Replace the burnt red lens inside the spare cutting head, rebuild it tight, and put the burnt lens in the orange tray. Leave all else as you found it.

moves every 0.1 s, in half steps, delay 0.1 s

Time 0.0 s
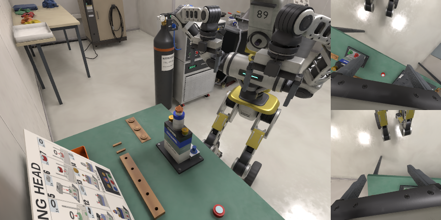C538 R544595456500600500576500435110e521556522 L575580375500600499576500435110e638549403

hold
R500496500 L500496500
R500486500e500486500 L500486500e500486500
R500474500e500472500 L500474500e502472500
R500464500e500462500 L500462500e500462500
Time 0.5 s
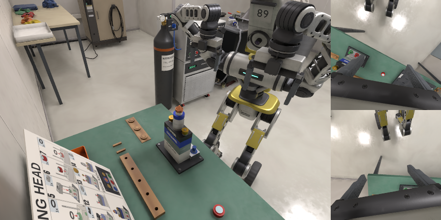C538 R544592456500600500576500435110e522555522 L575578375500600499576500435110e638548403

R500454500e502458500 L500454500e496460500
R500446500e502456498 L500448500e494460502
R500452500e500458498 L500454500e496460502
R500460500e500460500 L500460500e500460500
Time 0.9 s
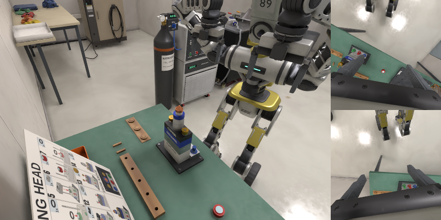C538 R544582456500600500576500435110e522546522 L575567375499600499576500435110e637540403

R500466500e500460500 L500464500e502460500
R502464500e500460500 L500462500e502460500
R500460500e500460500 L500460500e500460500
R500460500e500460500 L500460500e500460500
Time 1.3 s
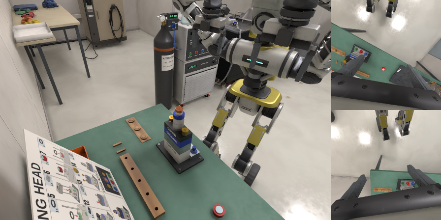C538 R544573456500600500576500435110e522537522 L575559375500600499576500435110e637531403

R500460500e498460500 L500460500e500460500
R500460500e498460500 L500460500e500460500
R500460500e500460500 L500460500e500460500
R500462500e500460500 L500462500e500460500
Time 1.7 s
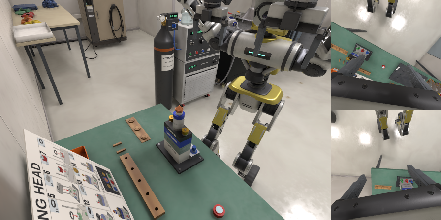C538 R544564456500600500576500435110e522528522 L575550375500600499576500435110e637522403

R500462500e500460500 L500460500e500460500
R500466500e498462500 L500466500e504460498
R500476500e496466502 L500478500e506464498
R500490500 L500490500e504480498
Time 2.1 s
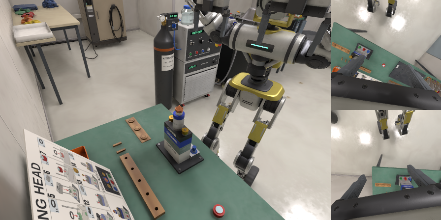C538 R544557456500600500576500435110e522519522 L575542375500600499576500435110e637513403

hold
hold
hold
hold
hold
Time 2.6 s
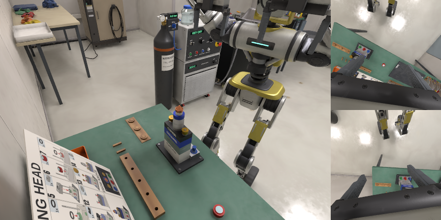C538 R544556456500600500576500435110e521517522 L575541375500600499576500435110e638511403

B505500502
B515500505
B526500509
B537500512
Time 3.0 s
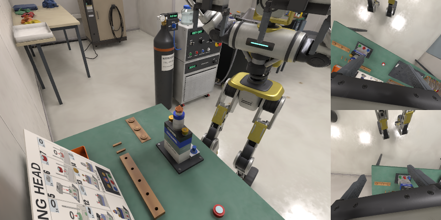C538 R542556452500600500577500436110e519517520 L574541372499600499577500436110e637511401

B546501515
B553501518
B559501521
B563501522
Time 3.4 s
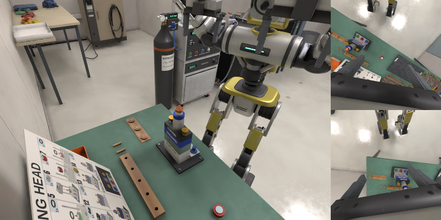C538 R531556432500600500580500440110e506517500 L566541353500600499580500440110e629511387

B565502522
B565502522
B563501522
B559501521
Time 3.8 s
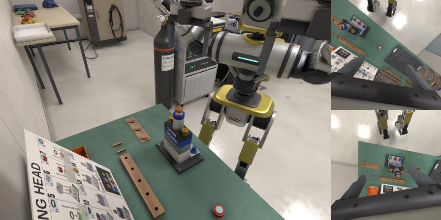C538 R517556403500600500584500445110e488517470 L558541327500600499584500445110e618511365

B554501518
B547501516
B537500513
B527500510
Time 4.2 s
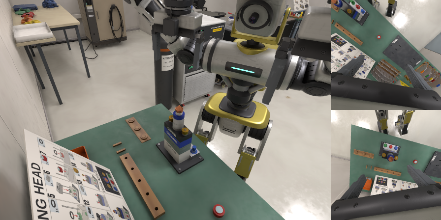C538 R507556379500600500587500450110e474517443 L552542306500600500587500450110e610511346

B517500506
B506500500
B500500488
B499500471
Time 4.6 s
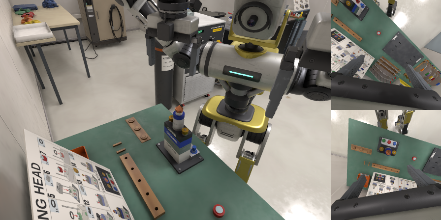C538 R504556373500600500587500451110e469517434 L550542300500600500587500451110e607511339

R498500502 B500500455
L496502498 B501500444
L496500500 B501500440
B500500442
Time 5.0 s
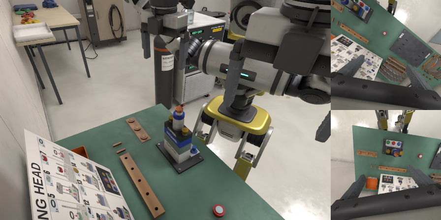C538 R499556384500600500579500439110e472517447 L533541306500600499579500439110e597511336

B500500452
L502500500 B500500467
B500500485
L504500498
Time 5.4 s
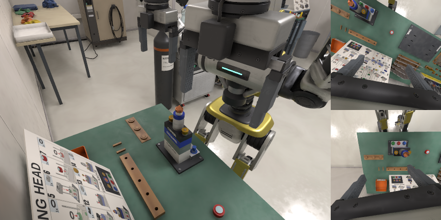C538 R494556395500600500571500429110e477517462 L519541312500600499570500429110e584511334

hold
hold
hold
L506526504500488500460e521504484
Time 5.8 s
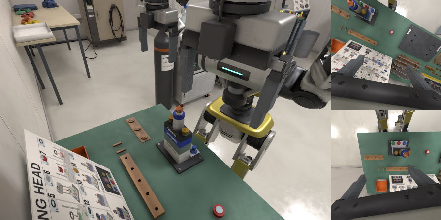C538 R495556395500600500571500429110e477517463 L519541312499600499571500429110e584511334

L512556505500476500460e540510467
L518572505500468500460e545520454
L519580507500464500469e543520457
L519584509500464500500e537522463
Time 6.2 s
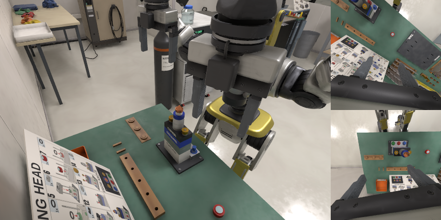C538 R495556395500600500571500429110e477517463 L522554313500600499583500444053e591513328

L519584511500464500500e533526463
L519582511502462500500e529532462
L521582508502462500500e524530468
L521584508500462500500e522532468
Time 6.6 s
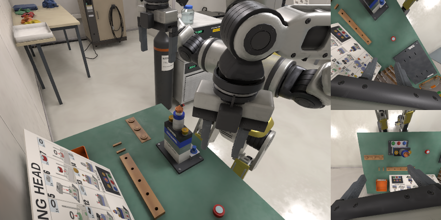C538 R495556395500600500571500429110e477517463 L526572315500600500595500469046e598519320

L519584509500462500500e518528473
L519584509500462500500e514530473
L519584509500462500500e512534473
L521584508500464500500e510538473
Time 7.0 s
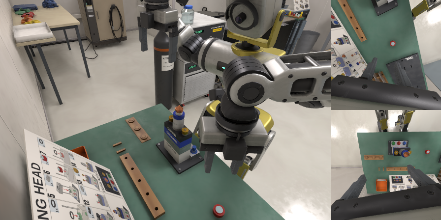C538 R495556395500600500571500429110e477517463 L531591317500600499600500498046e602525313

L521584508500464500500e508540473
L519582509500462500500e506544473
L519582509500462500500e504546474
L521584508500462500500e504554474
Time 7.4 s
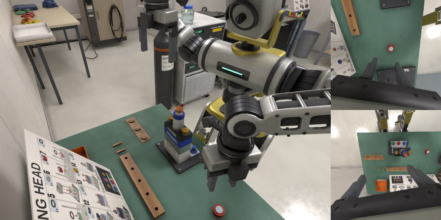C538 R495556395500600500571500429110e477517463 L535610319500600500597500526046e603534307

L519582509500464500500e502548478
L517568507500470500500e499540484
L512552505500476500500e503536486
L506530504500486500500e503526490
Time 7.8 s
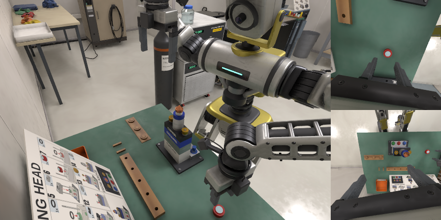C538 R495556395500600500571500429110e477517463 L539626321500600500587500549046e604544303

Le502510496
hold
hold
L504518500
L506536502
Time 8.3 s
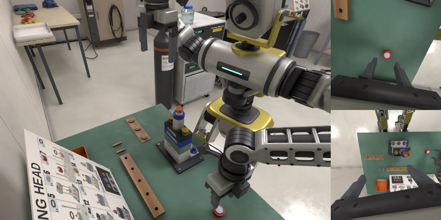C538 R495556395500600500571500429110e477517463 L539628321500600500585500552046e604548301

L506546502
L502546502
L502546500e497536490
L500542500
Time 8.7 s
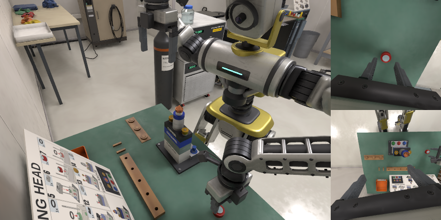C538 R495556395500600500571500429110e477517463 L540637321500600500585500552046e602552300

L500534500
L500524500
L500512500
L500504500
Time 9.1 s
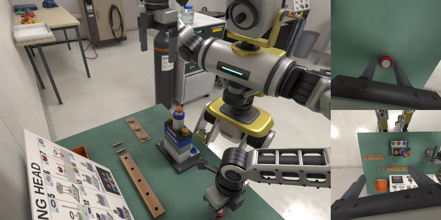C538 R495556395500600500571500429110e477517463 L540645321500600500585500552046e601558299

hold
L500500500500500500476
hold
hold
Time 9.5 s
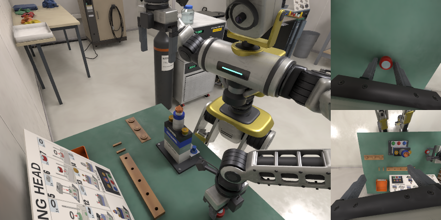C538 R495556395500600500571500429110e477517463 L540646321500600500585500552033e601558299

hold
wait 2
L500482500
L500460500
L496438500500498502500
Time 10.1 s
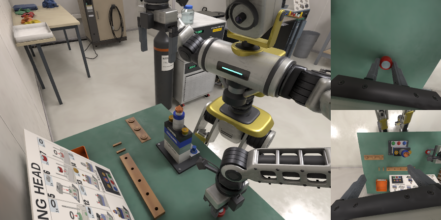C538 R495556395500600500571500429110e477517463 L540643321500600500585500552032e601557299

L488428501500494500500
L466444507500480500500
L447470510500468500500
L437488511500464498500e435486511
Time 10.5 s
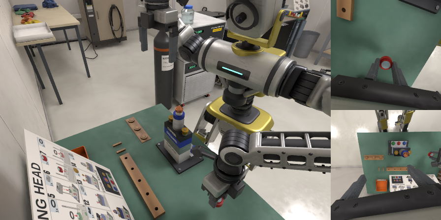C538 R495556395500600500571500429110e477517463 L535630322499600500579501561032e602552300

L435496511500462500500e431490515
L435500513500462502500e439496515
L435500513500462502500e439500517
L435500513500464500500
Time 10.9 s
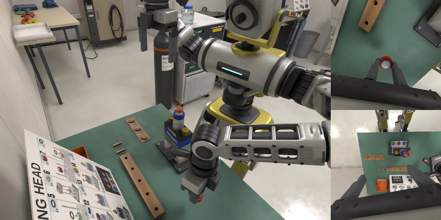C538 R495556395500600500571500429110e477517463 L521629325500600500559500581032e587550303

L439502515500464500500
L443504520500462502500
L450504526500462502500
L454506534498464500500
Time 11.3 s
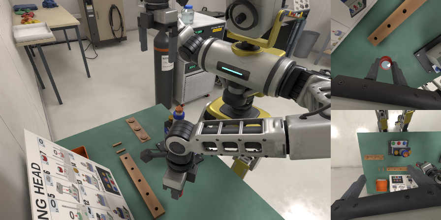C538 R495556395500600500571500429110e477517463 L508630329500600501533499594032e574551308

L459508539498464500500
L467510545500462500500
L474512550500462502500
L476514556500464502500
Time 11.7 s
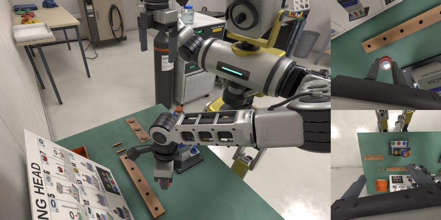C538 R495556395500600500571500429110e477517463 L500632338500600500505500600032e564552314

L479516560500464500500
L480520558500464500500e461500535
L484528551500468500500e463504535
L491540533500480500500
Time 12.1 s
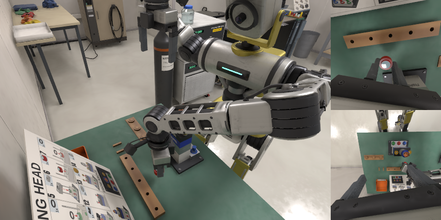C538 R495556395500600500571500429110e477517463 L495636351500600500478500598032e556552321

L497548512500492500500
L498538502
L500526500
L500512500
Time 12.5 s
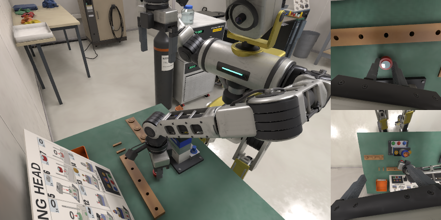C538 R495556395500600500571500429110e477517463 L495645354500600500472500596032e551556324

L502504500
hold
hold
L500502500500500500514
hold
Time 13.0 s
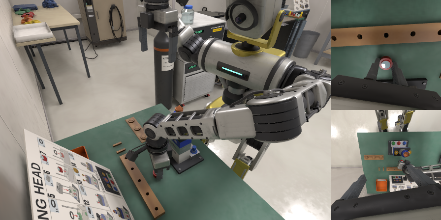C538 R495556395500600500571500429110e477517463 L495646354500600500472500596032e551557324

L500500500
hold
L500496500
L500484500
L500466500
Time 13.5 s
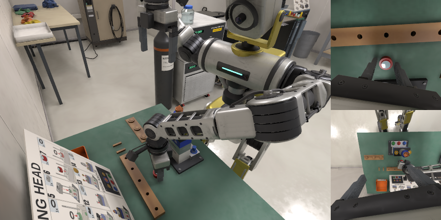C538 R495556395500600500571500429110e477517463 L495646354500600500472500596046e551557324

L500444500
L500426500
L500414500
L500410500
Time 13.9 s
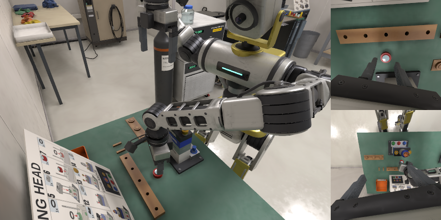C538 R495556395500600500571500429110e477517463 L495634354499600500472500596046e554551323

L500408500
L500408498
L500410500
L500416500
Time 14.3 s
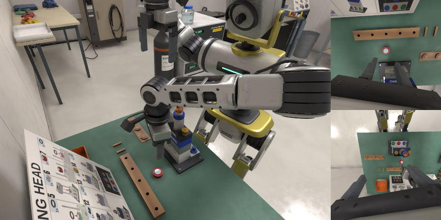C538 R495556395500600500571500429110e477517463 L495614354499600500472500596046e558541323

L500434500
L500454500
L498476500
hold
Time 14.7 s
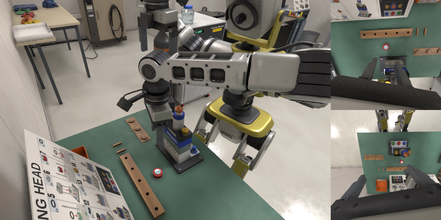C538 R495556395500600500571500429110e477517463 L495599354499600500472500596046e561535325

hold
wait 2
B500500499
B497500489
B493500472
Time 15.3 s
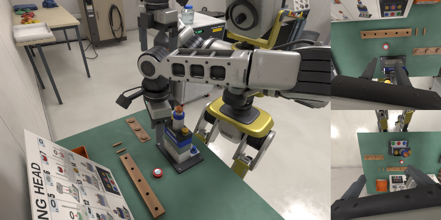C538 R495556395500600500571500429110e477517463 L495598354500600500472500596046e561535325

R500500504 B489500458
B489501456
B491501466
hold
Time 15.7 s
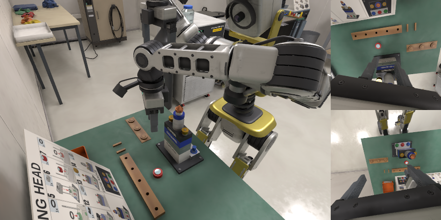C538 R495556407500600500563500422110e485518476 L491598366500600500483500598046e553535330

R500500496 B500500509
B501500530
L502500496 B500500543
B500500544
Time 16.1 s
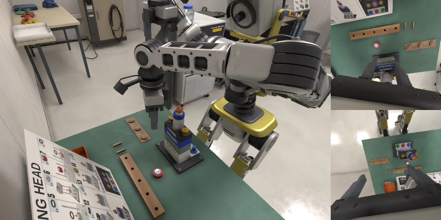C538 R496556406500600500563500423110e486518475 L492598365500600500481500598046e555535330

B500500535
B500500517
L498500502
hold
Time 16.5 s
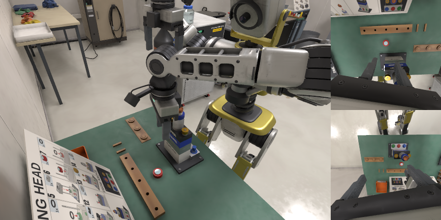C538 R499556397500600500571500430110e481517465 L499598356499600500471500596046e565535328

hold
hold
R502506498500514500460 L504500494505508512520
R504510496500528500460 L507500489508516523500
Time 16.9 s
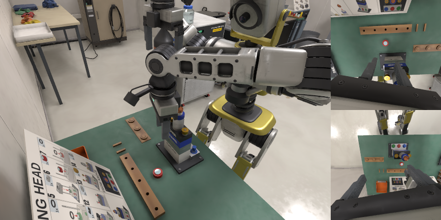C538 R498556397500600500571500429110e481517466 L499598357500600500472500596046e565535328

R505512492500534500460 L511500487510518529500
R505514492500536500470 L509498487512518529500
R503514492500536500500e495502492 L509498487512520529500
R504514494500536500500 L509500487512520531500
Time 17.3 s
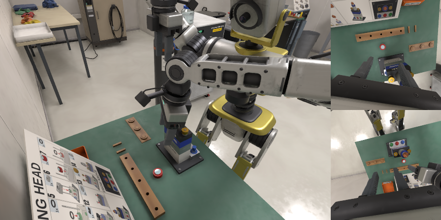C538 R499559396500600500552500415040e482516465 L500598354480598509485488598066e576537318

R506514494500536500500 L511500487512520531500
R506512494500536500500e500500494 L513500487510520529500
R506512494500536500500e493506490 L513500489510520529500
R503514492500534500500e497502492 L511502489512520529500
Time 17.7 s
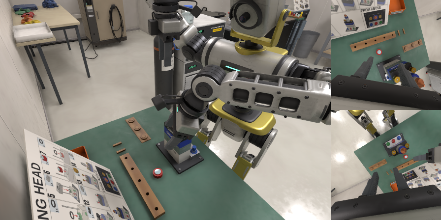C538 R500562395500600500526500404040e482517464 L503598351461589522505478598066e590544309

R503514492500534500500 L513502489512518529500
R506514494500536500500e500498494 L515502491512518529500
R506514494500536500500e493504492 L515502491512520531500
R503514492500536500500 L515504491512520531500
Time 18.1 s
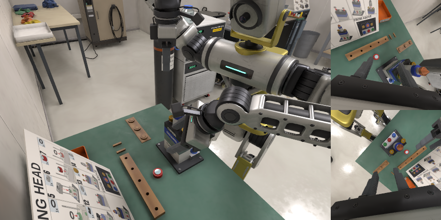C538 R501565393500600500499500400040e481517462 L506598349446576536524473593066e603555303

R503514492500536500500 L517506491510520529500
R506514494500536500500e500500494 L519506492510520529500
R506514494500536500500e493506490 L519506492512520531500
R506514494500536500500 L521508492512520531500
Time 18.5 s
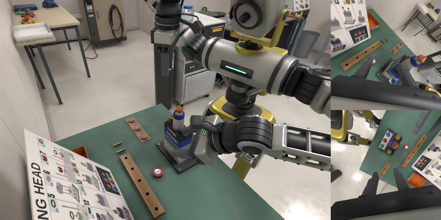C538 R502568391500600500472500404040e481517460 L510599347437559551544473586066e614568301

R506514494500534500500 L524510494510520531500
R504512494500534500500 L524512496510520531500
R503512492500536500500e499498492 L526516496512520529500
R503514492498536500500e493504490 L528518496512520529500
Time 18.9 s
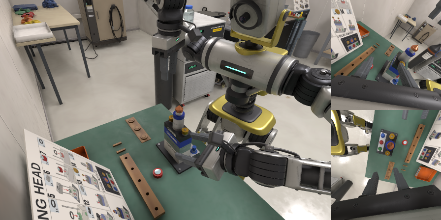C538 R503571390500600500447500415040e481516458 L515601345434539565562479576066e623581302

R505514492498536500500 L532522498510520531500
R506514494500536500500 L534528501510520531500
R506514494500536500500 L536536503510520529500
R504514494500536500500 L537540505510518529500
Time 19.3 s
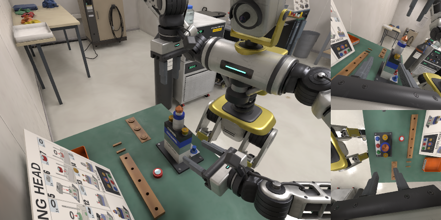C538 R504574388500600500426500433040e481516457 L522606345439518577576488564066e627592306

R504512494500536500500e503498492 L537540505508516525500
R506514494500536500500e497504488 L533536506508514519500
R505514492500534500500 L518522505505508512500
R503514492500534500500 L504508502
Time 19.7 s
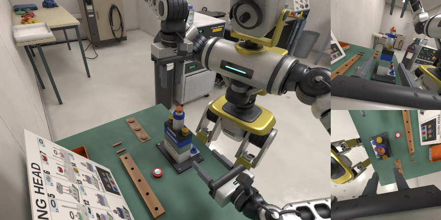C538 R505577387500600500410500456040e482515455 L530615346447501585585499553066e629600309

R504514494500536500500
R506514494500536500500e501498492
R506512494500532500500e493506490
R504510494500528500500e495504492
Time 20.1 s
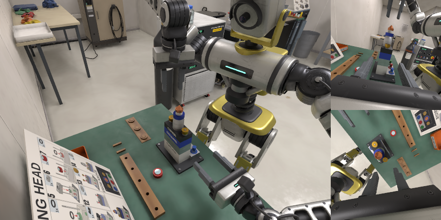C538 R506580385500600500402500482040e483514452 L530615346448500585585500552066e629601310

R502506498500516500500
hold
hold
hold
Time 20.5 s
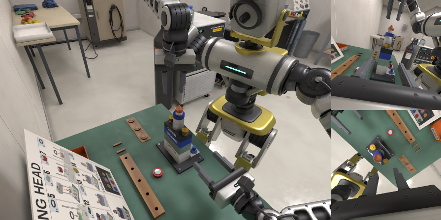C538 R507582384500600500400500495040e483515451 L530615346448500585585500552066e629601310

R500520500500486500492
R500542500500472500500
R500554498500466500500
R500556498498464500500
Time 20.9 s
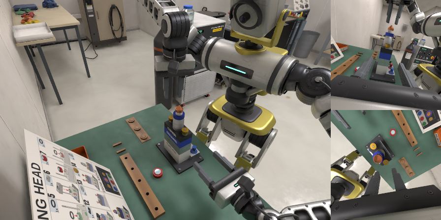C538 R507588384500600500402500481032e481517450 L530616346448500585585500552066e629601310

R500558500500464500500
R500558502500466500500e483520481
R500558500500468500500e484520481
R500556500500470500500e486520481
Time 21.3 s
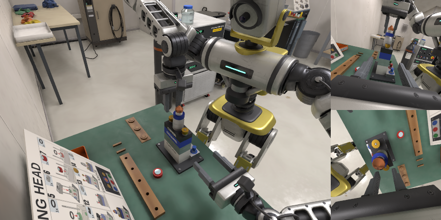C538 R507600384500600500410500456032e476522446 L530615346448500585585500552066e629601310

R500544500500482500500
R500530500500494500500
R500516500
hold
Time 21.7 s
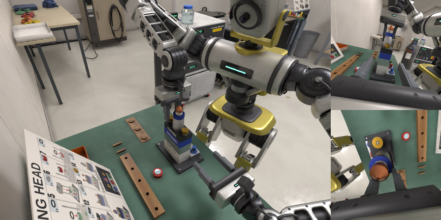C538 R507609384500600500416500446032e474525442 L530615346448500585585500552066e629601310

hold
R500500500500500500494
hold
hold
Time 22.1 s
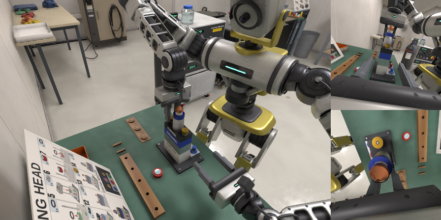C538 R507609384500600500416500446026e474526441 L530615346448500585585500552066e629601310

hold
R498500504
R494500521
R492500533
R510500503
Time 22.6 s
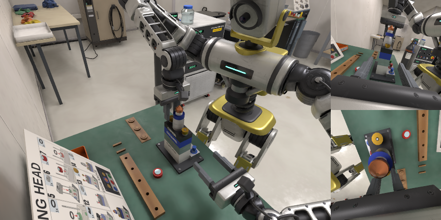C538 R506609387500600500416500446027e473526443 L530616346448500585585500552066e629601310

R527500466
R521500456
R496500476
R471500516e488504531
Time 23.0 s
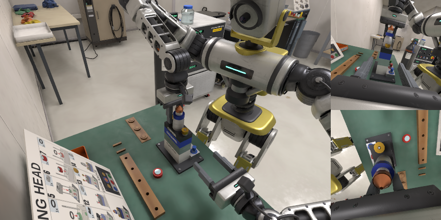C538 R508609382500600501416500446026e475526439 L530616346448500585585500552066e629601310

R463500543e483504560
R479500540e490502549
R508500519e501496514
R533498483e514488469
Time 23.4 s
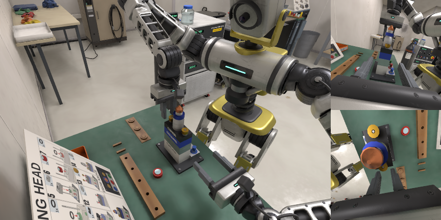C538 R504610389500600500416500446026e472527447 L530616346448500585585500552066e629601310

R535498455500500500500e520488442
R521500454
R494500478
R471500516
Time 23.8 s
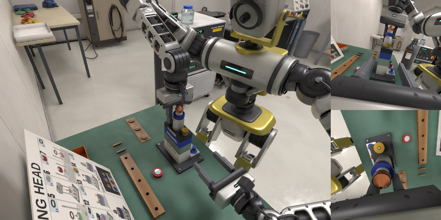C538 R508609382500600500416500446026e475525439 L530616346448500585585500552066e629601310

R463500545
R479500540
R508500519
R531500484
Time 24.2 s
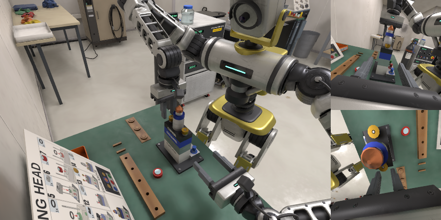C538 R504609389501600500416501446026e472527447 L530616346448500585585500552066e629601310

R535500455
R519500456
R494500480e503500488
R469500518
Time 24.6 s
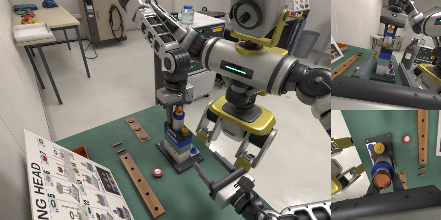C538 R508609381500600500416500446026e474526439 L530616346448500585585500552066e629601310

R463502545
R479500540
R508500519
R531500484
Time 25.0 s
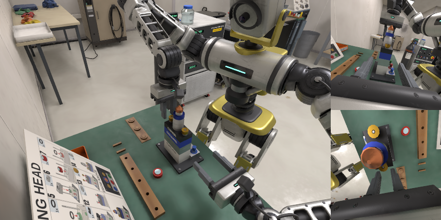C538 R504609389501600500416501446026e472527447 L530616346448500585585500552066e629601310

R535500455
R521500456
R494500480
R469500516e488504531
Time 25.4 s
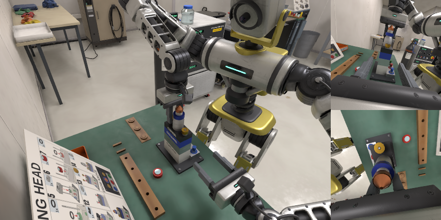C538 R508609382500600500416500446026e474526439 L530616346448500585585500552066e629601310

R461502543
R481500540
R506500520
R531500484
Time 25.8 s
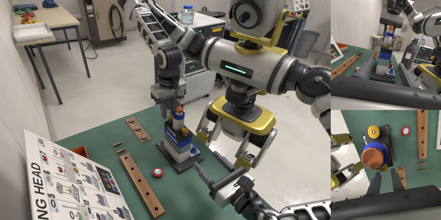C538 R504609389501600500416501446026e472527447 L530616346448500585585500552066e629601310

R535500457
R519500458
R494500480
R471500516
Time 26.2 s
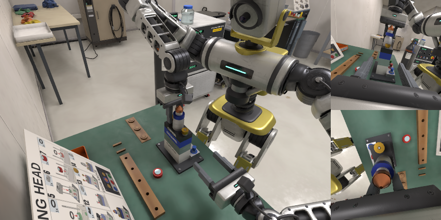C538 R508609382500600500416500446026e474525439 L530616346448500585585500552066e629601310

R463502541e484506555
R483502519e496498526
R513500487e511492481
R521500480
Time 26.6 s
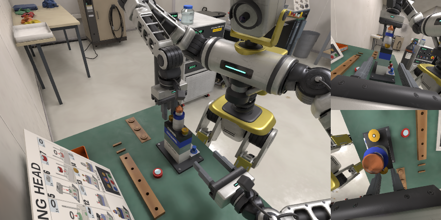C538 R505609386501600500416501446026e472527445 L530615346448500585585500552066e629601310

hold
hold
hold
R494500521
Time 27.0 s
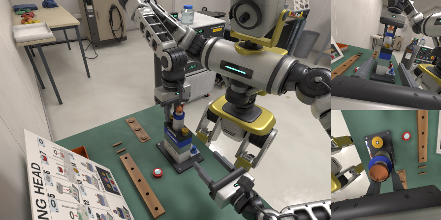C538 R507609384500600500416500446026e474526442 L530615346448500585585500552066e629601310

R493500535
R510500503
R527500466
R521500456
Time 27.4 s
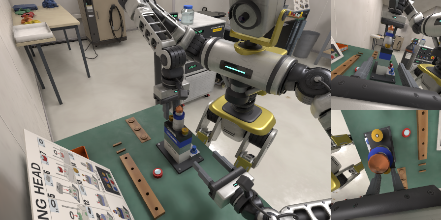C538 R507609386500600499415499447027e473526445 L530615346448500585585500552066e629601310

R494500478
R469500516
R463502543e484504557
R479500540
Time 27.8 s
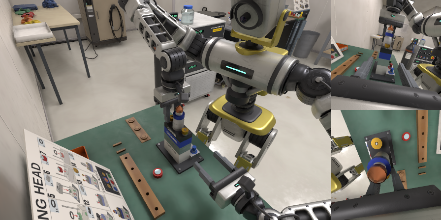C538 R506609385501600500416501446027e473527441 L530615346448500585585500552066e629601310

R508500519
R531500484
R535500455
R521500454
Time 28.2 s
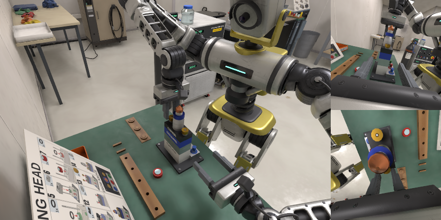C538 R507609386500600500415500447027e473526445 L530616346448500585585500552066e629601310

R494500478
R471500516
R463500545
R477500542e492500549
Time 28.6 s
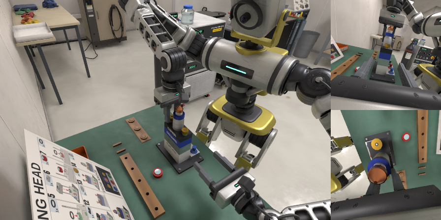C538 R506609385501600500416501446027e473527441 L530615346448500585585500552066e629601310

R506500520
R533500483
R537500455
R519500456
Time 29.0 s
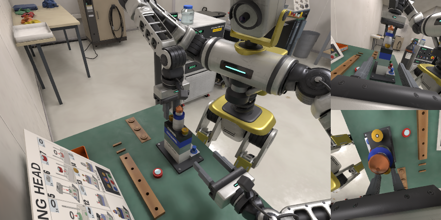C538 R507609386500600500416499447027e473526445 L530616346448500585585500552066e629601310

R494500480
R469500518
R463502545
R479500540e492498547
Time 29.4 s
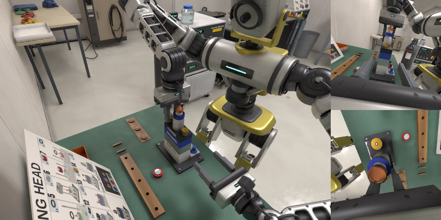C538 R506609385501600500416501446027e473527441 L530615346448500585585500552066e629601310

R506500520
R531500484
R535500455
R521500456
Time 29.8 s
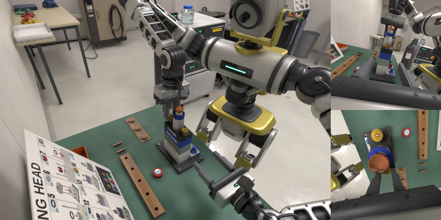C538 R507609386500600500416500446027e473526445 L530616346448500585585500552066e629601310

R494500480
R469500516
R465500541
R485500519
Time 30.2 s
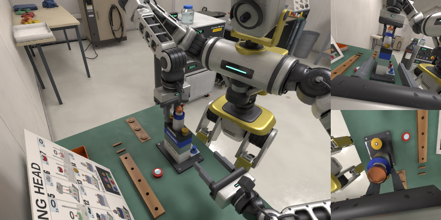C538 R506609385501600500416501446027e473526441 L530615346448500585585500552066e629601310

R513500487498508502500e515486483
R519500481500544502500e524474474
R508500493500576500500e525474488
R500500502500558500500
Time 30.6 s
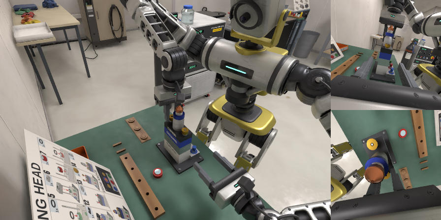C538 R507609384500600500406500466026e475524442 L530615346448500585585500552066e629601310

hold
hold
R500500498500500500483
hold
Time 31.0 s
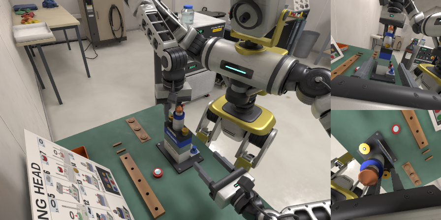C538 R507609384500600500401500483026e477522442 L530616346448500585585500552066e629601310

hold
hold
R500500500500496500500
R500498500500484500500
R500498500500472500500
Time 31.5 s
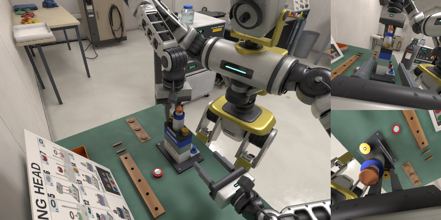C538 R507609384500600500402500481022e477522441 L530616346448500585585500552066e629601310

R500496500500466500500
R500494500500466500500
R500492500500466500500
R500492500500468500500
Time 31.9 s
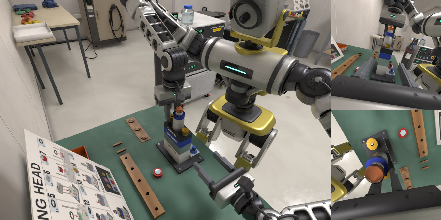C538 R507609384500600500410500457022e475524442 L530616346448500585585500552066e629601310

R500492500500480500500
hold
hold
R500496500
R500500500500500500510
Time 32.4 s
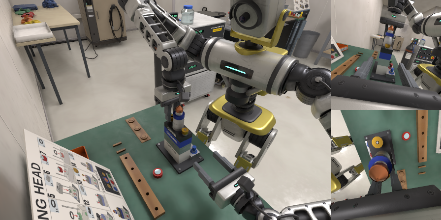C538 R507609384500600500416500446022e473526442 L530615346448500585585500552066e629601310

R500500500500500500504
R500500500500508500500
R500502500500544500500e512484501
R500502502500576500500
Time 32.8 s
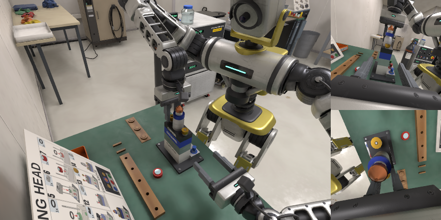C538 R507609384500600500412500452026e473526442 L530616346448500585585500552066e629601310

R500500502500558500500
hold
R500502500
hold
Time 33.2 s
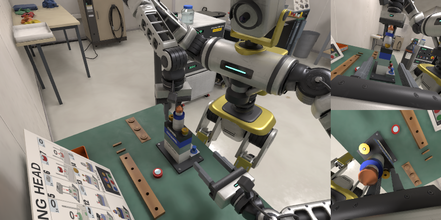C538 R507609384500600500401500483026e476523442 L530616346448500585585500552066e629601310

R500500500500492500500
R500500500500456500500
R500500504500424500500e482520505
R496500520500442500500
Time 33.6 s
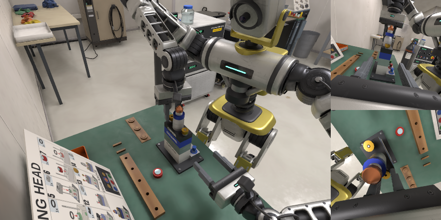C538 R507609384500600500408500462026e475524442 L530616346448500585585500552066e629601310

R494500533
R510500503
R528500468
R519500458502500498500
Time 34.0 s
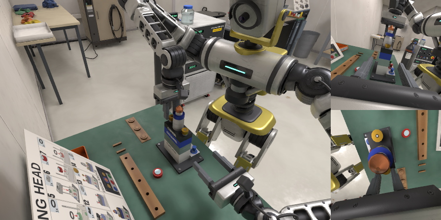C538 R506609386499600499416499446027e473526445 L530615346448500585585500552066e629601310

R496500478
R471500516e490504527
R463500543e484504557
R479500540e492502547
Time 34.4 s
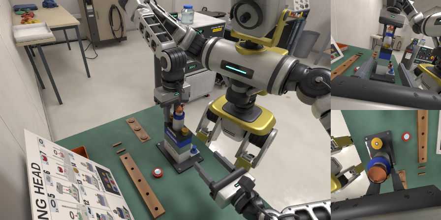C538 R506609385501600500416501446026e473526441 L530615346448500585585500552066e629601310

R508500519
R531500484
R535500455
R519502458
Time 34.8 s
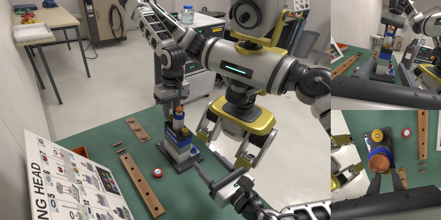C538 R507609386500600499416499446026e473526445 L530616346448500585585500552066e629601310

R492500481
R469500516
R465500541
R485500517e498496522
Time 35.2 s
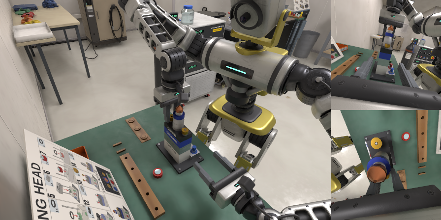C538 R506609385501600500416501446027e473527442 L530615346448500585585500552066e629601310

R515500487498508500500
R521500480500544502500
R507500491500576502500
R500500500500558500500
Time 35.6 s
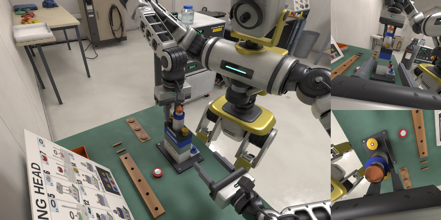C538 R507609384500600500406500466026e474525442 L530616346448500585585500552066e629601310

hold
R500500500500504500500
R500500500500500500483
hold
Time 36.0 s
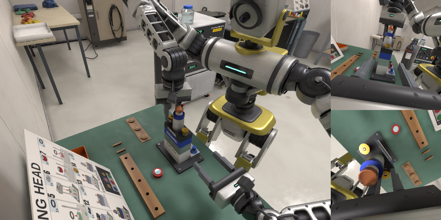C538 R507609384500600500401500484026e476523442 L530616346448500585585500552066e629601310

hold
hold
R500500500500498500500
R500498500500486500500
R500498500500470500500e496504502
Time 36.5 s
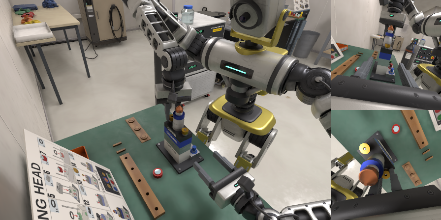C538 R507609384500600500402500482020e476523442 L530616346448500585585500552066e629601310

R500496500500462500500
R500494500500460500500
R500494498498462500500
R500492498498466500500
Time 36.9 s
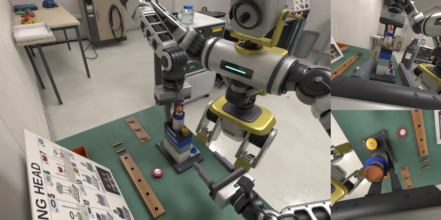C538 R507609384500600500409500458022e475525442 L530616346448500585585500552066e629601310

R500494500500478500500
hold
hold
hold
R500476502
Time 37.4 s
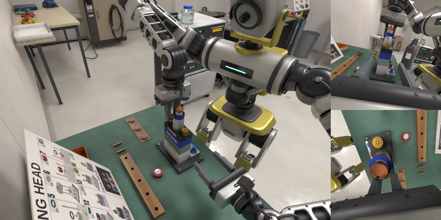C538 R507608384500600500416500446022e473526442 L530615346448500585585500552066e629601310

R497456508
R479464536e496496558
R457484568e485512591
R447496586e478532610
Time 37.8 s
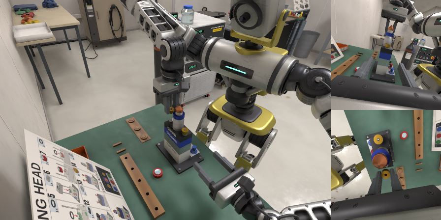C538 R505602388500600500416500446022e473525449 L530616346448500585585500552066e629601310

R445500591
R445508589e481576614
R447518586e482600608
R452542576e489606591
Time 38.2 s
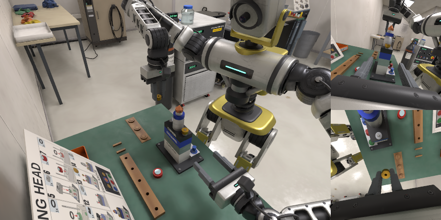C538 R493602407500600499416500446022e469536475 L530616346448500585585500552066e629601310

R463566561e497600570
R477586538e499580540
R487600519e497558512
R496604506e492544499
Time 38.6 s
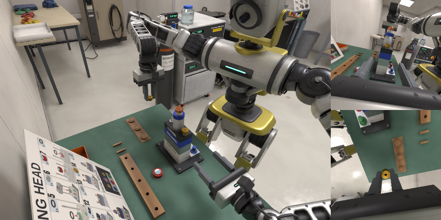C538 R485615420500600499416500446022e468558490 L530616346448500585585500552066e629601310

R500602500e489534489
R500592500e489528489
R500580500e491528485
R500558500
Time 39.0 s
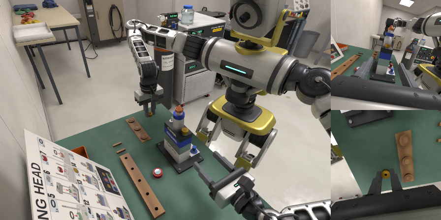C538 R484637421500600500416500446022e466566488 L530615346447500585585500553066e629601310

R500536500
R500516500
R500506500500500500512
hold
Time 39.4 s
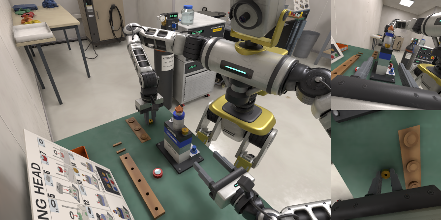C538 R485646421500600500416500446022e465568486 L530615346448500585585500552066e629601310

R500502500
hold
hold
hold
R500472500
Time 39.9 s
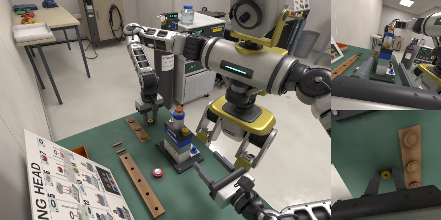C538 R485647421500600500416500446034e465569486 L530616346448500585585500552066e629601310

R500440500
R500414500
R502400498
R507394491
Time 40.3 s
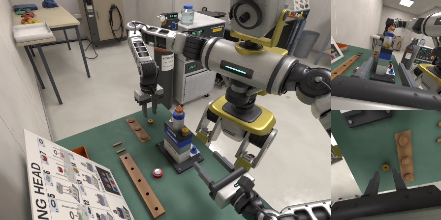C538 R484632421500600499416500446034e466567490 L530615346448500585585500552066e629601310

R513396481
R523404462
R532412447e481434431
R539420437e486426417
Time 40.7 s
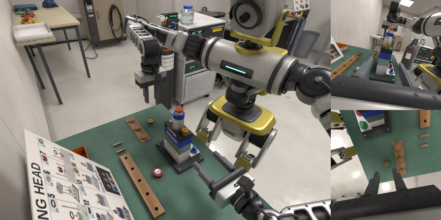C538 R488610415500600499416499446034e465559485 L530616346448500585585500552066e629601310

R543426432e493430410
R545428430e503432411
R545430428
R546436426
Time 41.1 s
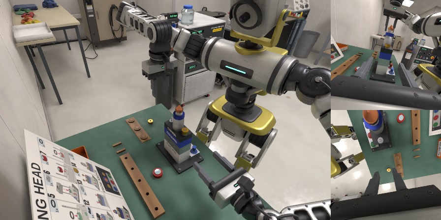C538 R497593400500600500416500446034e463543466 L530616346448500585585500552066e629601310

R548446422
R554464416
R555484411e535466403
R555506413e537480405
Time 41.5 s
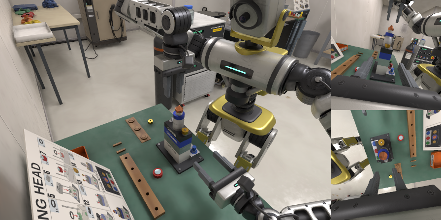C538 R509583382500600500416500446034e468532445 L530615346448500585585500552066e629601310

R548526422e533494413
R530562450e513516441
R511592481e494532468
R498596500e487536483
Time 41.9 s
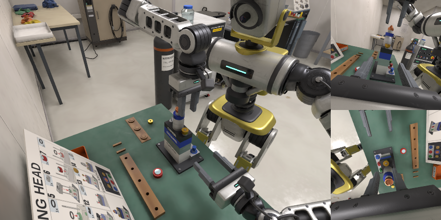C538 R517593368500600500416500446034e475531427 L530616346448500585585500552066e629601310

R498580502e487530487
R500556500e491522491
R500534500e496514494
R498516500e498506498
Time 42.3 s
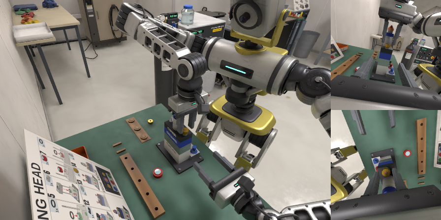C538 R517608368500600500416500446034e473537423 L530616346448500585585500552066e629601310

hold
hold
R500500502500500500492
hold
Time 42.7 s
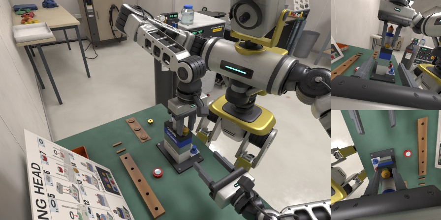C538 R517609368500600500416500446034e472538423 L530615346448500585585500552066e629601310

R500500500
hold
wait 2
R504500480
R507500465
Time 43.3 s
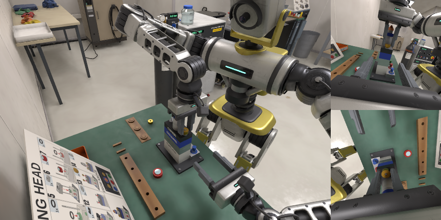C538 R517609368500600500416500446026e472538423 L530615346448500585585500552066e629601310

R492500495
R472500530
R479500542
R504500524
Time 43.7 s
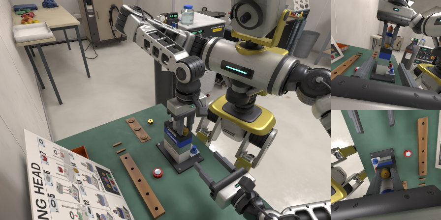C538 R516609369501600500416501446026e472539423 L530615346448500585585500552066e629601310

R529500484
R537500455
R523500460
R494500480
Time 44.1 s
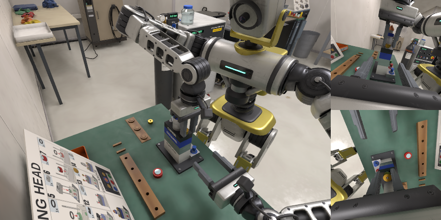C538 R520609365500600500416500446026e474538420 L530616346448500585585500552066e629601310

R469500516
R465500545e474496550
R479500544e483490539
R506500520
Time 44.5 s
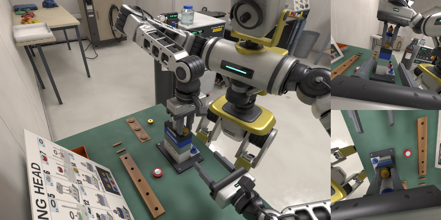C538 R516609370500600500416500446026e472539424 L530615346448500585585500552066e629601310

R529500484
R537500457
R523500460
R496500480
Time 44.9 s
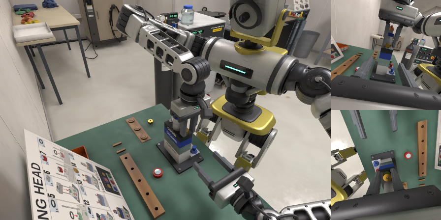C538 R520609365500600500416500446026e474538420 L530616346448500585585500552066e629601310

R469500514
R465500543
R479500544
R504500522
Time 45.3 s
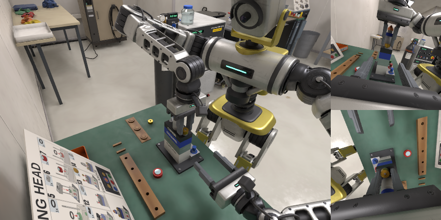C538 R516609370500600500416500446026e471539423 L530615346448500585585500552066e629601310

R531500484
R539500455e532494449
R523500460
R494500480
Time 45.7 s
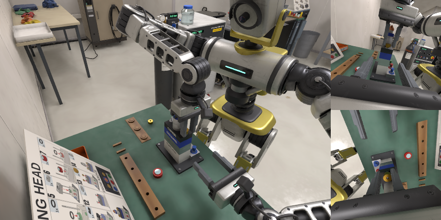C538 R520609365499600500416499446026e474538420 L530616346448500585585500552066e629601310

R469500516
R465502545
R479500544
R506500520
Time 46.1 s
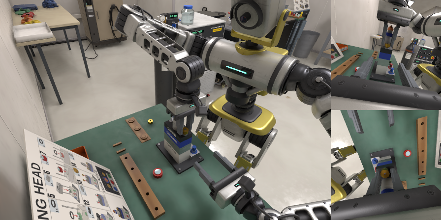C538 R516609370501600500416500446026e472539424 L530615346448500585585500552066e629601310

R531500484
R539500457
R521500460
R494500480
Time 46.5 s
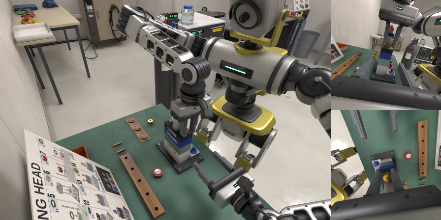C538 R520609365499600500416500446026e474538420 L530616346448500585585500552066e629601310

R469500514
R465500543e474496550
R479500544e483492539
R506500522e499492510
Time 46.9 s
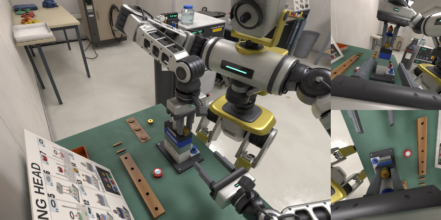C538 R516609370500600500416500446026e472539423 L530615346448500585585500552066e629601310

R531500484e518494473
R539500455e530498450
R521500460
R494500480
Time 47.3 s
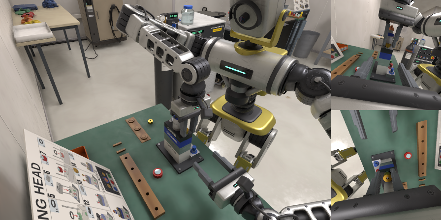C538 R520609365500600500416500446026e474538420 L530616346448500585585500552066e629601310

R469500516
R465502545
R479502544
R506500522
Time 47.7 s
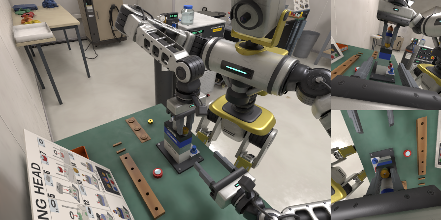C538 R516609370500600500416500446026e472539424 L530615346448500585585500552066e629601310

R531500484
R537500455
R523500460
R496500480
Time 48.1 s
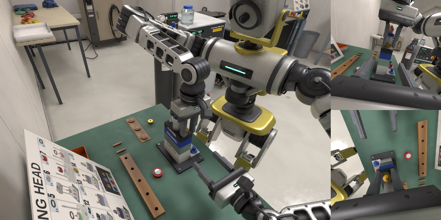C538 R520609365500600500416500446026e474538420 L530616346448500585585500552066e629601310

R469500514
R465500543e474496550
R479500544
R504500522
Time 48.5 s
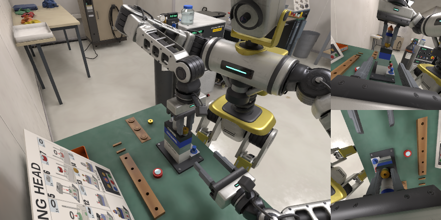C538 R516609370501600500416500446026e472539424 L530615346448500585585500552066e629601310

R529500484
R537500459
R517500481
R489500513
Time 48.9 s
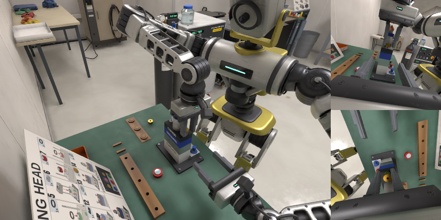C538 R520609366499600500416499446026e474538420 L530616346448500585585500552066e629601310

R481500519
hold
hold
hold
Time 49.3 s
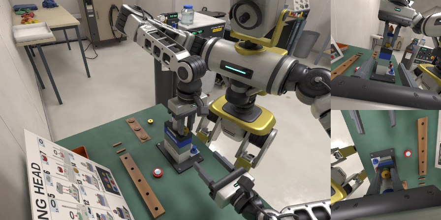C538 R517609368500600500416500446026e472539423 L530616346448500585585500552066e629601310

R504500480
R506500467
R490500497
R473500534
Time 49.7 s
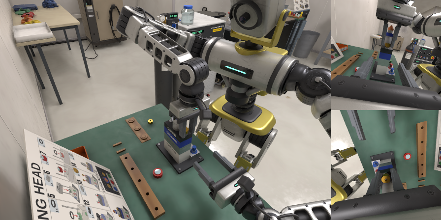C538 R518609365500600500416500446026e474539420 L530615346448500585585500552066e629601310

R479500542
R504500522e499488512
R531500484e520490472
R537500457e530498450
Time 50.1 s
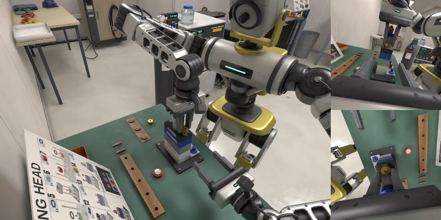C538 R516609370500600499415499447027e471538425 L530615346448500585585500552066e629601310

R521502460e519504462
R494500480
R469500516
R465500545
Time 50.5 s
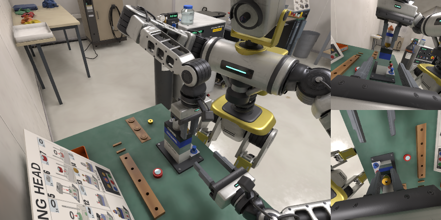C538 R518609364500600500416500446026e475538418 L530615346448500585585500552066e629601310

R479502546
R504502522
R529500484
R537498459
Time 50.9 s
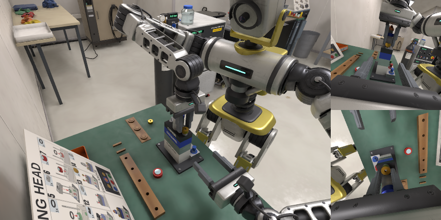C538 R516609371500600500415500447027e471538425 L530616346448500585585500552066e629601310

R519500481
R491500511500506498500
R481500519500544498500
R491500509500576498500e505478514
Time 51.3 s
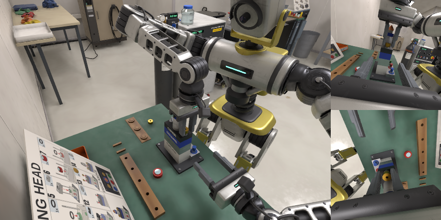C538 R518609368500600500412500452026e473538421 L530616346448500585585500552066e629601310

R498500500500558500500
hold
hold
R500500500500500500483
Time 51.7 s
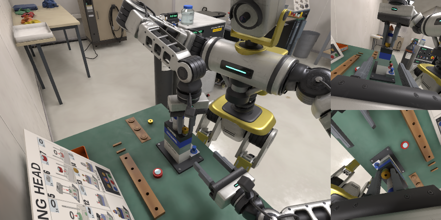C538 R517609368500600499401500483026e474535423 L530616346448500585585500552066e629601310

hold
hold
hold
R500500500500496500500
R500498500500484500500
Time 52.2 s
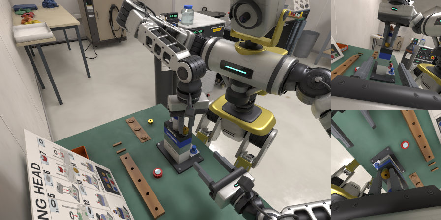C538 R517609368500600500401500483020e474535423 L530616346448500585585500552066e629601310

R500496500500472500500
R500496500500466500500
R500494500500466500500
R500492500500464500500
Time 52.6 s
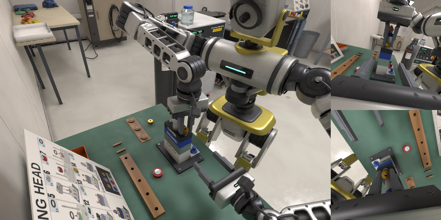C538 R517609368500600500407500464021e473537423 L530616346448500585585500552066e629601310

R500492500500464500500
R500498500502478500500
hold
R502500500500500500500
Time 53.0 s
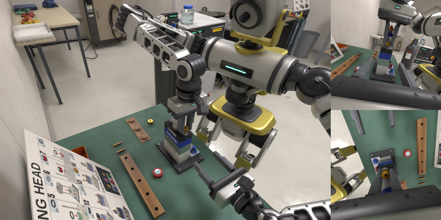C538 R517608368500600500416500446020e472538423 L530616346448500585585500552066e629601310

hold
R500496500
R500476502
R500450502
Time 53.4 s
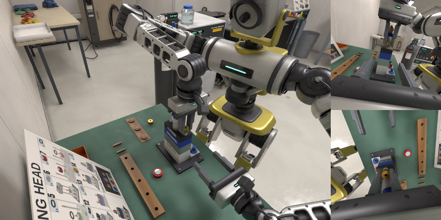C538 R517607368500600500416500446020e472538423 L530616346448500585585500552066e629601310

R500424502
R498408504e514462523
R486414521e505466540
R473432542
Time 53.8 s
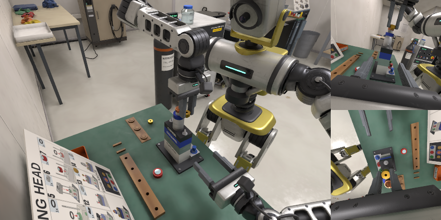C538 R517590369500600500416500446020e474532427 L530616346448500585585500552066e629601310

R457464566
R448492582 L498500504
R445512587 L488502521
R445524587e472534600 L473506544
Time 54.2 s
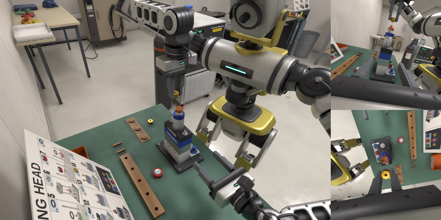C538 R507584385500600499416500446020e469532443 L530616347447500585585500553066e629601310

R446538584 L461508565
R450550580 L452508578500498500500e460520501
R454562574 L452508578
R459570563 L455506572
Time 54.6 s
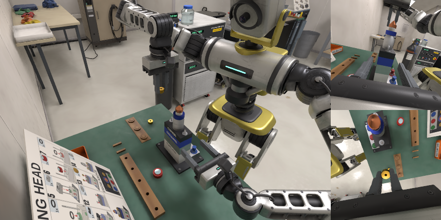C538 R496593403500600500416500446020e464542465 L521617362447500585585500553066e622605310

R470582548 L459504565
R480594532 L462500557
R489600517e497540518 L468500549
R496602506e494532502 L471500544
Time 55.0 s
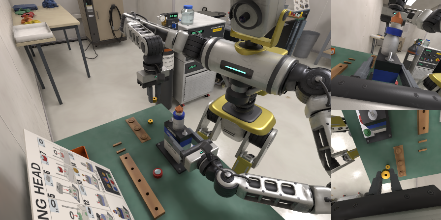C538 R490612412500600500416501446020e463555479 L512618375447500585585500553066e612610312

R500604500e491530489 L479500536
R500602498 L486500523
R500592498 L493500513
R500580500
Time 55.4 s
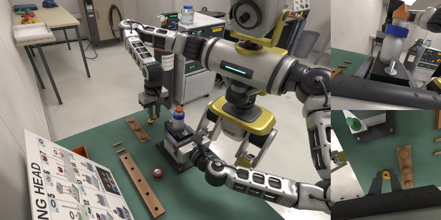C538 R490635412500600501416501446020e461562477 L508618382447500585585500553066e606612313

R500558500 L500500500
R500536500
R500518500
hold
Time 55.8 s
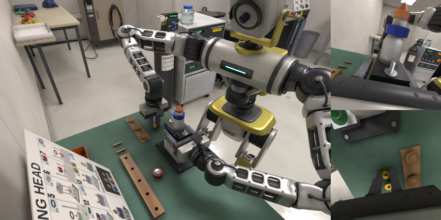C538 R490646412500600500416500446020e460567474 L508618383447500585585500553066e605612313

hold
R500502500500500500514 L500500500500498500460
L500500500500498500460
L500500500500500500460
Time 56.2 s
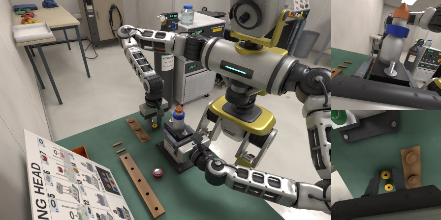C538 R490646412500600500416500446034e460568474 L508618383446500584584500554052e606612313

L500500500500502500490
L500500500500500500490
R500500500 L500500500500500500490
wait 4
L500490500
R500496500500500500510 L500476500
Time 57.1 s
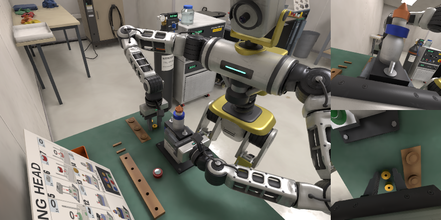C538 R490647412500600500416500446034e460568474 L508618383446500584584500554050e605612313

R500472500 L500454500
R500446500 L500442500
R500420500 L500434500
R502402500e509464517 L500432498
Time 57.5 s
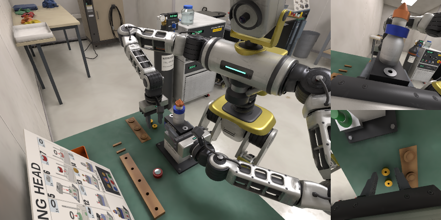C538 R490641412500600500416500446044e460566476 L508610382446500584584500554050e605608311

R500396500e511458513 L505438492500500500500
R502396498e509462509 L514450479
R507398489e506458494 L531470454e539474487
R516404475 L541488437e560480491
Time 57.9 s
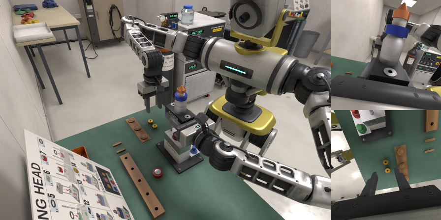C538 R490618412500600499416500446044e463558479 L509598380446500584584500554050e606601307

R532428449 L548498426
R547454428 L548500424
R554478416 L548500424
R555494411e509458383 L548500426
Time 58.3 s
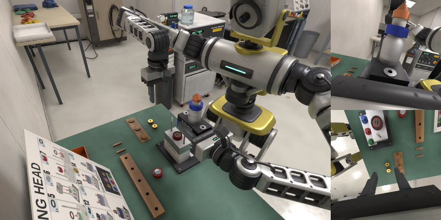C538 R496602402500600500416500446044e462546466 L519596365446500584584500554050e620597306

R557500409e519466382 L547500430
R553502414e524476392 L543500434
R543516430e522490416 L534498449
R529532454 L523498466
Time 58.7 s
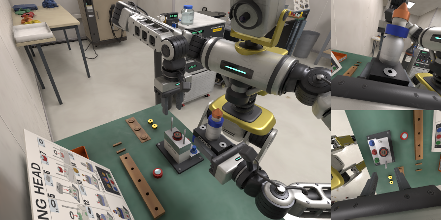C538 R508601383500600501416500446044e466539440 L529597349446500584584500554050e630594307

R514542477 L511498485
R503542492 L502498496
R500528500
L500498500
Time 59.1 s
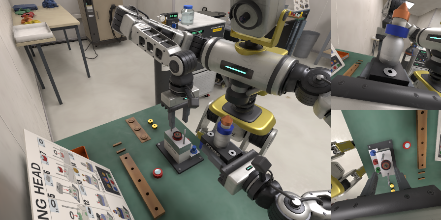C538 R512609376500600500416500446044e467541431 L532597345446500584584500554050e633592308

hold
hold
R500520500
R500542500
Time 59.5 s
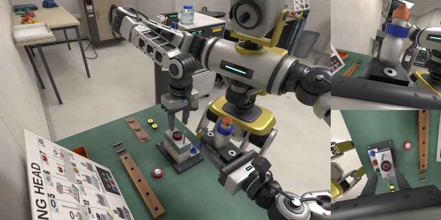C538 R512611376500600500416500446044e467542431 L532597345446500584584500554050e633593308

R498550500
R500544500500502500500
R500534502
R500522502
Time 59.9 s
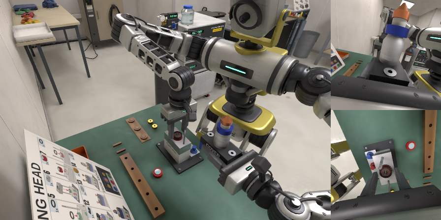C538 R512621376500600500415500447044e466546429 L532597345446500584584500554050e633593308

R500512502
R500504500
hold
R500498500500500500478
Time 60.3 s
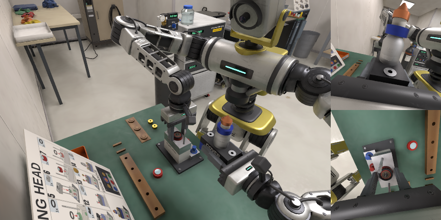C538 R512624376500600500415500447044e466548428 L532597345446500584584500554050e633593308

hold
R500500500
R500500500
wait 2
R500482500
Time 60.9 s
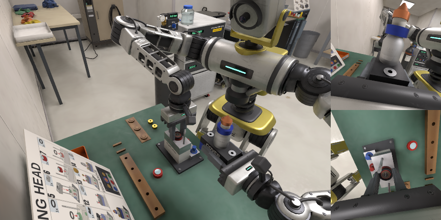C538 R512623376500600500415500447033e466548428 L532597345446500584584500554050e633593308

R500462500
R500438500e507466515
R502418500500504500500
R500404502500512500500
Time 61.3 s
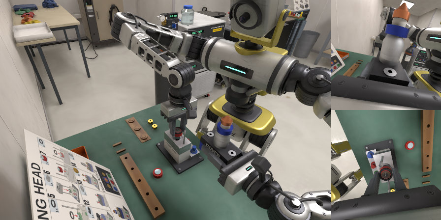C538 R512616376500600500415500447033e466544430 L532597345446500584584500554050e633593308

R494402500500522500500
R468416496500528500500
R439438491500530500500
R415468487500528500500
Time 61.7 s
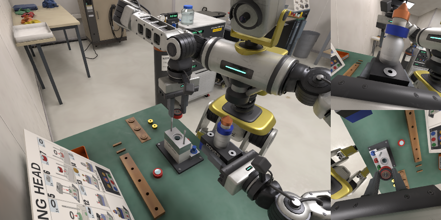C538 R509595376500600500408500460033e468536436 L532597345446500584584500554050e633593308

R403492485502526500500e488510525
R396500484500524500500e490512521
R396500484500522502500
R397500486500522502500
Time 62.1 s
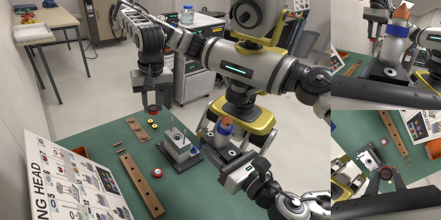C538 R488591373501600500402501479033e466538442 L532597345446500584584500554050e633592308

R398500484500524502500
R398502484498524502500
R398500484498522502500
R396500484500522502500
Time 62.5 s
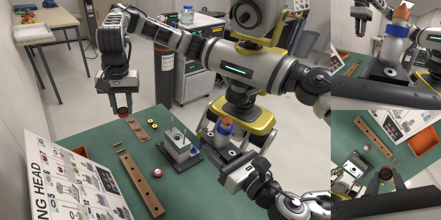C538 R466591369501600500400501497033e464541442 L532597345446500584584500554050e633593308

R396500484500524502500
R398500484500524502500
R400500484500522502500
R415502485500518502500
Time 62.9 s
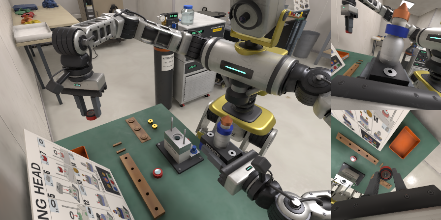C538 R443591366501600500401501515033e465545435 L532597345446500584584500554050e633593308

R429504487498516502500
R437506489498514502500
R447532490500512502500
R459568491500510502500
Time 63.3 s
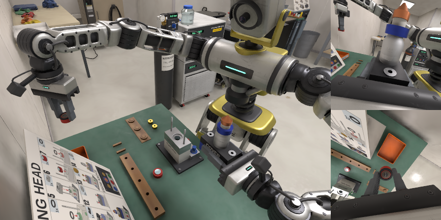C538 R426592364500600499404501528033e468549421 L532597345446500584584500554050e633593308

R475594494
R492602497
R500602500
R502598500
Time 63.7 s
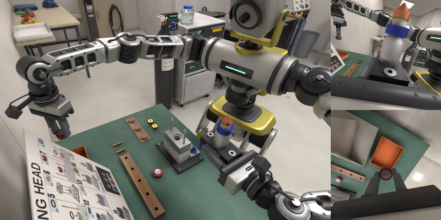C538 R420611363500600500405500532033e468559417 L532597345446500584584500554050e633593308

R500582500
R500558500
R500530500
R500510500
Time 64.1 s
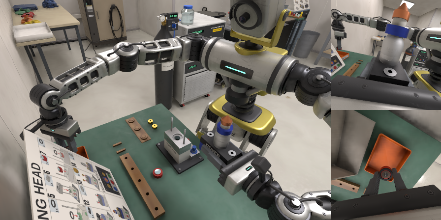C538 R420629363500600500405500532033e466568419 L532597345446500584584500554050e633593308

hold
hold
R502500500500486500500
R502500500500472500500
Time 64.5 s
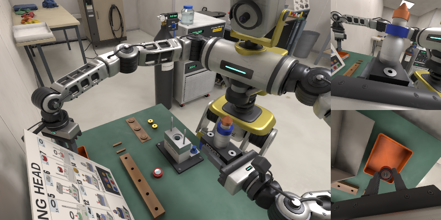C538 R420630363500600500405500532033e466568419 L532597345446500584584500554050e633593308

R500500500500464500500
R500500500500462500500
R502502500500462500500
R502502502500462500500
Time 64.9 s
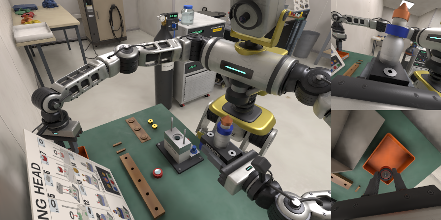C538 R420630363500600500400500507033e466569419 L532597345446500584584500554050e633593308

R500502502500464500500
R500500500500464500500
R502500500500462500500
R502500500500462500500
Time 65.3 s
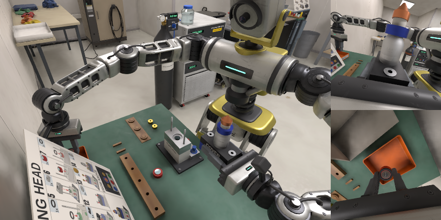C538 R420631363500600500402500479033e466569419 L532597345446500584584500554050e633593308

R500502500500462500500
R502502500502462500500
R502502500502462500500
R502502500500462500500
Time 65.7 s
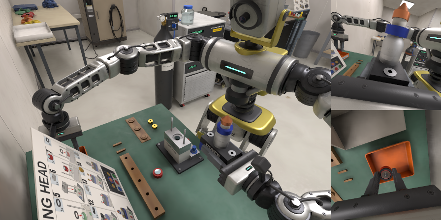C538 R420631363500600500412500452033e466570418 L532597345446500584584500554050e633593308

R502502502500462500500
R500500502500462500500
R500500500500462500500e500494500 Le500500500
R502502500500462500500
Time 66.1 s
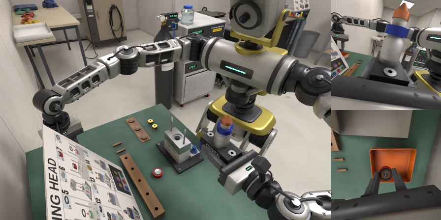C538 R421632363500600500430500428033e466570419 L532597345446500584584500554050e633593308

R502500500500462502500
R502502500500462500500
R500500500500462500500
R500502500500462500500
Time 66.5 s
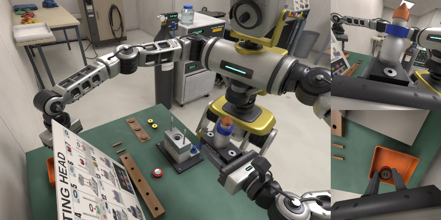C538 R421632363500600500454500411033e466570419 L532597345446500584584500554050e633593308

R502502500498462502500
R502502500500464502500
R500500502500464500500
R502500500500462498500
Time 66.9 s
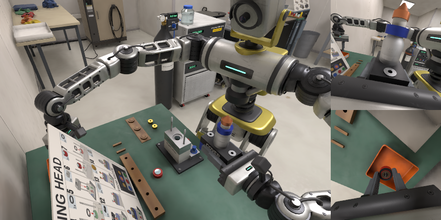C538 R421633363499600500481500402033e466570419 L532597345446500584584500554050e633593308

R500500502500462500500
R500502500500462500500
R500502500500464500500
R502502500500464500500
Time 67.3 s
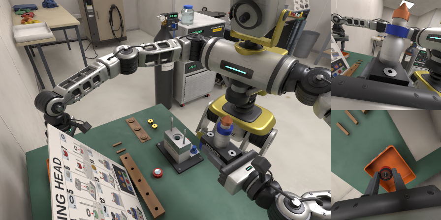C538 R421633363500600500510500401033e466570419 L532597345446500584584500554050e633593308

R502502502500462500500
R500504502500462500500
R500512500500464500500
R502522500500468500500
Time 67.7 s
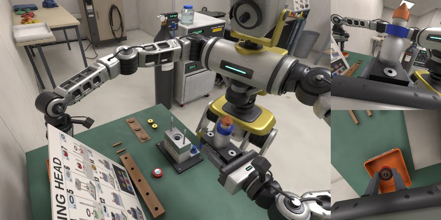C538 R421634363500600500538500408033e465571420 L532597345446500584584500554050e633593308

R502536500500480502500
R500546500
R500540500500500500500
R500526500
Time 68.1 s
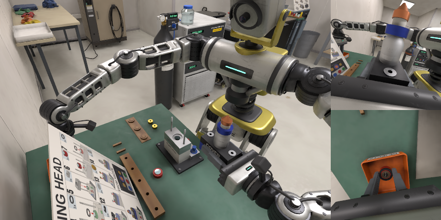C538 R422641363499600500552500415033e466575419 L532597345446500584584500554050e633593308

R500510500
hold
hold
R500502500500500500510
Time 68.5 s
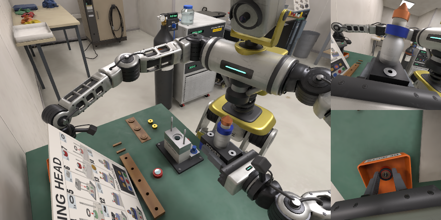C538 R422645363499600500552500414033e467577418 L532597345446500584584500554050e633593308

R500502500500500500509
hold
hold
R500494502
R502486500
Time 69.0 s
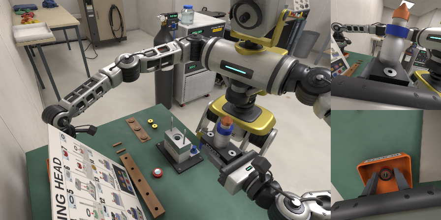C538 R422645363500600500552500415042e467577418 L532597345446500584584500554050e633593308

R502484500
hold
hold
R498500502500500500487
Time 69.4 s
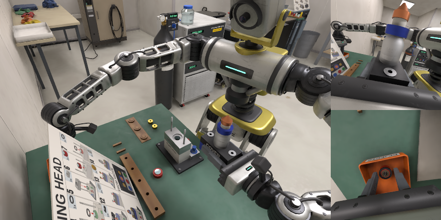C538 R422643363499600500552500415042e466576418 L532597345446500584584500554050e633593308

hold
hold
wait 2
R500500500500500500495
hold
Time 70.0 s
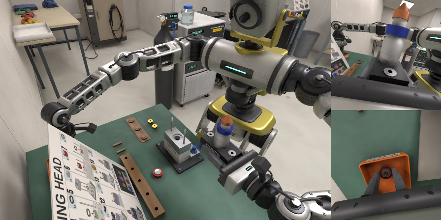C538 R422643363499600500552500415033e466576418 L532597345446500584584500554050e633593308

hold
R502484500
R502466502
R505444510500506500500
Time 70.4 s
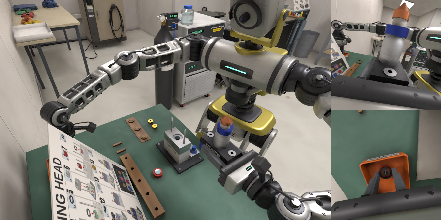C538 R422641363499600500552500415033e466575419 L532597344446500584584500554050e633593308

R514436519500512500500
R525454534500522500500e473458562
R534482546500532498500e476466574
R541498543500536498500
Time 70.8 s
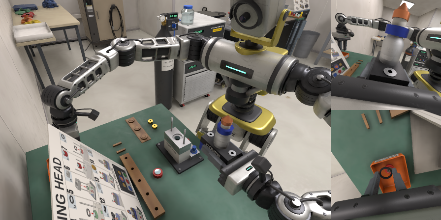C538 R426630368499600500541501409033e462567428 L532597344446500584584500554050e633593308

R548500530500536498500
R555500512500536498500
R560502495500536498500
R563504485500536500500
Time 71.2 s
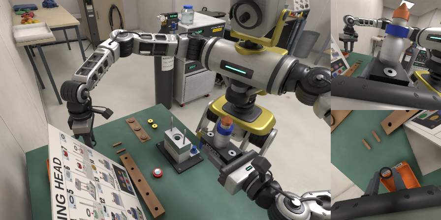C538 R437630373500600500514500401033e459563440 L532597345446500584584500554050e633593308

R565502481500536500500
R565502479500538500500
R565502479500538498500
R565502479500536498500
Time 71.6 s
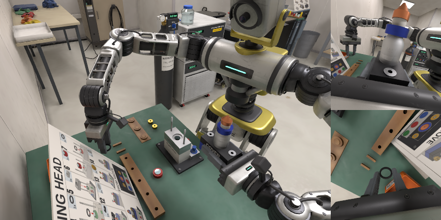C538 R451631368499600500486500401033e459561439 L532597345446500584584500554050e633593308

R567502479500536500500
R567502479500536500500
R565502479498538500500e510486473
R565502479498538498500
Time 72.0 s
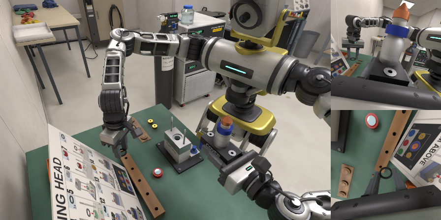C538 R465631364500600500460500409033e461560434 L532597345446500584584500554050e633593308

R565502481500536498500
R565502481500536500500
R565502479500538500500
R567502479500538500500
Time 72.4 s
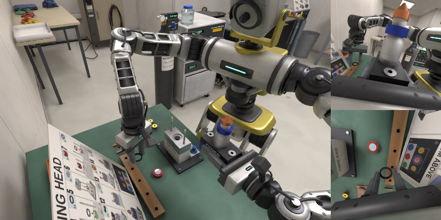C538 R479632359500600500436500424033e463558428 L532597345446500584584500554050e633593308

R565502481500536500500
R557502482498532500500
R545502484498526498500
R525500492500514498500
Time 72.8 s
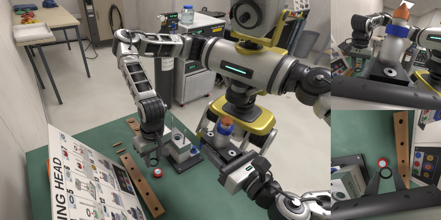C538 R492632354500600499418499442033e467557420 L532597345446500584584500554050e633593308

hold
hold
hold
R502522500500502502500
R502542500
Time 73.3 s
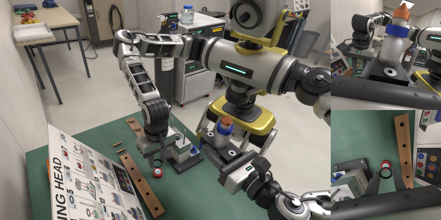C538 R494632354500600500416500446033e468557418 L532597345446500584584500554050e633593308

R500546500
R500538500
R502528502e503510492
R500518500e504502494
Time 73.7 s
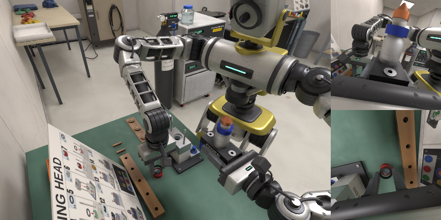C538 R495641354500600500416500446033e468561416 L532597345446500584584500554050e633593308

R500508500
hold
hold
hold
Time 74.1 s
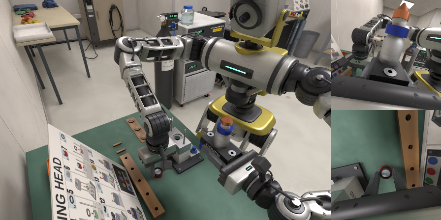C538 R495644354500600500416500446033e469562415 L532597345446500584584500554050e633593308

R500502500500500500510
R500502500500500500509
hold
hold
R500502500
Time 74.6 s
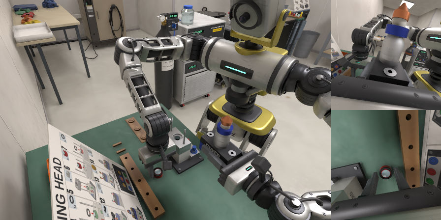C538 R495644354500600500416500446042e469562415 L532597345446500584584500554050e633593308

R500508500
R500510502
R500506502
hold
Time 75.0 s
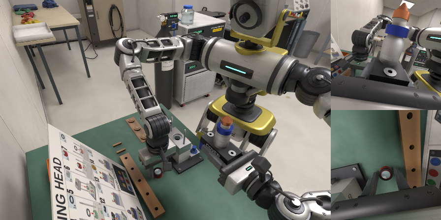C538 R495646354500600500416500446042e469563415 L532597345446500584584500554050e633593308

hold
R500500500500500500480
hold
hold
hold
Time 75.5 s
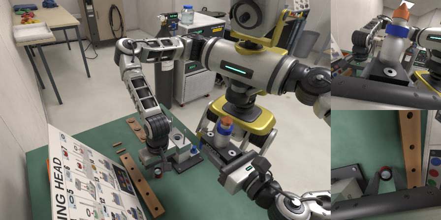C538 R495646354500600500416500446032e469563415 L532597345446500584584500554050e633593308

hold
hold
R500474500
R500446502
R499422508
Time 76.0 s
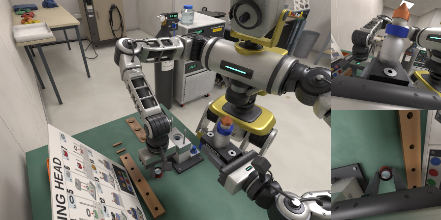C538 R495644354500600500416500446033e469562415 L532597344446500584584500554050e633593308

R497408516
R496404524
R501408534
R520424547
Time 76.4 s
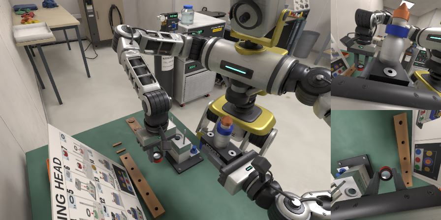C538 R494625357499600500416499446033e467552422 L532597344446500584584500554050e633593308

R543442559e499458538
R561468563e502466528
R569488561e503478516
R558498548502500498500e504486506
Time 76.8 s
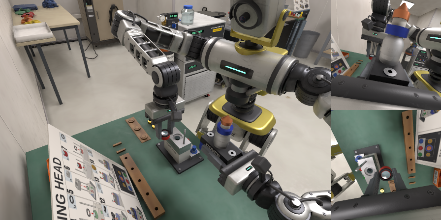C538 R502612369499600499416499446033e467543430 L532597345446500584584500554050e633593308

R541500533
R523502516
hold
hold
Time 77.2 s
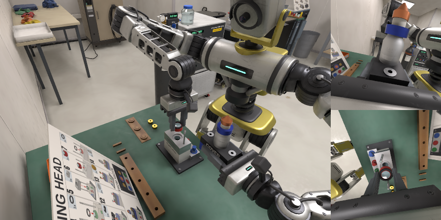C538 R512612376500600500416500446033e467541431 L532597345446500584584500554050e633593308

hold
R500522502
R502544502
R500546500
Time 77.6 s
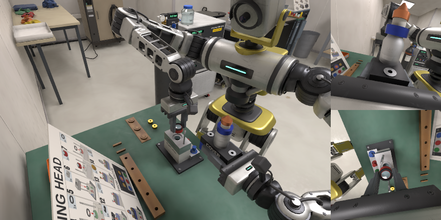C538 R512615376500600500416500446033e467542430 L532597345446500584584500554050e633593308

R500536500498500500500
R500528502
R500520502
R500510500
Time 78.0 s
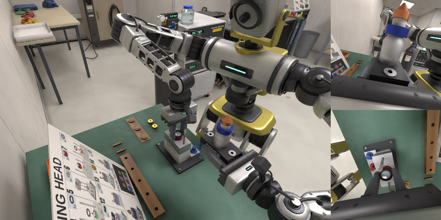C538 R512623376500600500416500446033e466546428 L532597345446500584584500554050e633593308

hold
hold
R500502500500500500510
R500502500500500500509
hold
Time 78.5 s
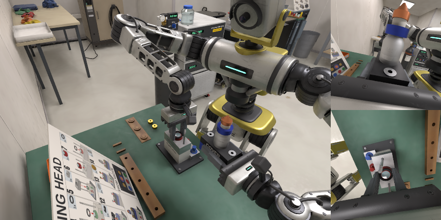C538 R512624376500600500416500446042e466547428 L532597345446500584584500554050e633593308

hold
R500490500
R500472500
R500448500
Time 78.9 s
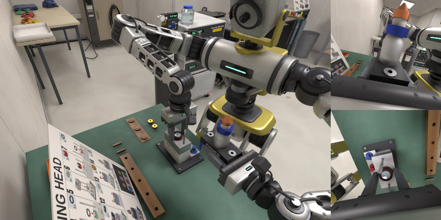C538 R512623376500600500416500446042e466547428 L532597345446500584584500554050e633593308

R500424500e510462519
R491422515500500500494 L495498508
R477436540 L486498523
R461460563 L473498542
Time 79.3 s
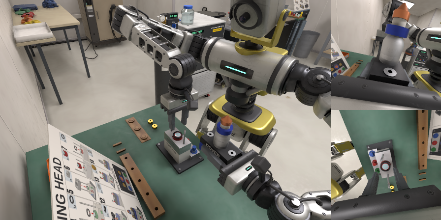C538 R511609377500600499416500446036e467540433 L532597345446500584584500554050e633593308

R452484578 L464496557e469510494
R447498586 L459496565e461510493
R445502589 L457496570e453512494
R446512584 L455498570
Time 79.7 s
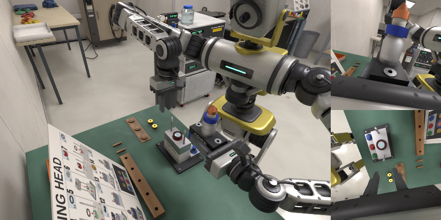C538 R501604393500600499416500446036e463542455 L524597356446500584584500554050e626595307

R452532578 L455498570
R461556561 L457498568
R475580540e503544544 L459498565
R489594519 L462498557
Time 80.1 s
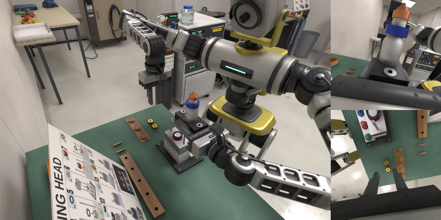C538 R491611410500600499416500446036e463553477 L515597372447500585585500553050e614599306

R496598506 L471500544
R500588502 L482508529
R502566500 L491514515
R502538500 L496512506
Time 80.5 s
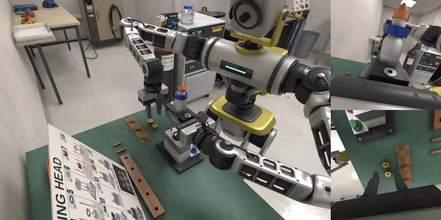C538 R490631413500600500416500446036e462561477 L508598382446500584584500554050e604601307

R500514500500500500500
L500500500
hold
hold
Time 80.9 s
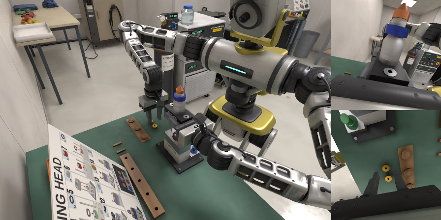C538 R490636413500600500416500446036e461563476 L508600383446500584584500554050e604603308

hold
R500516500 L502502500
R500532500 L502508500
R500538500e497506482 L500512500
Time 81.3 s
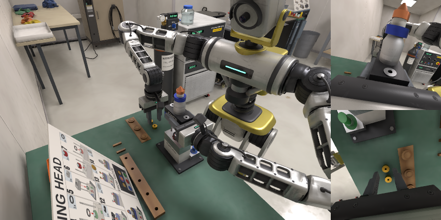C538 R490639413500600500416500446036e461564476 L508601383446500584584500554050e604603308

R500534498 L500512500
R500526500 L500514500
R502520502 L500516500
R502510500 L500512502
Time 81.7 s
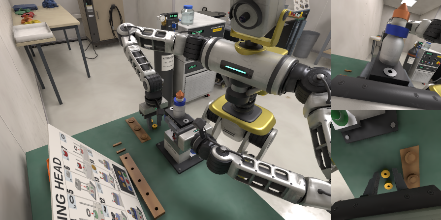C538 R490646412500600500416500446036e460565473 L508604383446500584584500554050e604605309

L502510502
hold
L500500500
R500500500500500500474
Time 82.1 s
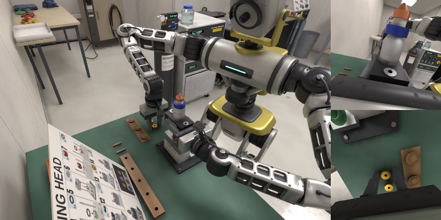C538 R490646412500600500416500446036e460566473 L508607383446500584584500554050e605606310

hold
hold
hold
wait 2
R500470502 L500510500
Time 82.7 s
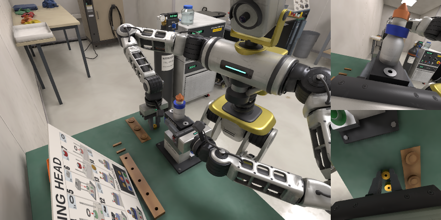C538 R490647412500600500416500446020e460566473 L508607383446500584584500554050e605606310

R500438502 L500522500
R500414500 L502522502500500502500
R502398500 L502516500
R500390500 L500510500
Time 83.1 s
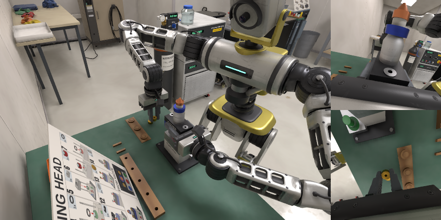C538 R490632412500600499416500446020e461562477 L508611383446500584584501554050e605609311

R502390500e513458509 L500508500
R504390496e512452499
R507392487
R516396473
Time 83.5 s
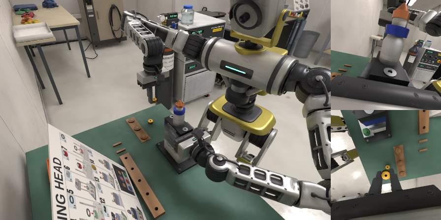C538 R490608412500600499416500446020e464554480 L508613383446500584584501554050e605610312

R527404458 L500498500
R536414443
R543424432e516430417
R546432426e523432414
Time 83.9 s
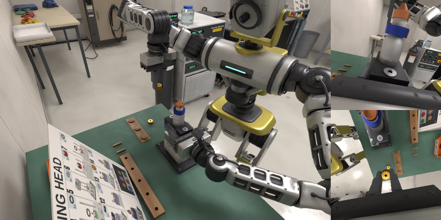C538 R496587402500600500416500446020e465541469 L508613383446500584584501554050e605610312

R545438428e530442417
R536450441
R527464458
R514482479
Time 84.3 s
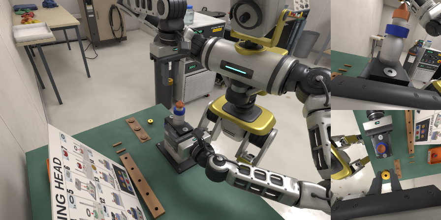C538 R505575387500600500416500446020e470529452 L508613383446500584584501554050e605610312

hold
hold
hold
R500500500500500502500 L500496500
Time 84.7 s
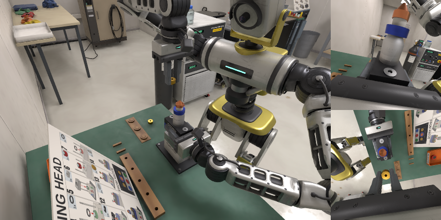C538 R506574386500600500416500446020e471527449 L508613383446500584584501554050e605610312

L500496500500498500500
L500500500
L500506500e500496498
L500510502
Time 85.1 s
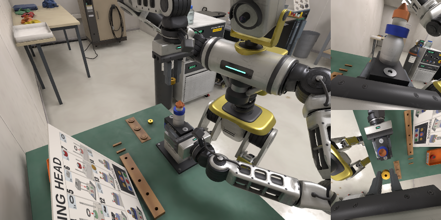C538 R506574386499600500416500446020e472527448 L508613383446500584584501554050e606610312

L500512502
L502514500
L500512500
L500510500
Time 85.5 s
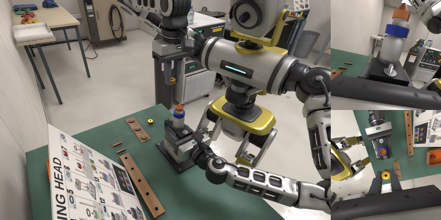C538 R506574386499600500416500446020e472527448 L508617383446500584584500554050e606611313

L500508500
hold
L500504500
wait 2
L500498500
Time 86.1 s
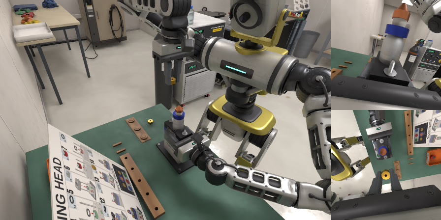C538 R506574386499600500416499446020e472527448 L508618383446500584584500554050e606612313

hold
hold
hold
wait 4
R513510481 L500500500500500500516
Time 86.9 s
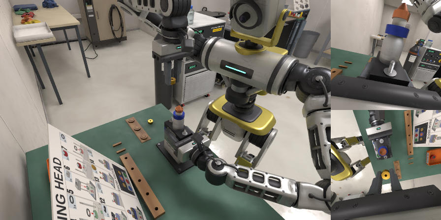C538 R506574386499600500416500446020e472527448 L508618383446500584584500554050e606612313

R527520458 L502500498
R541532437 L515504481
R547542428500500498500 L527508462
R538562443 L534506447
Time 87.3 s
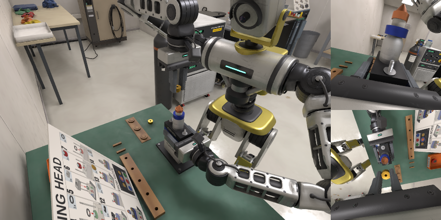C538 R511578377499600500416500446020e474526439 L509618381446500584584500554066e607612313

R523582464e506518451 L538502441
R511590483 L540500441
R504586496 L539498439500500500524
R500566500 L543496432
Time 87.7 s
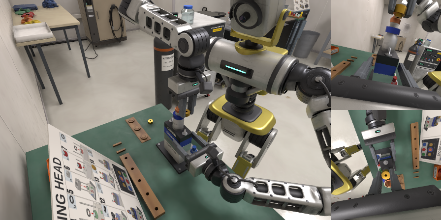C538 R517594368500600500416500446020e475530426 L517619369445500584584500555066e618609312

R500542500 L548494426
R500520502 L550492424
R500506502 L548490426e536468493
L540492441
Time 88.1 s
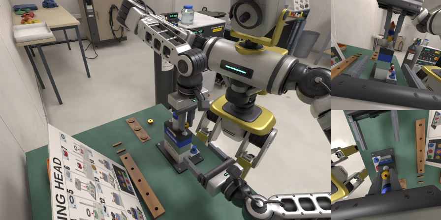C538 R517605368500600500416500446020e474534424 L527617352445500584584500555090e628604311

L527494458
L512496479
L504500494
hold
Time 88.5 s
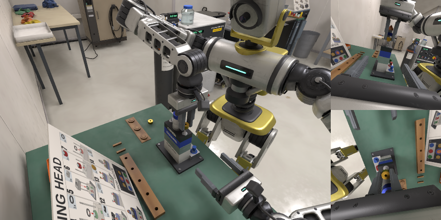C538 R517605369500600500416500446020e474534424 L533616343445500584584500555090e632599310

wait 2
R500504498
R500510498
R500514498
R500514500
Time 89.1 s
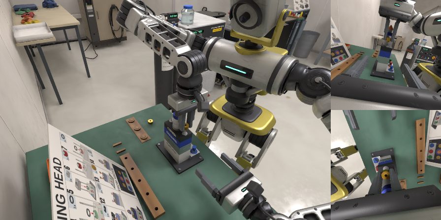C538 R517606368500600500416500446020e474535424 L533616343446500584584500554090e632600310

R500516500
R500516500
R500510500
R500504500
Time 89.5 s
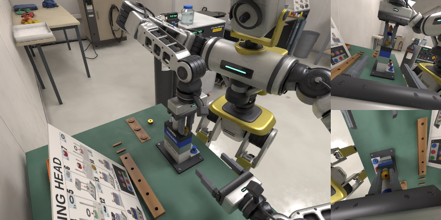C538 R517609368500600500416500446020e473536423 L533616343446500584584500554090e632600310

hold
hold
R500502500500500500510
R500502500500500500505
hold
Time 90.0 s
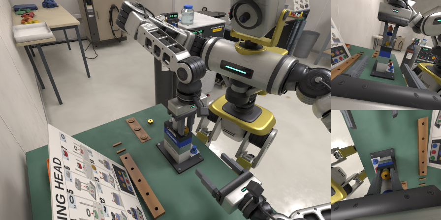C538 R517610368500600500416500446030e473537423 L533616343446500584584500554090e632600310

hold
R492498505
R481498510
R490498497
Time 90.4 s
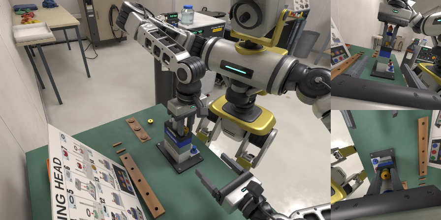C538 R517610368500600500416500446025e473537423 L533616343446500584584500554090e632600310

R511498465e522494468
R527498456
R526498478498502502500
R511500517
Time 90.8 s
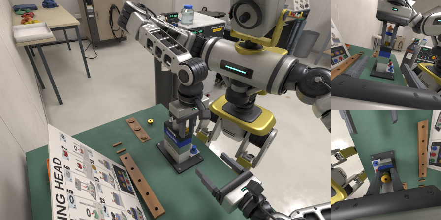C538 R519609364500600501416501446025e475536419 L533616343446500584584500554090e632600310

R484500547
R467500545
R473500520
R491500483
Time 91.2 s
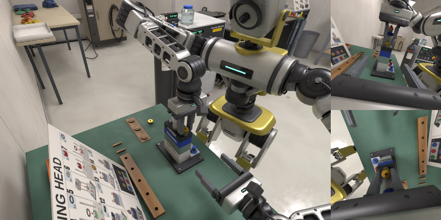C538 R516609370500600500416500447025e473536425 L533616343446500584584500554090e632600310

R516500453
R528500452
R526500478
R511500517
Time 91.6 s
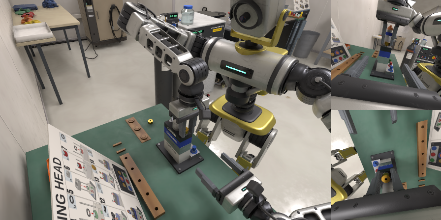C538 R519609364500600500416500446025e475537419 L533616343446500584584500554090e632600310

R486498547
R467500545e476494548
R472500524
R491500485
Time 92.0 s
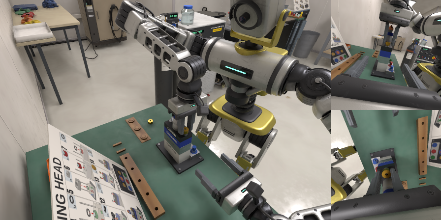C538 R516609370500600499416500446026e473536425 L533616343446500584584500554090e632600310

R516500453
R528500452
R526500478
R511500517
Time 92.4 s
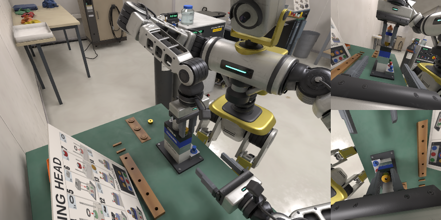C538 R519609364500600501416500446025e475536419 L533616343446500584584500554090e632600310

R486500547
R467500545
R472500522
R491500485
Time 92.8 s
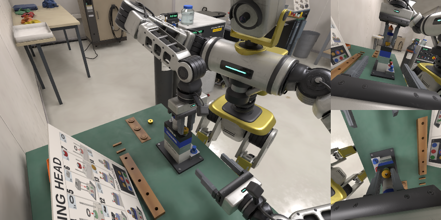C538 R516609370500600499416500447025e473536425 L533616343446500584584500554090e632599310

R516500453
R528500452e531494454
R526500478
R512500519
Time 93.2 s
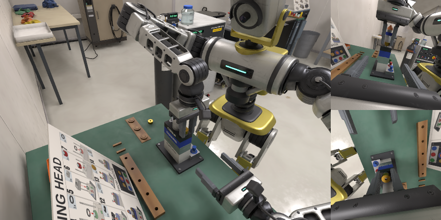C538 R519609364500600500416500446025e476536419 L533616343446500584584500554090e632600310

R484498547
R467500545
R472500522
R491500483
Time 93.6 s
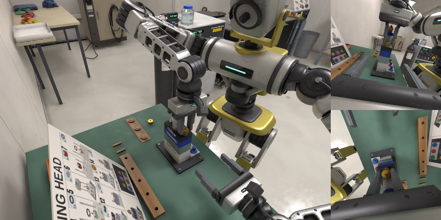C538 R516609370500600500416500446026e473536425 L533616343446500584584500554090e632599310

R516500451
R528500452
R526500478
R512500519
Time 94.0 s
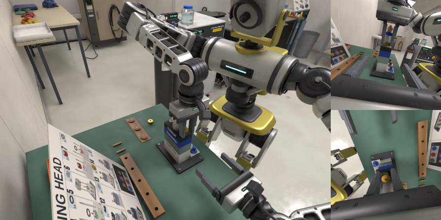C538 R519609364500600501416500446025e475536419 L533616343446500584584500554090e632600310

R484498547
R467500545
R472500522
R491500483
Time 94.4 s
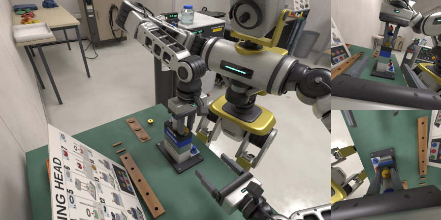C538 R516609370500600499416500446026e472536425 L533616343446500584584500554090e632599310

R516500453e525498458
R528500452
R527500480
R511500517
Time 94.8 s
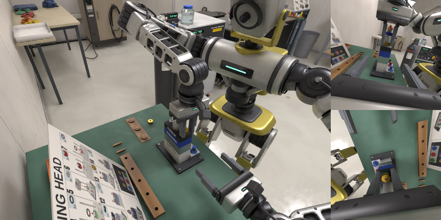C538 R519609364500600500416500446025e476536419 L533616343446500584584500554090e632600310

R484498547
R467500545
R474502522
R491500483
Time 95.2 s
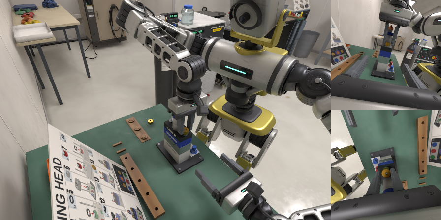C538 R516609370500600500416500447025e473536425 L533616343446500584584500554090e632600310

R514500453
R528500452
R526500478
R511500517
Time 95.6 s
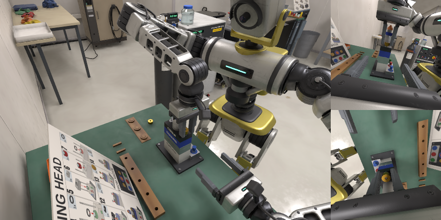C538 R519609365500600501416501446025e475537419 L533616343446500584584500554090e632600310

R486498547e483488541
R475500540
R491500513 L500498502
R501500490
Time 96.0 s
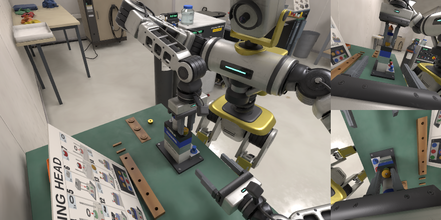C538 R517609370500600499415499447026e473535424 L533616343446500584584500554090e632600310

hold
R500500496
hold
hold
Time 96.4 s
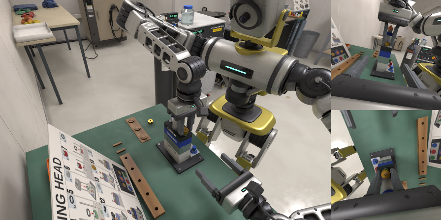C538 R517609368500600500415500447025e474536423 L533616343446500584584500554090e632600310

R488500507
R481500508
R499500482
R519500456
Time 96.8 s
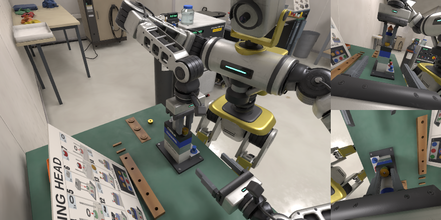C538 R516609369501600500416501446026e473536425 L533616343446500584584500554090e632600310

R527498464
R522498494
R499500534
R474500550
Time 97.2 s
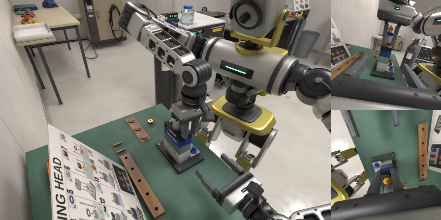C538 R520609364500600500416500446025e476536418 L533616342446500584584500554090e632600310

R469500537
R478500504
R501500466
R524502448e528496452
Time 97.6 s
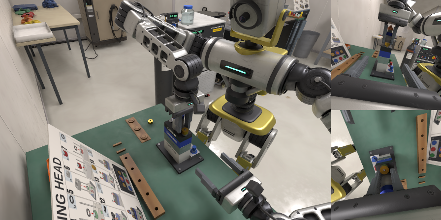C538 R515609370500600500416500446026e472537425 L533616343446500584584500554090e632600310

R527500462
R520500496
R499500534
R476498548
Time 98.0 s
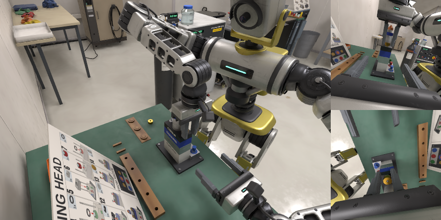C538 R520610365500600501416500446025e476536419 L533616342446500584584500554090e632599310

R480498532
R498500498502494500500
R505500486502468500500
R501500492500444500500
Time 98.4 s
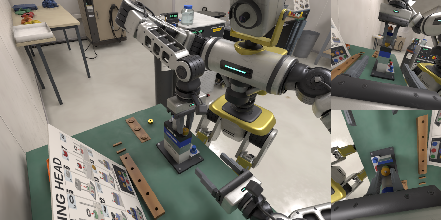C538 R517609369500600500416500445025e473536424 L533616343446500584584500554090e632599310

R498500500500448500500
R500500502500462500500
R500500498500480500500
hold
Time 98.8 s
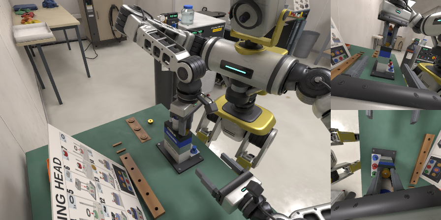C538 R517609368500600500441500419025e472539423 L533616343446500584584500554090e632599310

hold
R500500500500500500475
hold
R500500500
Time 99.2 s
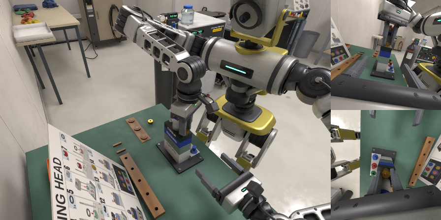C538 R517609368500600500443500418022e472539422 L533616343446500584584500554090e632599310

hold
R500500500500506500500
R500500500500532500500e506486502
R500500500500560500500
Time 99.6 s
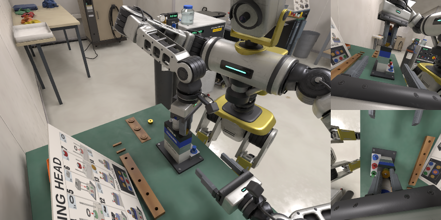C538 R517609368500600500440500420021e472539422 L533616343446500584584500554090e632599310

R500500500500570500500
R500500500500568500500
R500500500500564500500
R500500500500560500500
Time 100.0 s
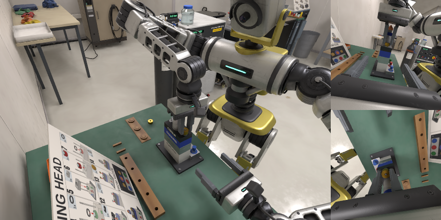C538 R517609368500600500409500459020e474535423 L533616343446500584584500554090e632599310

R500500500500552500500e514480501
R500500500500542500500
R500500500500526500500
hold
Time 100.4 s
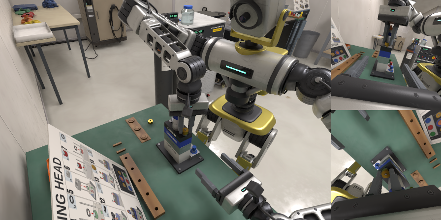C538 R517609368500600500400500493020e476532423 L533616343446500584584500554090e632600310

hold
R500500500500502500511
hold
hold
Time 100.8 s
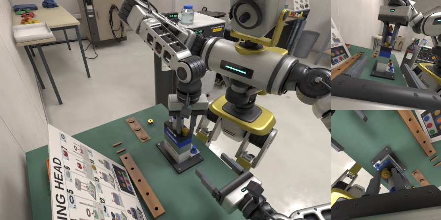C538 R517609368500600500400500495031e476532423 L533616343446500584584500554090e632600310

hold
R500496500
R500476500
R500450500
R500424500
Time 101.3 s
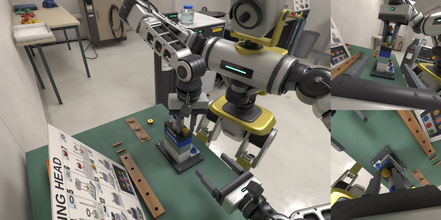C538 R517607368500600500400500495031e476531424 L533616343446500584584500554090e632600310

R498408500500498502505
R493410511500492500500
R486424523500484500500
R477456538500474500500
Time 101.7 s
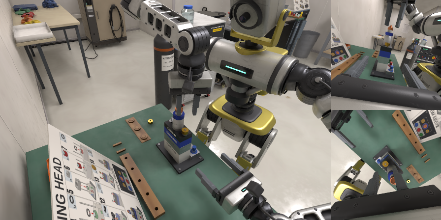C538 R516589369500600500400500493036e477526430 L533616343446500584584500554090e632600310

R470484548502466500500
R466500553502464500500e472516554
R464504555500464500500e474518558
R461512561500464500500
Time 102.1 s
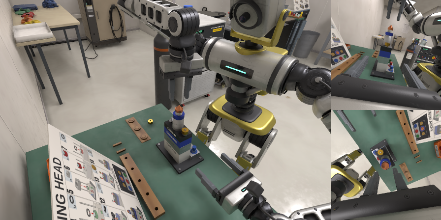C538 R510583379500600500405500470036e473527441 L533616343446500584584500554090e632600310

R455522570500466500500
R452540574502478500500
R452556576502488500500
R454564574
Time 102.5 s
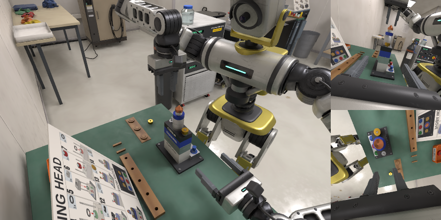C538 R501588394500600499414500449036e466536457 L533616343446500584584500554090e632599310

R455566572e493558589
R455568572500500502500e503562592
R457572570e511568589
R462582559
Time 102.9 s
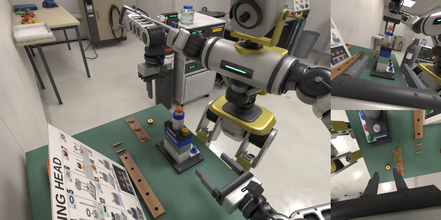C538 R491603410500600499416500446036e464550477 L533616343446500584584500554090e632599310

R471590544
R484598527
R493600513
R498582502
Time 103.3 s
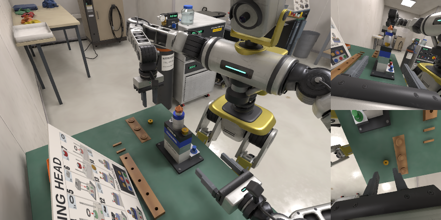C538 R485623420500600500416500446036e467563490 L533616343446500584584500554090e632600310

R500558500
R500530500
hold
hold
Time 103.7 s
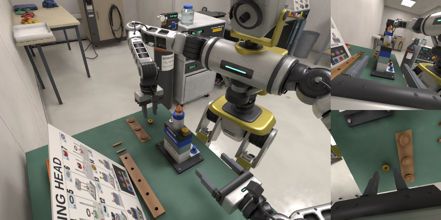C538 R485636421500600500416500446036e466567489 L533616343446500584584500554090e632599310

hold
hold
R500516498
R500534498e493496490
R500538500e495500484
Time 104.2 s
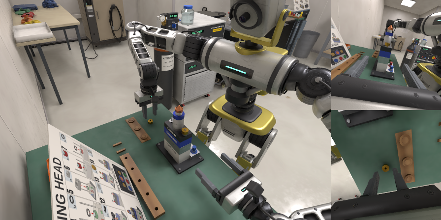C538 R484638421500600500416500446036e466567489 L533616343446500584584500554090e632600310

R500534500e495510490
R500526500e498516494
R500518500500500498500e498510500
R500510500e500508498
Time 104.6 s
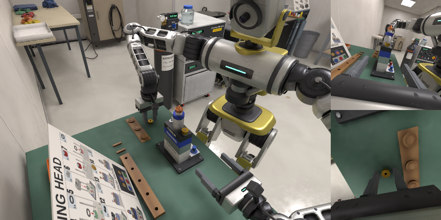C538 R484645421500600500416500446036e465568487 L533616343445500584584500555090e632599310

R500504500
hold
hold
R500500500500500500474
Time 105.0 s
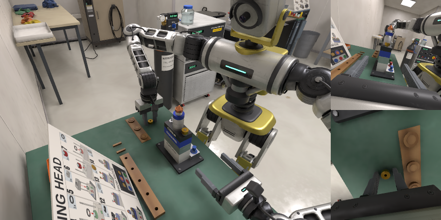C538 R484646421501600500416500446036e465569486 L533616343446500584584500554090e632599310

hold
hold
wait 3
R500472500
R500442500
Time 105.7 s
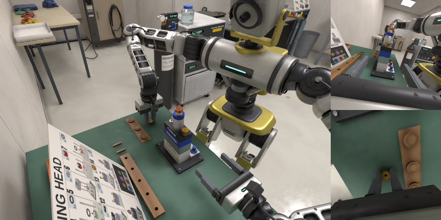C538 R484647421501600500416500446022e465569486 L533616343446500584584500554090e632599310

R502416500
R500402500
R500394502
R502394500
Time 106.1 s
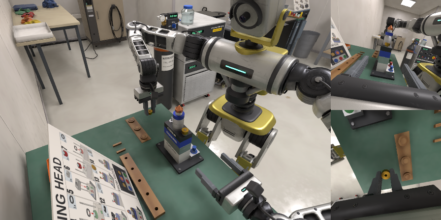C538 R484629421500600500416500446022e467566490 L533616343446500584584500554090e632599310

R505396492502502500500e497462484
R512400479502506500500e489452467
R527418456500514500500e483442439
R541440433500522500500e481430411
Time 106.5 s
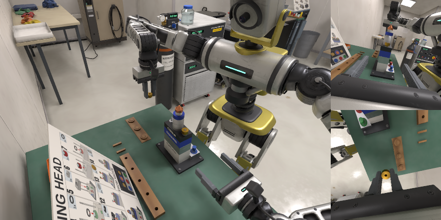C538 R486607419500600500415500448022e466559488 L533616343446500584584500554090e632600310

R552466418500526500500e486430391
R555486411500528500500e491442384
R557498409500528500500e501450382
R555502409498528500500e511458387
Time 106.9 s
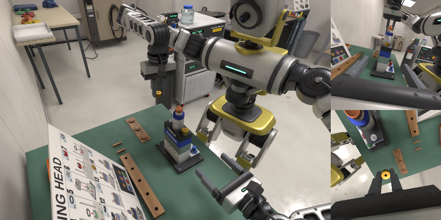C538 R496598402499600501406500465022e463544466 L533616343446500584584500554090e632599310

R546510424498524498500e515474409
R534520445498518498500
R518530471
R505534490
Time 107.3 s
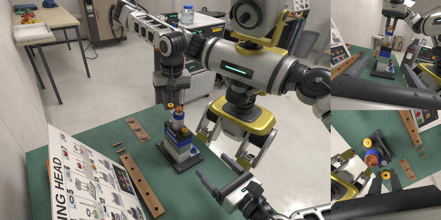C538 R506600386500600501402500482022e465538445 L533616343446500584584500554090e632600310

R500524498500502500500
hold
R500500500500500500500
hold
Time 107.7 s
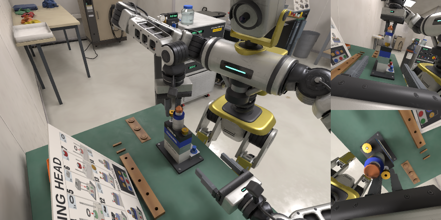C538 R507605384500600500401500483022e465540442 L533616343446500584584500554090e632600310

hold
R500504502
R500510502
R500514500
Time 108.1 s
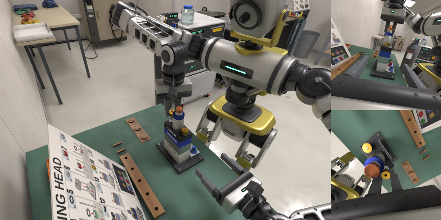C538 R507605384500600500401500483022e465540442 L533616343446500584584500554090e632600310

R500516498
R500516500
R500516502
R500510500
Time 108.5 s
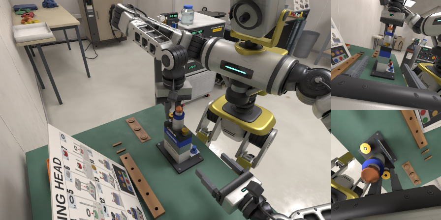C538 R507608384500600500401500483022e464541441 L533616343446500584584500554090e632600310

hold
R500502502
hold
R500502502500500500510
R500502502500500500504
R500502502500492500500
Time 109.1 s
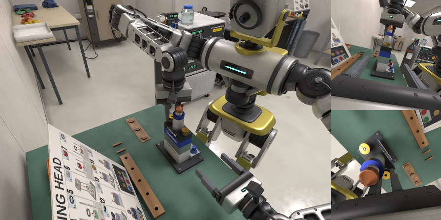C538 R507610384500600500401500483022e464542441 L533616343446500584584500554090e632600310

R500502502500454500500
R502502500500422500500e496510496
R512498493500442500500
R517496493
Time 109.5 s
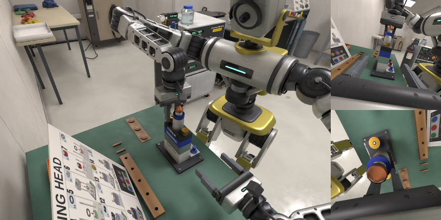C538 R507610384500600500414500449026e464543441 L533616343446500584584500554090e632600310

R501498518
R481498544
R473500534
R480500506
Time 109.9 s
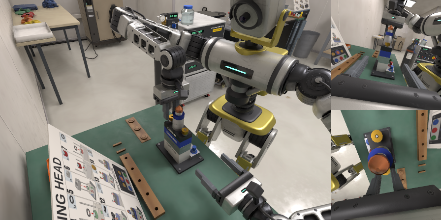C538 R505610389500600499416500446026e463544445 L533616343446500584584500554090e632600310

R501500466
R526500450
R531498463
R522498496
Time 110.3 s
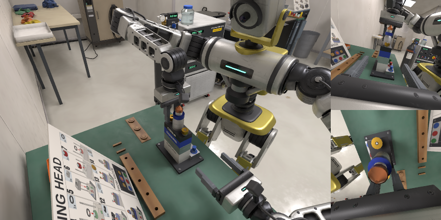C538 R507609382500600500416500446026e463544440 L533616343446500584584500554090e632599310

R499500534
R474500552e487504563
R471500538
R478500504
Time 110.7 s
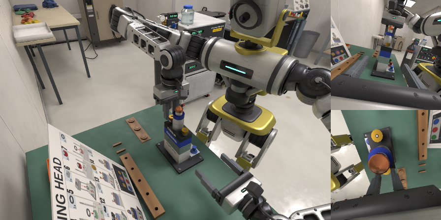C538 R505609389500600500416500446026e463544445 L533616343446500584584500554090e632600310

R501502464
R526502450
R533500463
R522500496
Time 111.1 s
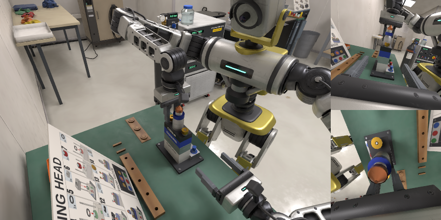C538 R507609383500600500416500446026e463544440 L533616343446500584584500554090e632600310

R497500534
R474498552
R473500538
R480500502e497500514
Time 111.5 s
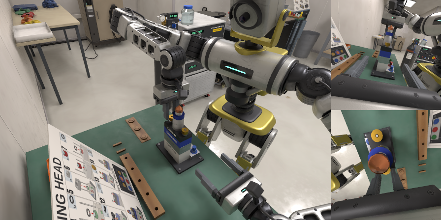C538 R505609389500600499416500446026e462545445 L533616343446500584584500554090e632600310

R501500464e508490467
R526500450e515488439
R531498465
R522500496
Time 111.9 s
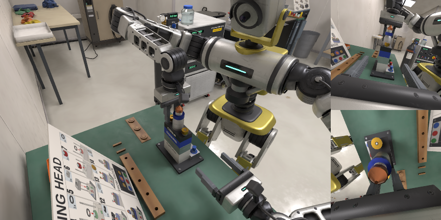C538 R507609382500600501416500446026e464544440 L533616343446500584584500554090e632599310

R497500534
R476500552
R471500538
R480500506
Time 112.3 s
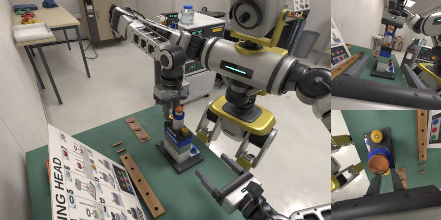C538 R505609388500600499416499446026e463544444 L533616343446500584584500554090e632600310

R501500466
R526500450
R531498465
R522500496
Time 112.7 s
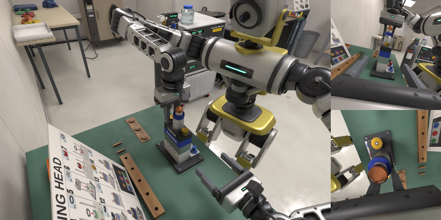C538 R507609382500600500416500446026e463544440 L533616343446500584584500554090e632599310

R499500534e496494530
R476500552
R471500538
R478500504
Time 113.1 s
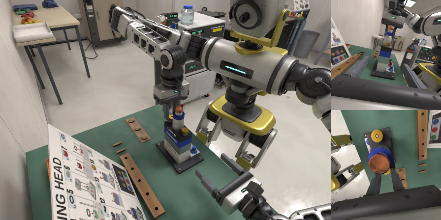C538 R505609389500600499416499446026e463544445 L533616343446500584584500554090e632600310

R501500464
R526502450
R531500463
R522500496
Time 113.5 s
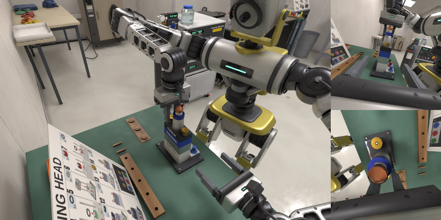C538 R507610383500600501416500446026e463544440 L533616343446500584584500554090e632600310

R499500534
R476498552
R471498538
R478500504e497500516
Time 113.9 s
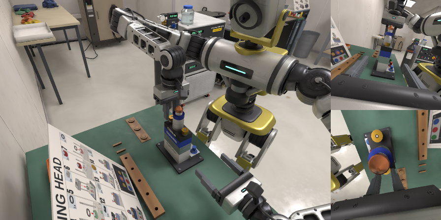C538 R505609389500600499416500446026e462545444 L533616343446500584584500554090e632600310

R501502464
R524500450
R520498470
R502498502
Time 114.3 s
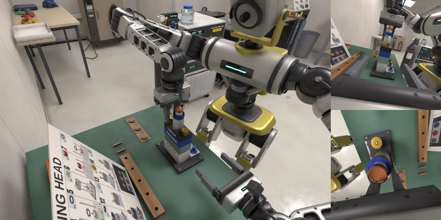C538 R507609383500600501416501446026e463544440 L533616343446500584584500554090e632599310

R497500514498500500500
hold
hold
hold
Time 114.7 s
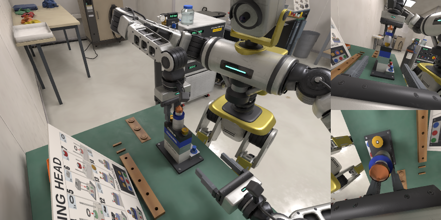C538 R507609384500600500416500446026e463544441 L533616343446500584584500554090e632599310

R512500495
R520500494
R501500518
R481500544
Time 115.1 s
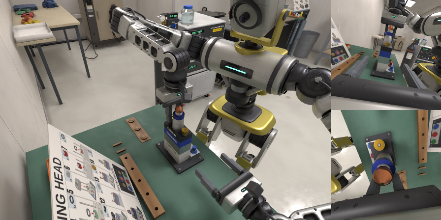C538 R508609384500600499416499446027e464543439 L533616342446500584584500554090e632599310

R473500536
R478500506
R501500466e508492469
R526500450
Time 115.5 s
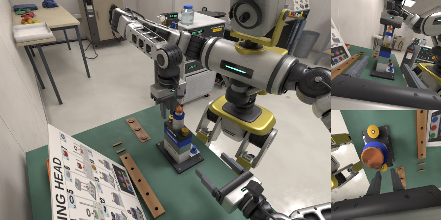C538 R503609387500600500416500446026e462545447 L533616343446500584584500554090e632599310

R531498463
R522500496
R499500534
R476500552
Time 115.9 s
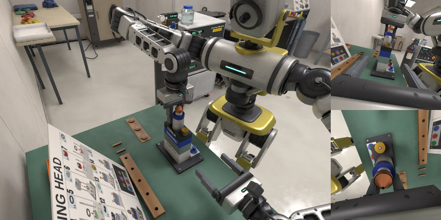C538 R508609383500600499416499446027e464543438 L533616342446500584584500554090e632600310

R471500538
R478500506
R501500466
R526502450
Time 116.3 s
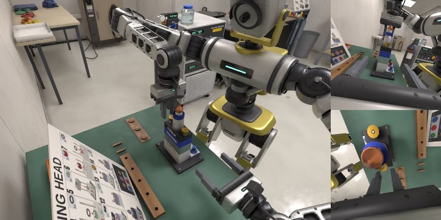C538 R503609387500600500416500446026e462545447 L533616343446500584584500554090e632600310

R533500463
R522500496e507486489
R497500534
R476500552
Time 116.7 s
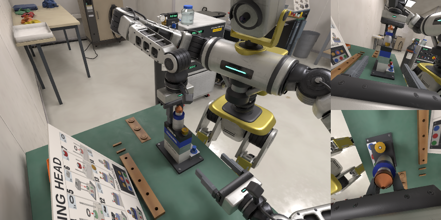C538 R508609383500600499416499446027e464543438 L533616342446500584584500554090e632600310

R471500536
R478500504
R501500466
R524502452
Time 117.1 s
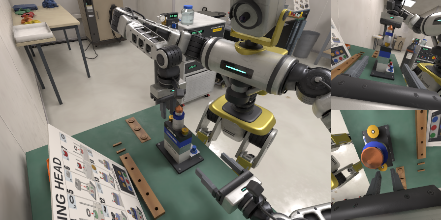C538 R503609387500600500416500446026e462545447 L533616343446500584584500554090e632600310

R522500470
R502500502498496500500
R497500512498470500500
R500498506500444500500e496504504
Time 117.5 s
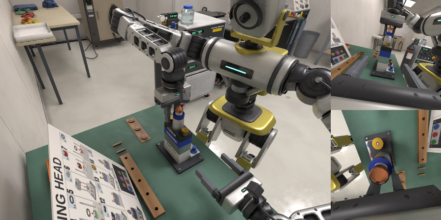C538 R507610384500600500419500442026e463544441 L533616343446500584584500554090e632600310

R502500500500446500500
R500500500500462500500
R498500502500480500500
hold
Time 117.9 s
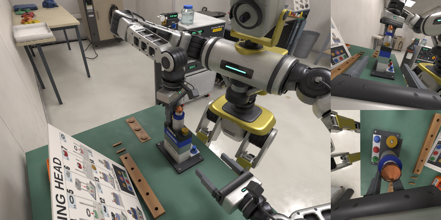C538 R507609385500600500443500418026e463546441 L533616343446500584584500554090e632599310

hold
R502500500500502500474
hold
hold
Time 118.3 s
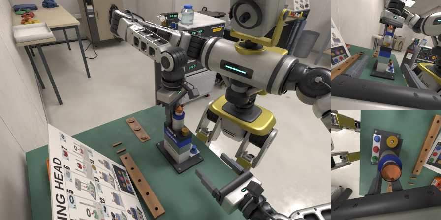C538 R507609384500600500444500417022e463546441 L533616343446500584584500554090e632599310

hold
R502500502500504500500
R502500502500530500500
R502500500500560500500
R500500502500570500500
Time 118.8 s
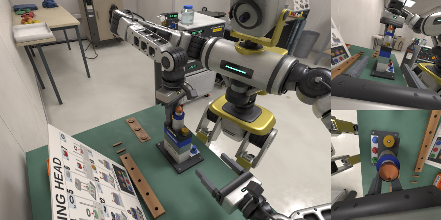C538 R507609384500600500432500427022e463545441 L533616343446500584584500554090e632599310

R500500502500570500500e506484504
R500500502500564500500
R500500502500560500500
R500500500500552500500
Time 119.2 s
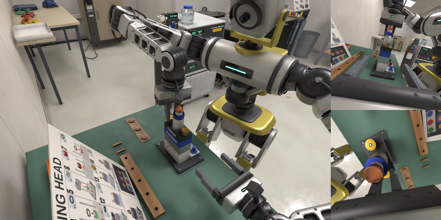C538 R507609384500600499405500469020e464543441 L533616343446500584584500554090e632600310

R500500500502544500500
R500500500502528500500
hold
hold
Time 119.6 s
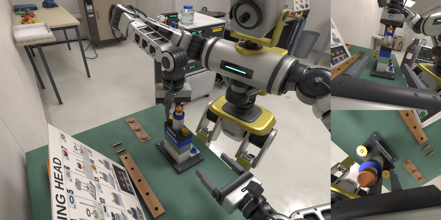C538 R507609384500600500400500494020e464541441 L533616343446500584584500554090e632600310

R500500500498502500511
hold
hold
hold
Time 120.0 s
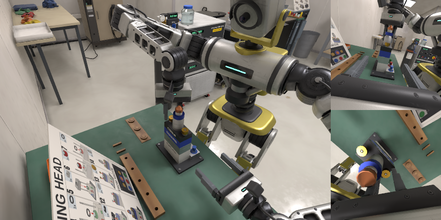C538 R507609384500600499400500495031e464541442 L533616343446500584584500554090e632600310

R500496500
R500480500
R500460500e509478509
R500440500e511470513
R500424500502500500540e511470515
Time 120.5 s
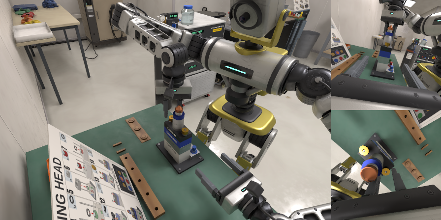C538 R507605385500600499400500495031e465539443 L533616343446500584584500554090e632600310

R498416502502500500540e513470517
R496412504500498500540e516470519
R495410508500498500519
R493416513500498500500
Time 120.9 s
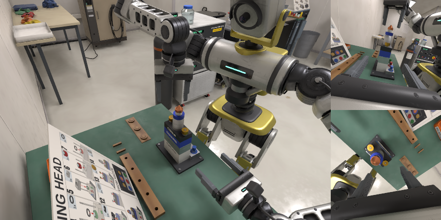C538 R506587385500600500400500494086e468533446 L533616343446500584584500554090e632600310

R493436511
R495456508502498500500
R496478504
hold
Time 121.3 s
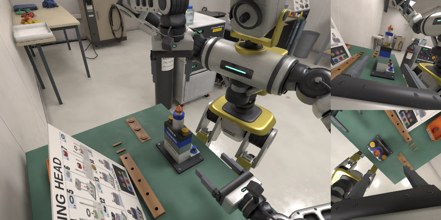C538 R505572387500600500400500493090e470529450 L533616343446500584584500554090e632600310

hold
R481502483500496500500
R459504465500492500500
R444512450500488500500
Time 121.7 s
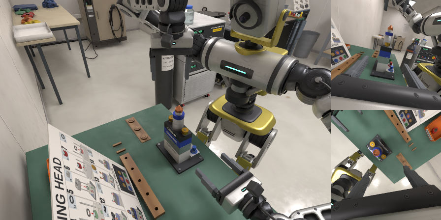C538 R503571386500600500400500491090e470529449 L533616343446500584584500554090e632600310

R435524441500484500500e494516468
R437542441500482500500e491522465
R448560444498482502500
R460576453498482502500
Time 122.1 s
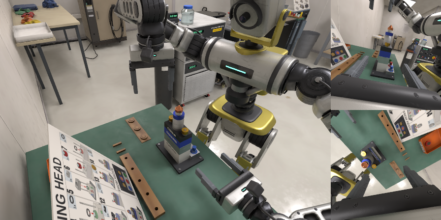C538 R490577374501600501402501480090e468533442 L533616343445500584584500555090e632599310

R473588462498482500500
R486594471498482500500
R492598477500484500500
R496598478500486500500
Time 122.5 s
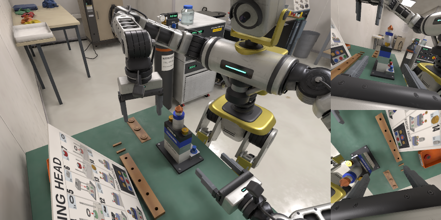C538 R484595366500600500406500467090e465543435 L533616343446500584584500554090e632599310

R496598480498486500500e494540478
R496598480498484500500
R496598480498484502500
R498596480500486500500
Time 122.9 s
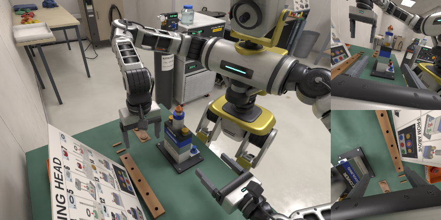C538 R483617361500600500410500456090e463553430 L533616343446500584584500554090e632600310

R499592482500488500500
R497574486498490500500
R497550490498492500500
R500524494
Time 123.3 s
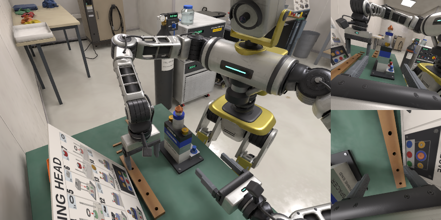C538 R482637357500600500415500448090e464563425 L533616343446500584584500554090e632600310

hold
hold
hold
hold
R484502495
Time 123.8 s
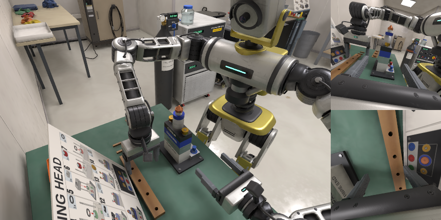C538 R482640357500600500416500446090e464565424 L533616343446500584584500554090e632600310

R467504492
R463504493
R465502495
R468502496
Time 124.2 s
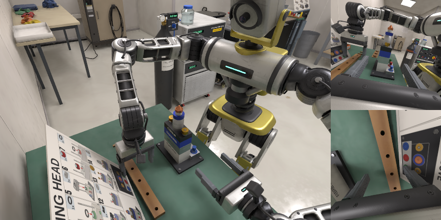C538 R477640355500600499416500446090e464566424 L533616343446500584584500554090e632600310

R470502496
R470502496
R470502496
R470502496
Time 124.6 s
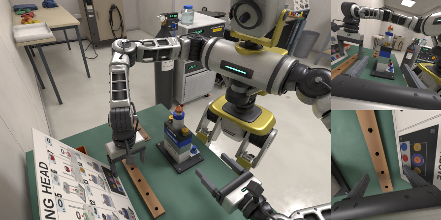C538 R470640355500600499416500446090e463566424 L533616343446500584584500554090e632600310

R474502496
R484502497
hold
hold
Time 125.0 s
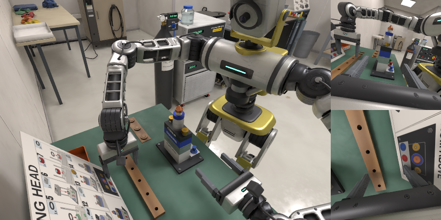C538 R465640354500600499416500446090e463567424 L533616343446500584584500554090e632600310

R511482509
R521462518e495468516
R524438526
R521422533
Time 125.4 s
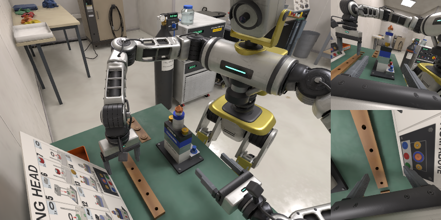C538 R467636356500600499416500446090e463564426 L533616343446500584584500554090e632600310

R519410535
R519406537
R519404537
R517408537
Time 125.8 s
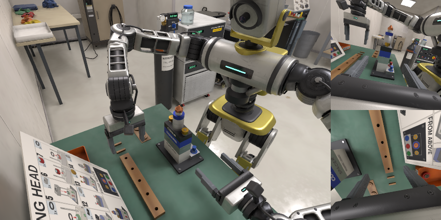C538 R471617363500600499416499447090e461554435 L533616343446500584584500554090e632600310

R512426529
R510448519
R505474510
R502492504
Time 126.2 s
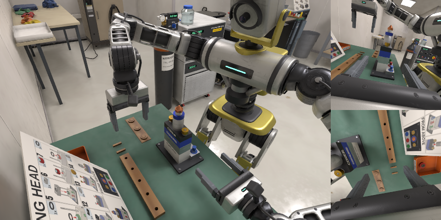C538 R474601370500600499416499446090e462548441 L533616343446500584584500554090e632600310

hold
hold
hold
hold
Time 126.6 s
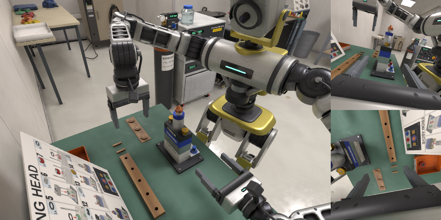C538 R474600370500600499416500447090e462547442 L533616343446500584584500554090e632600310

hold
hold
hold
hold
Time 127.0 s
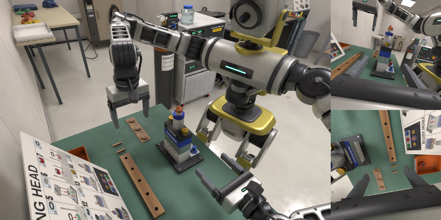C538 R474600370500600500416500447090e462547441 L533616343446500584584500554090e632600310

done
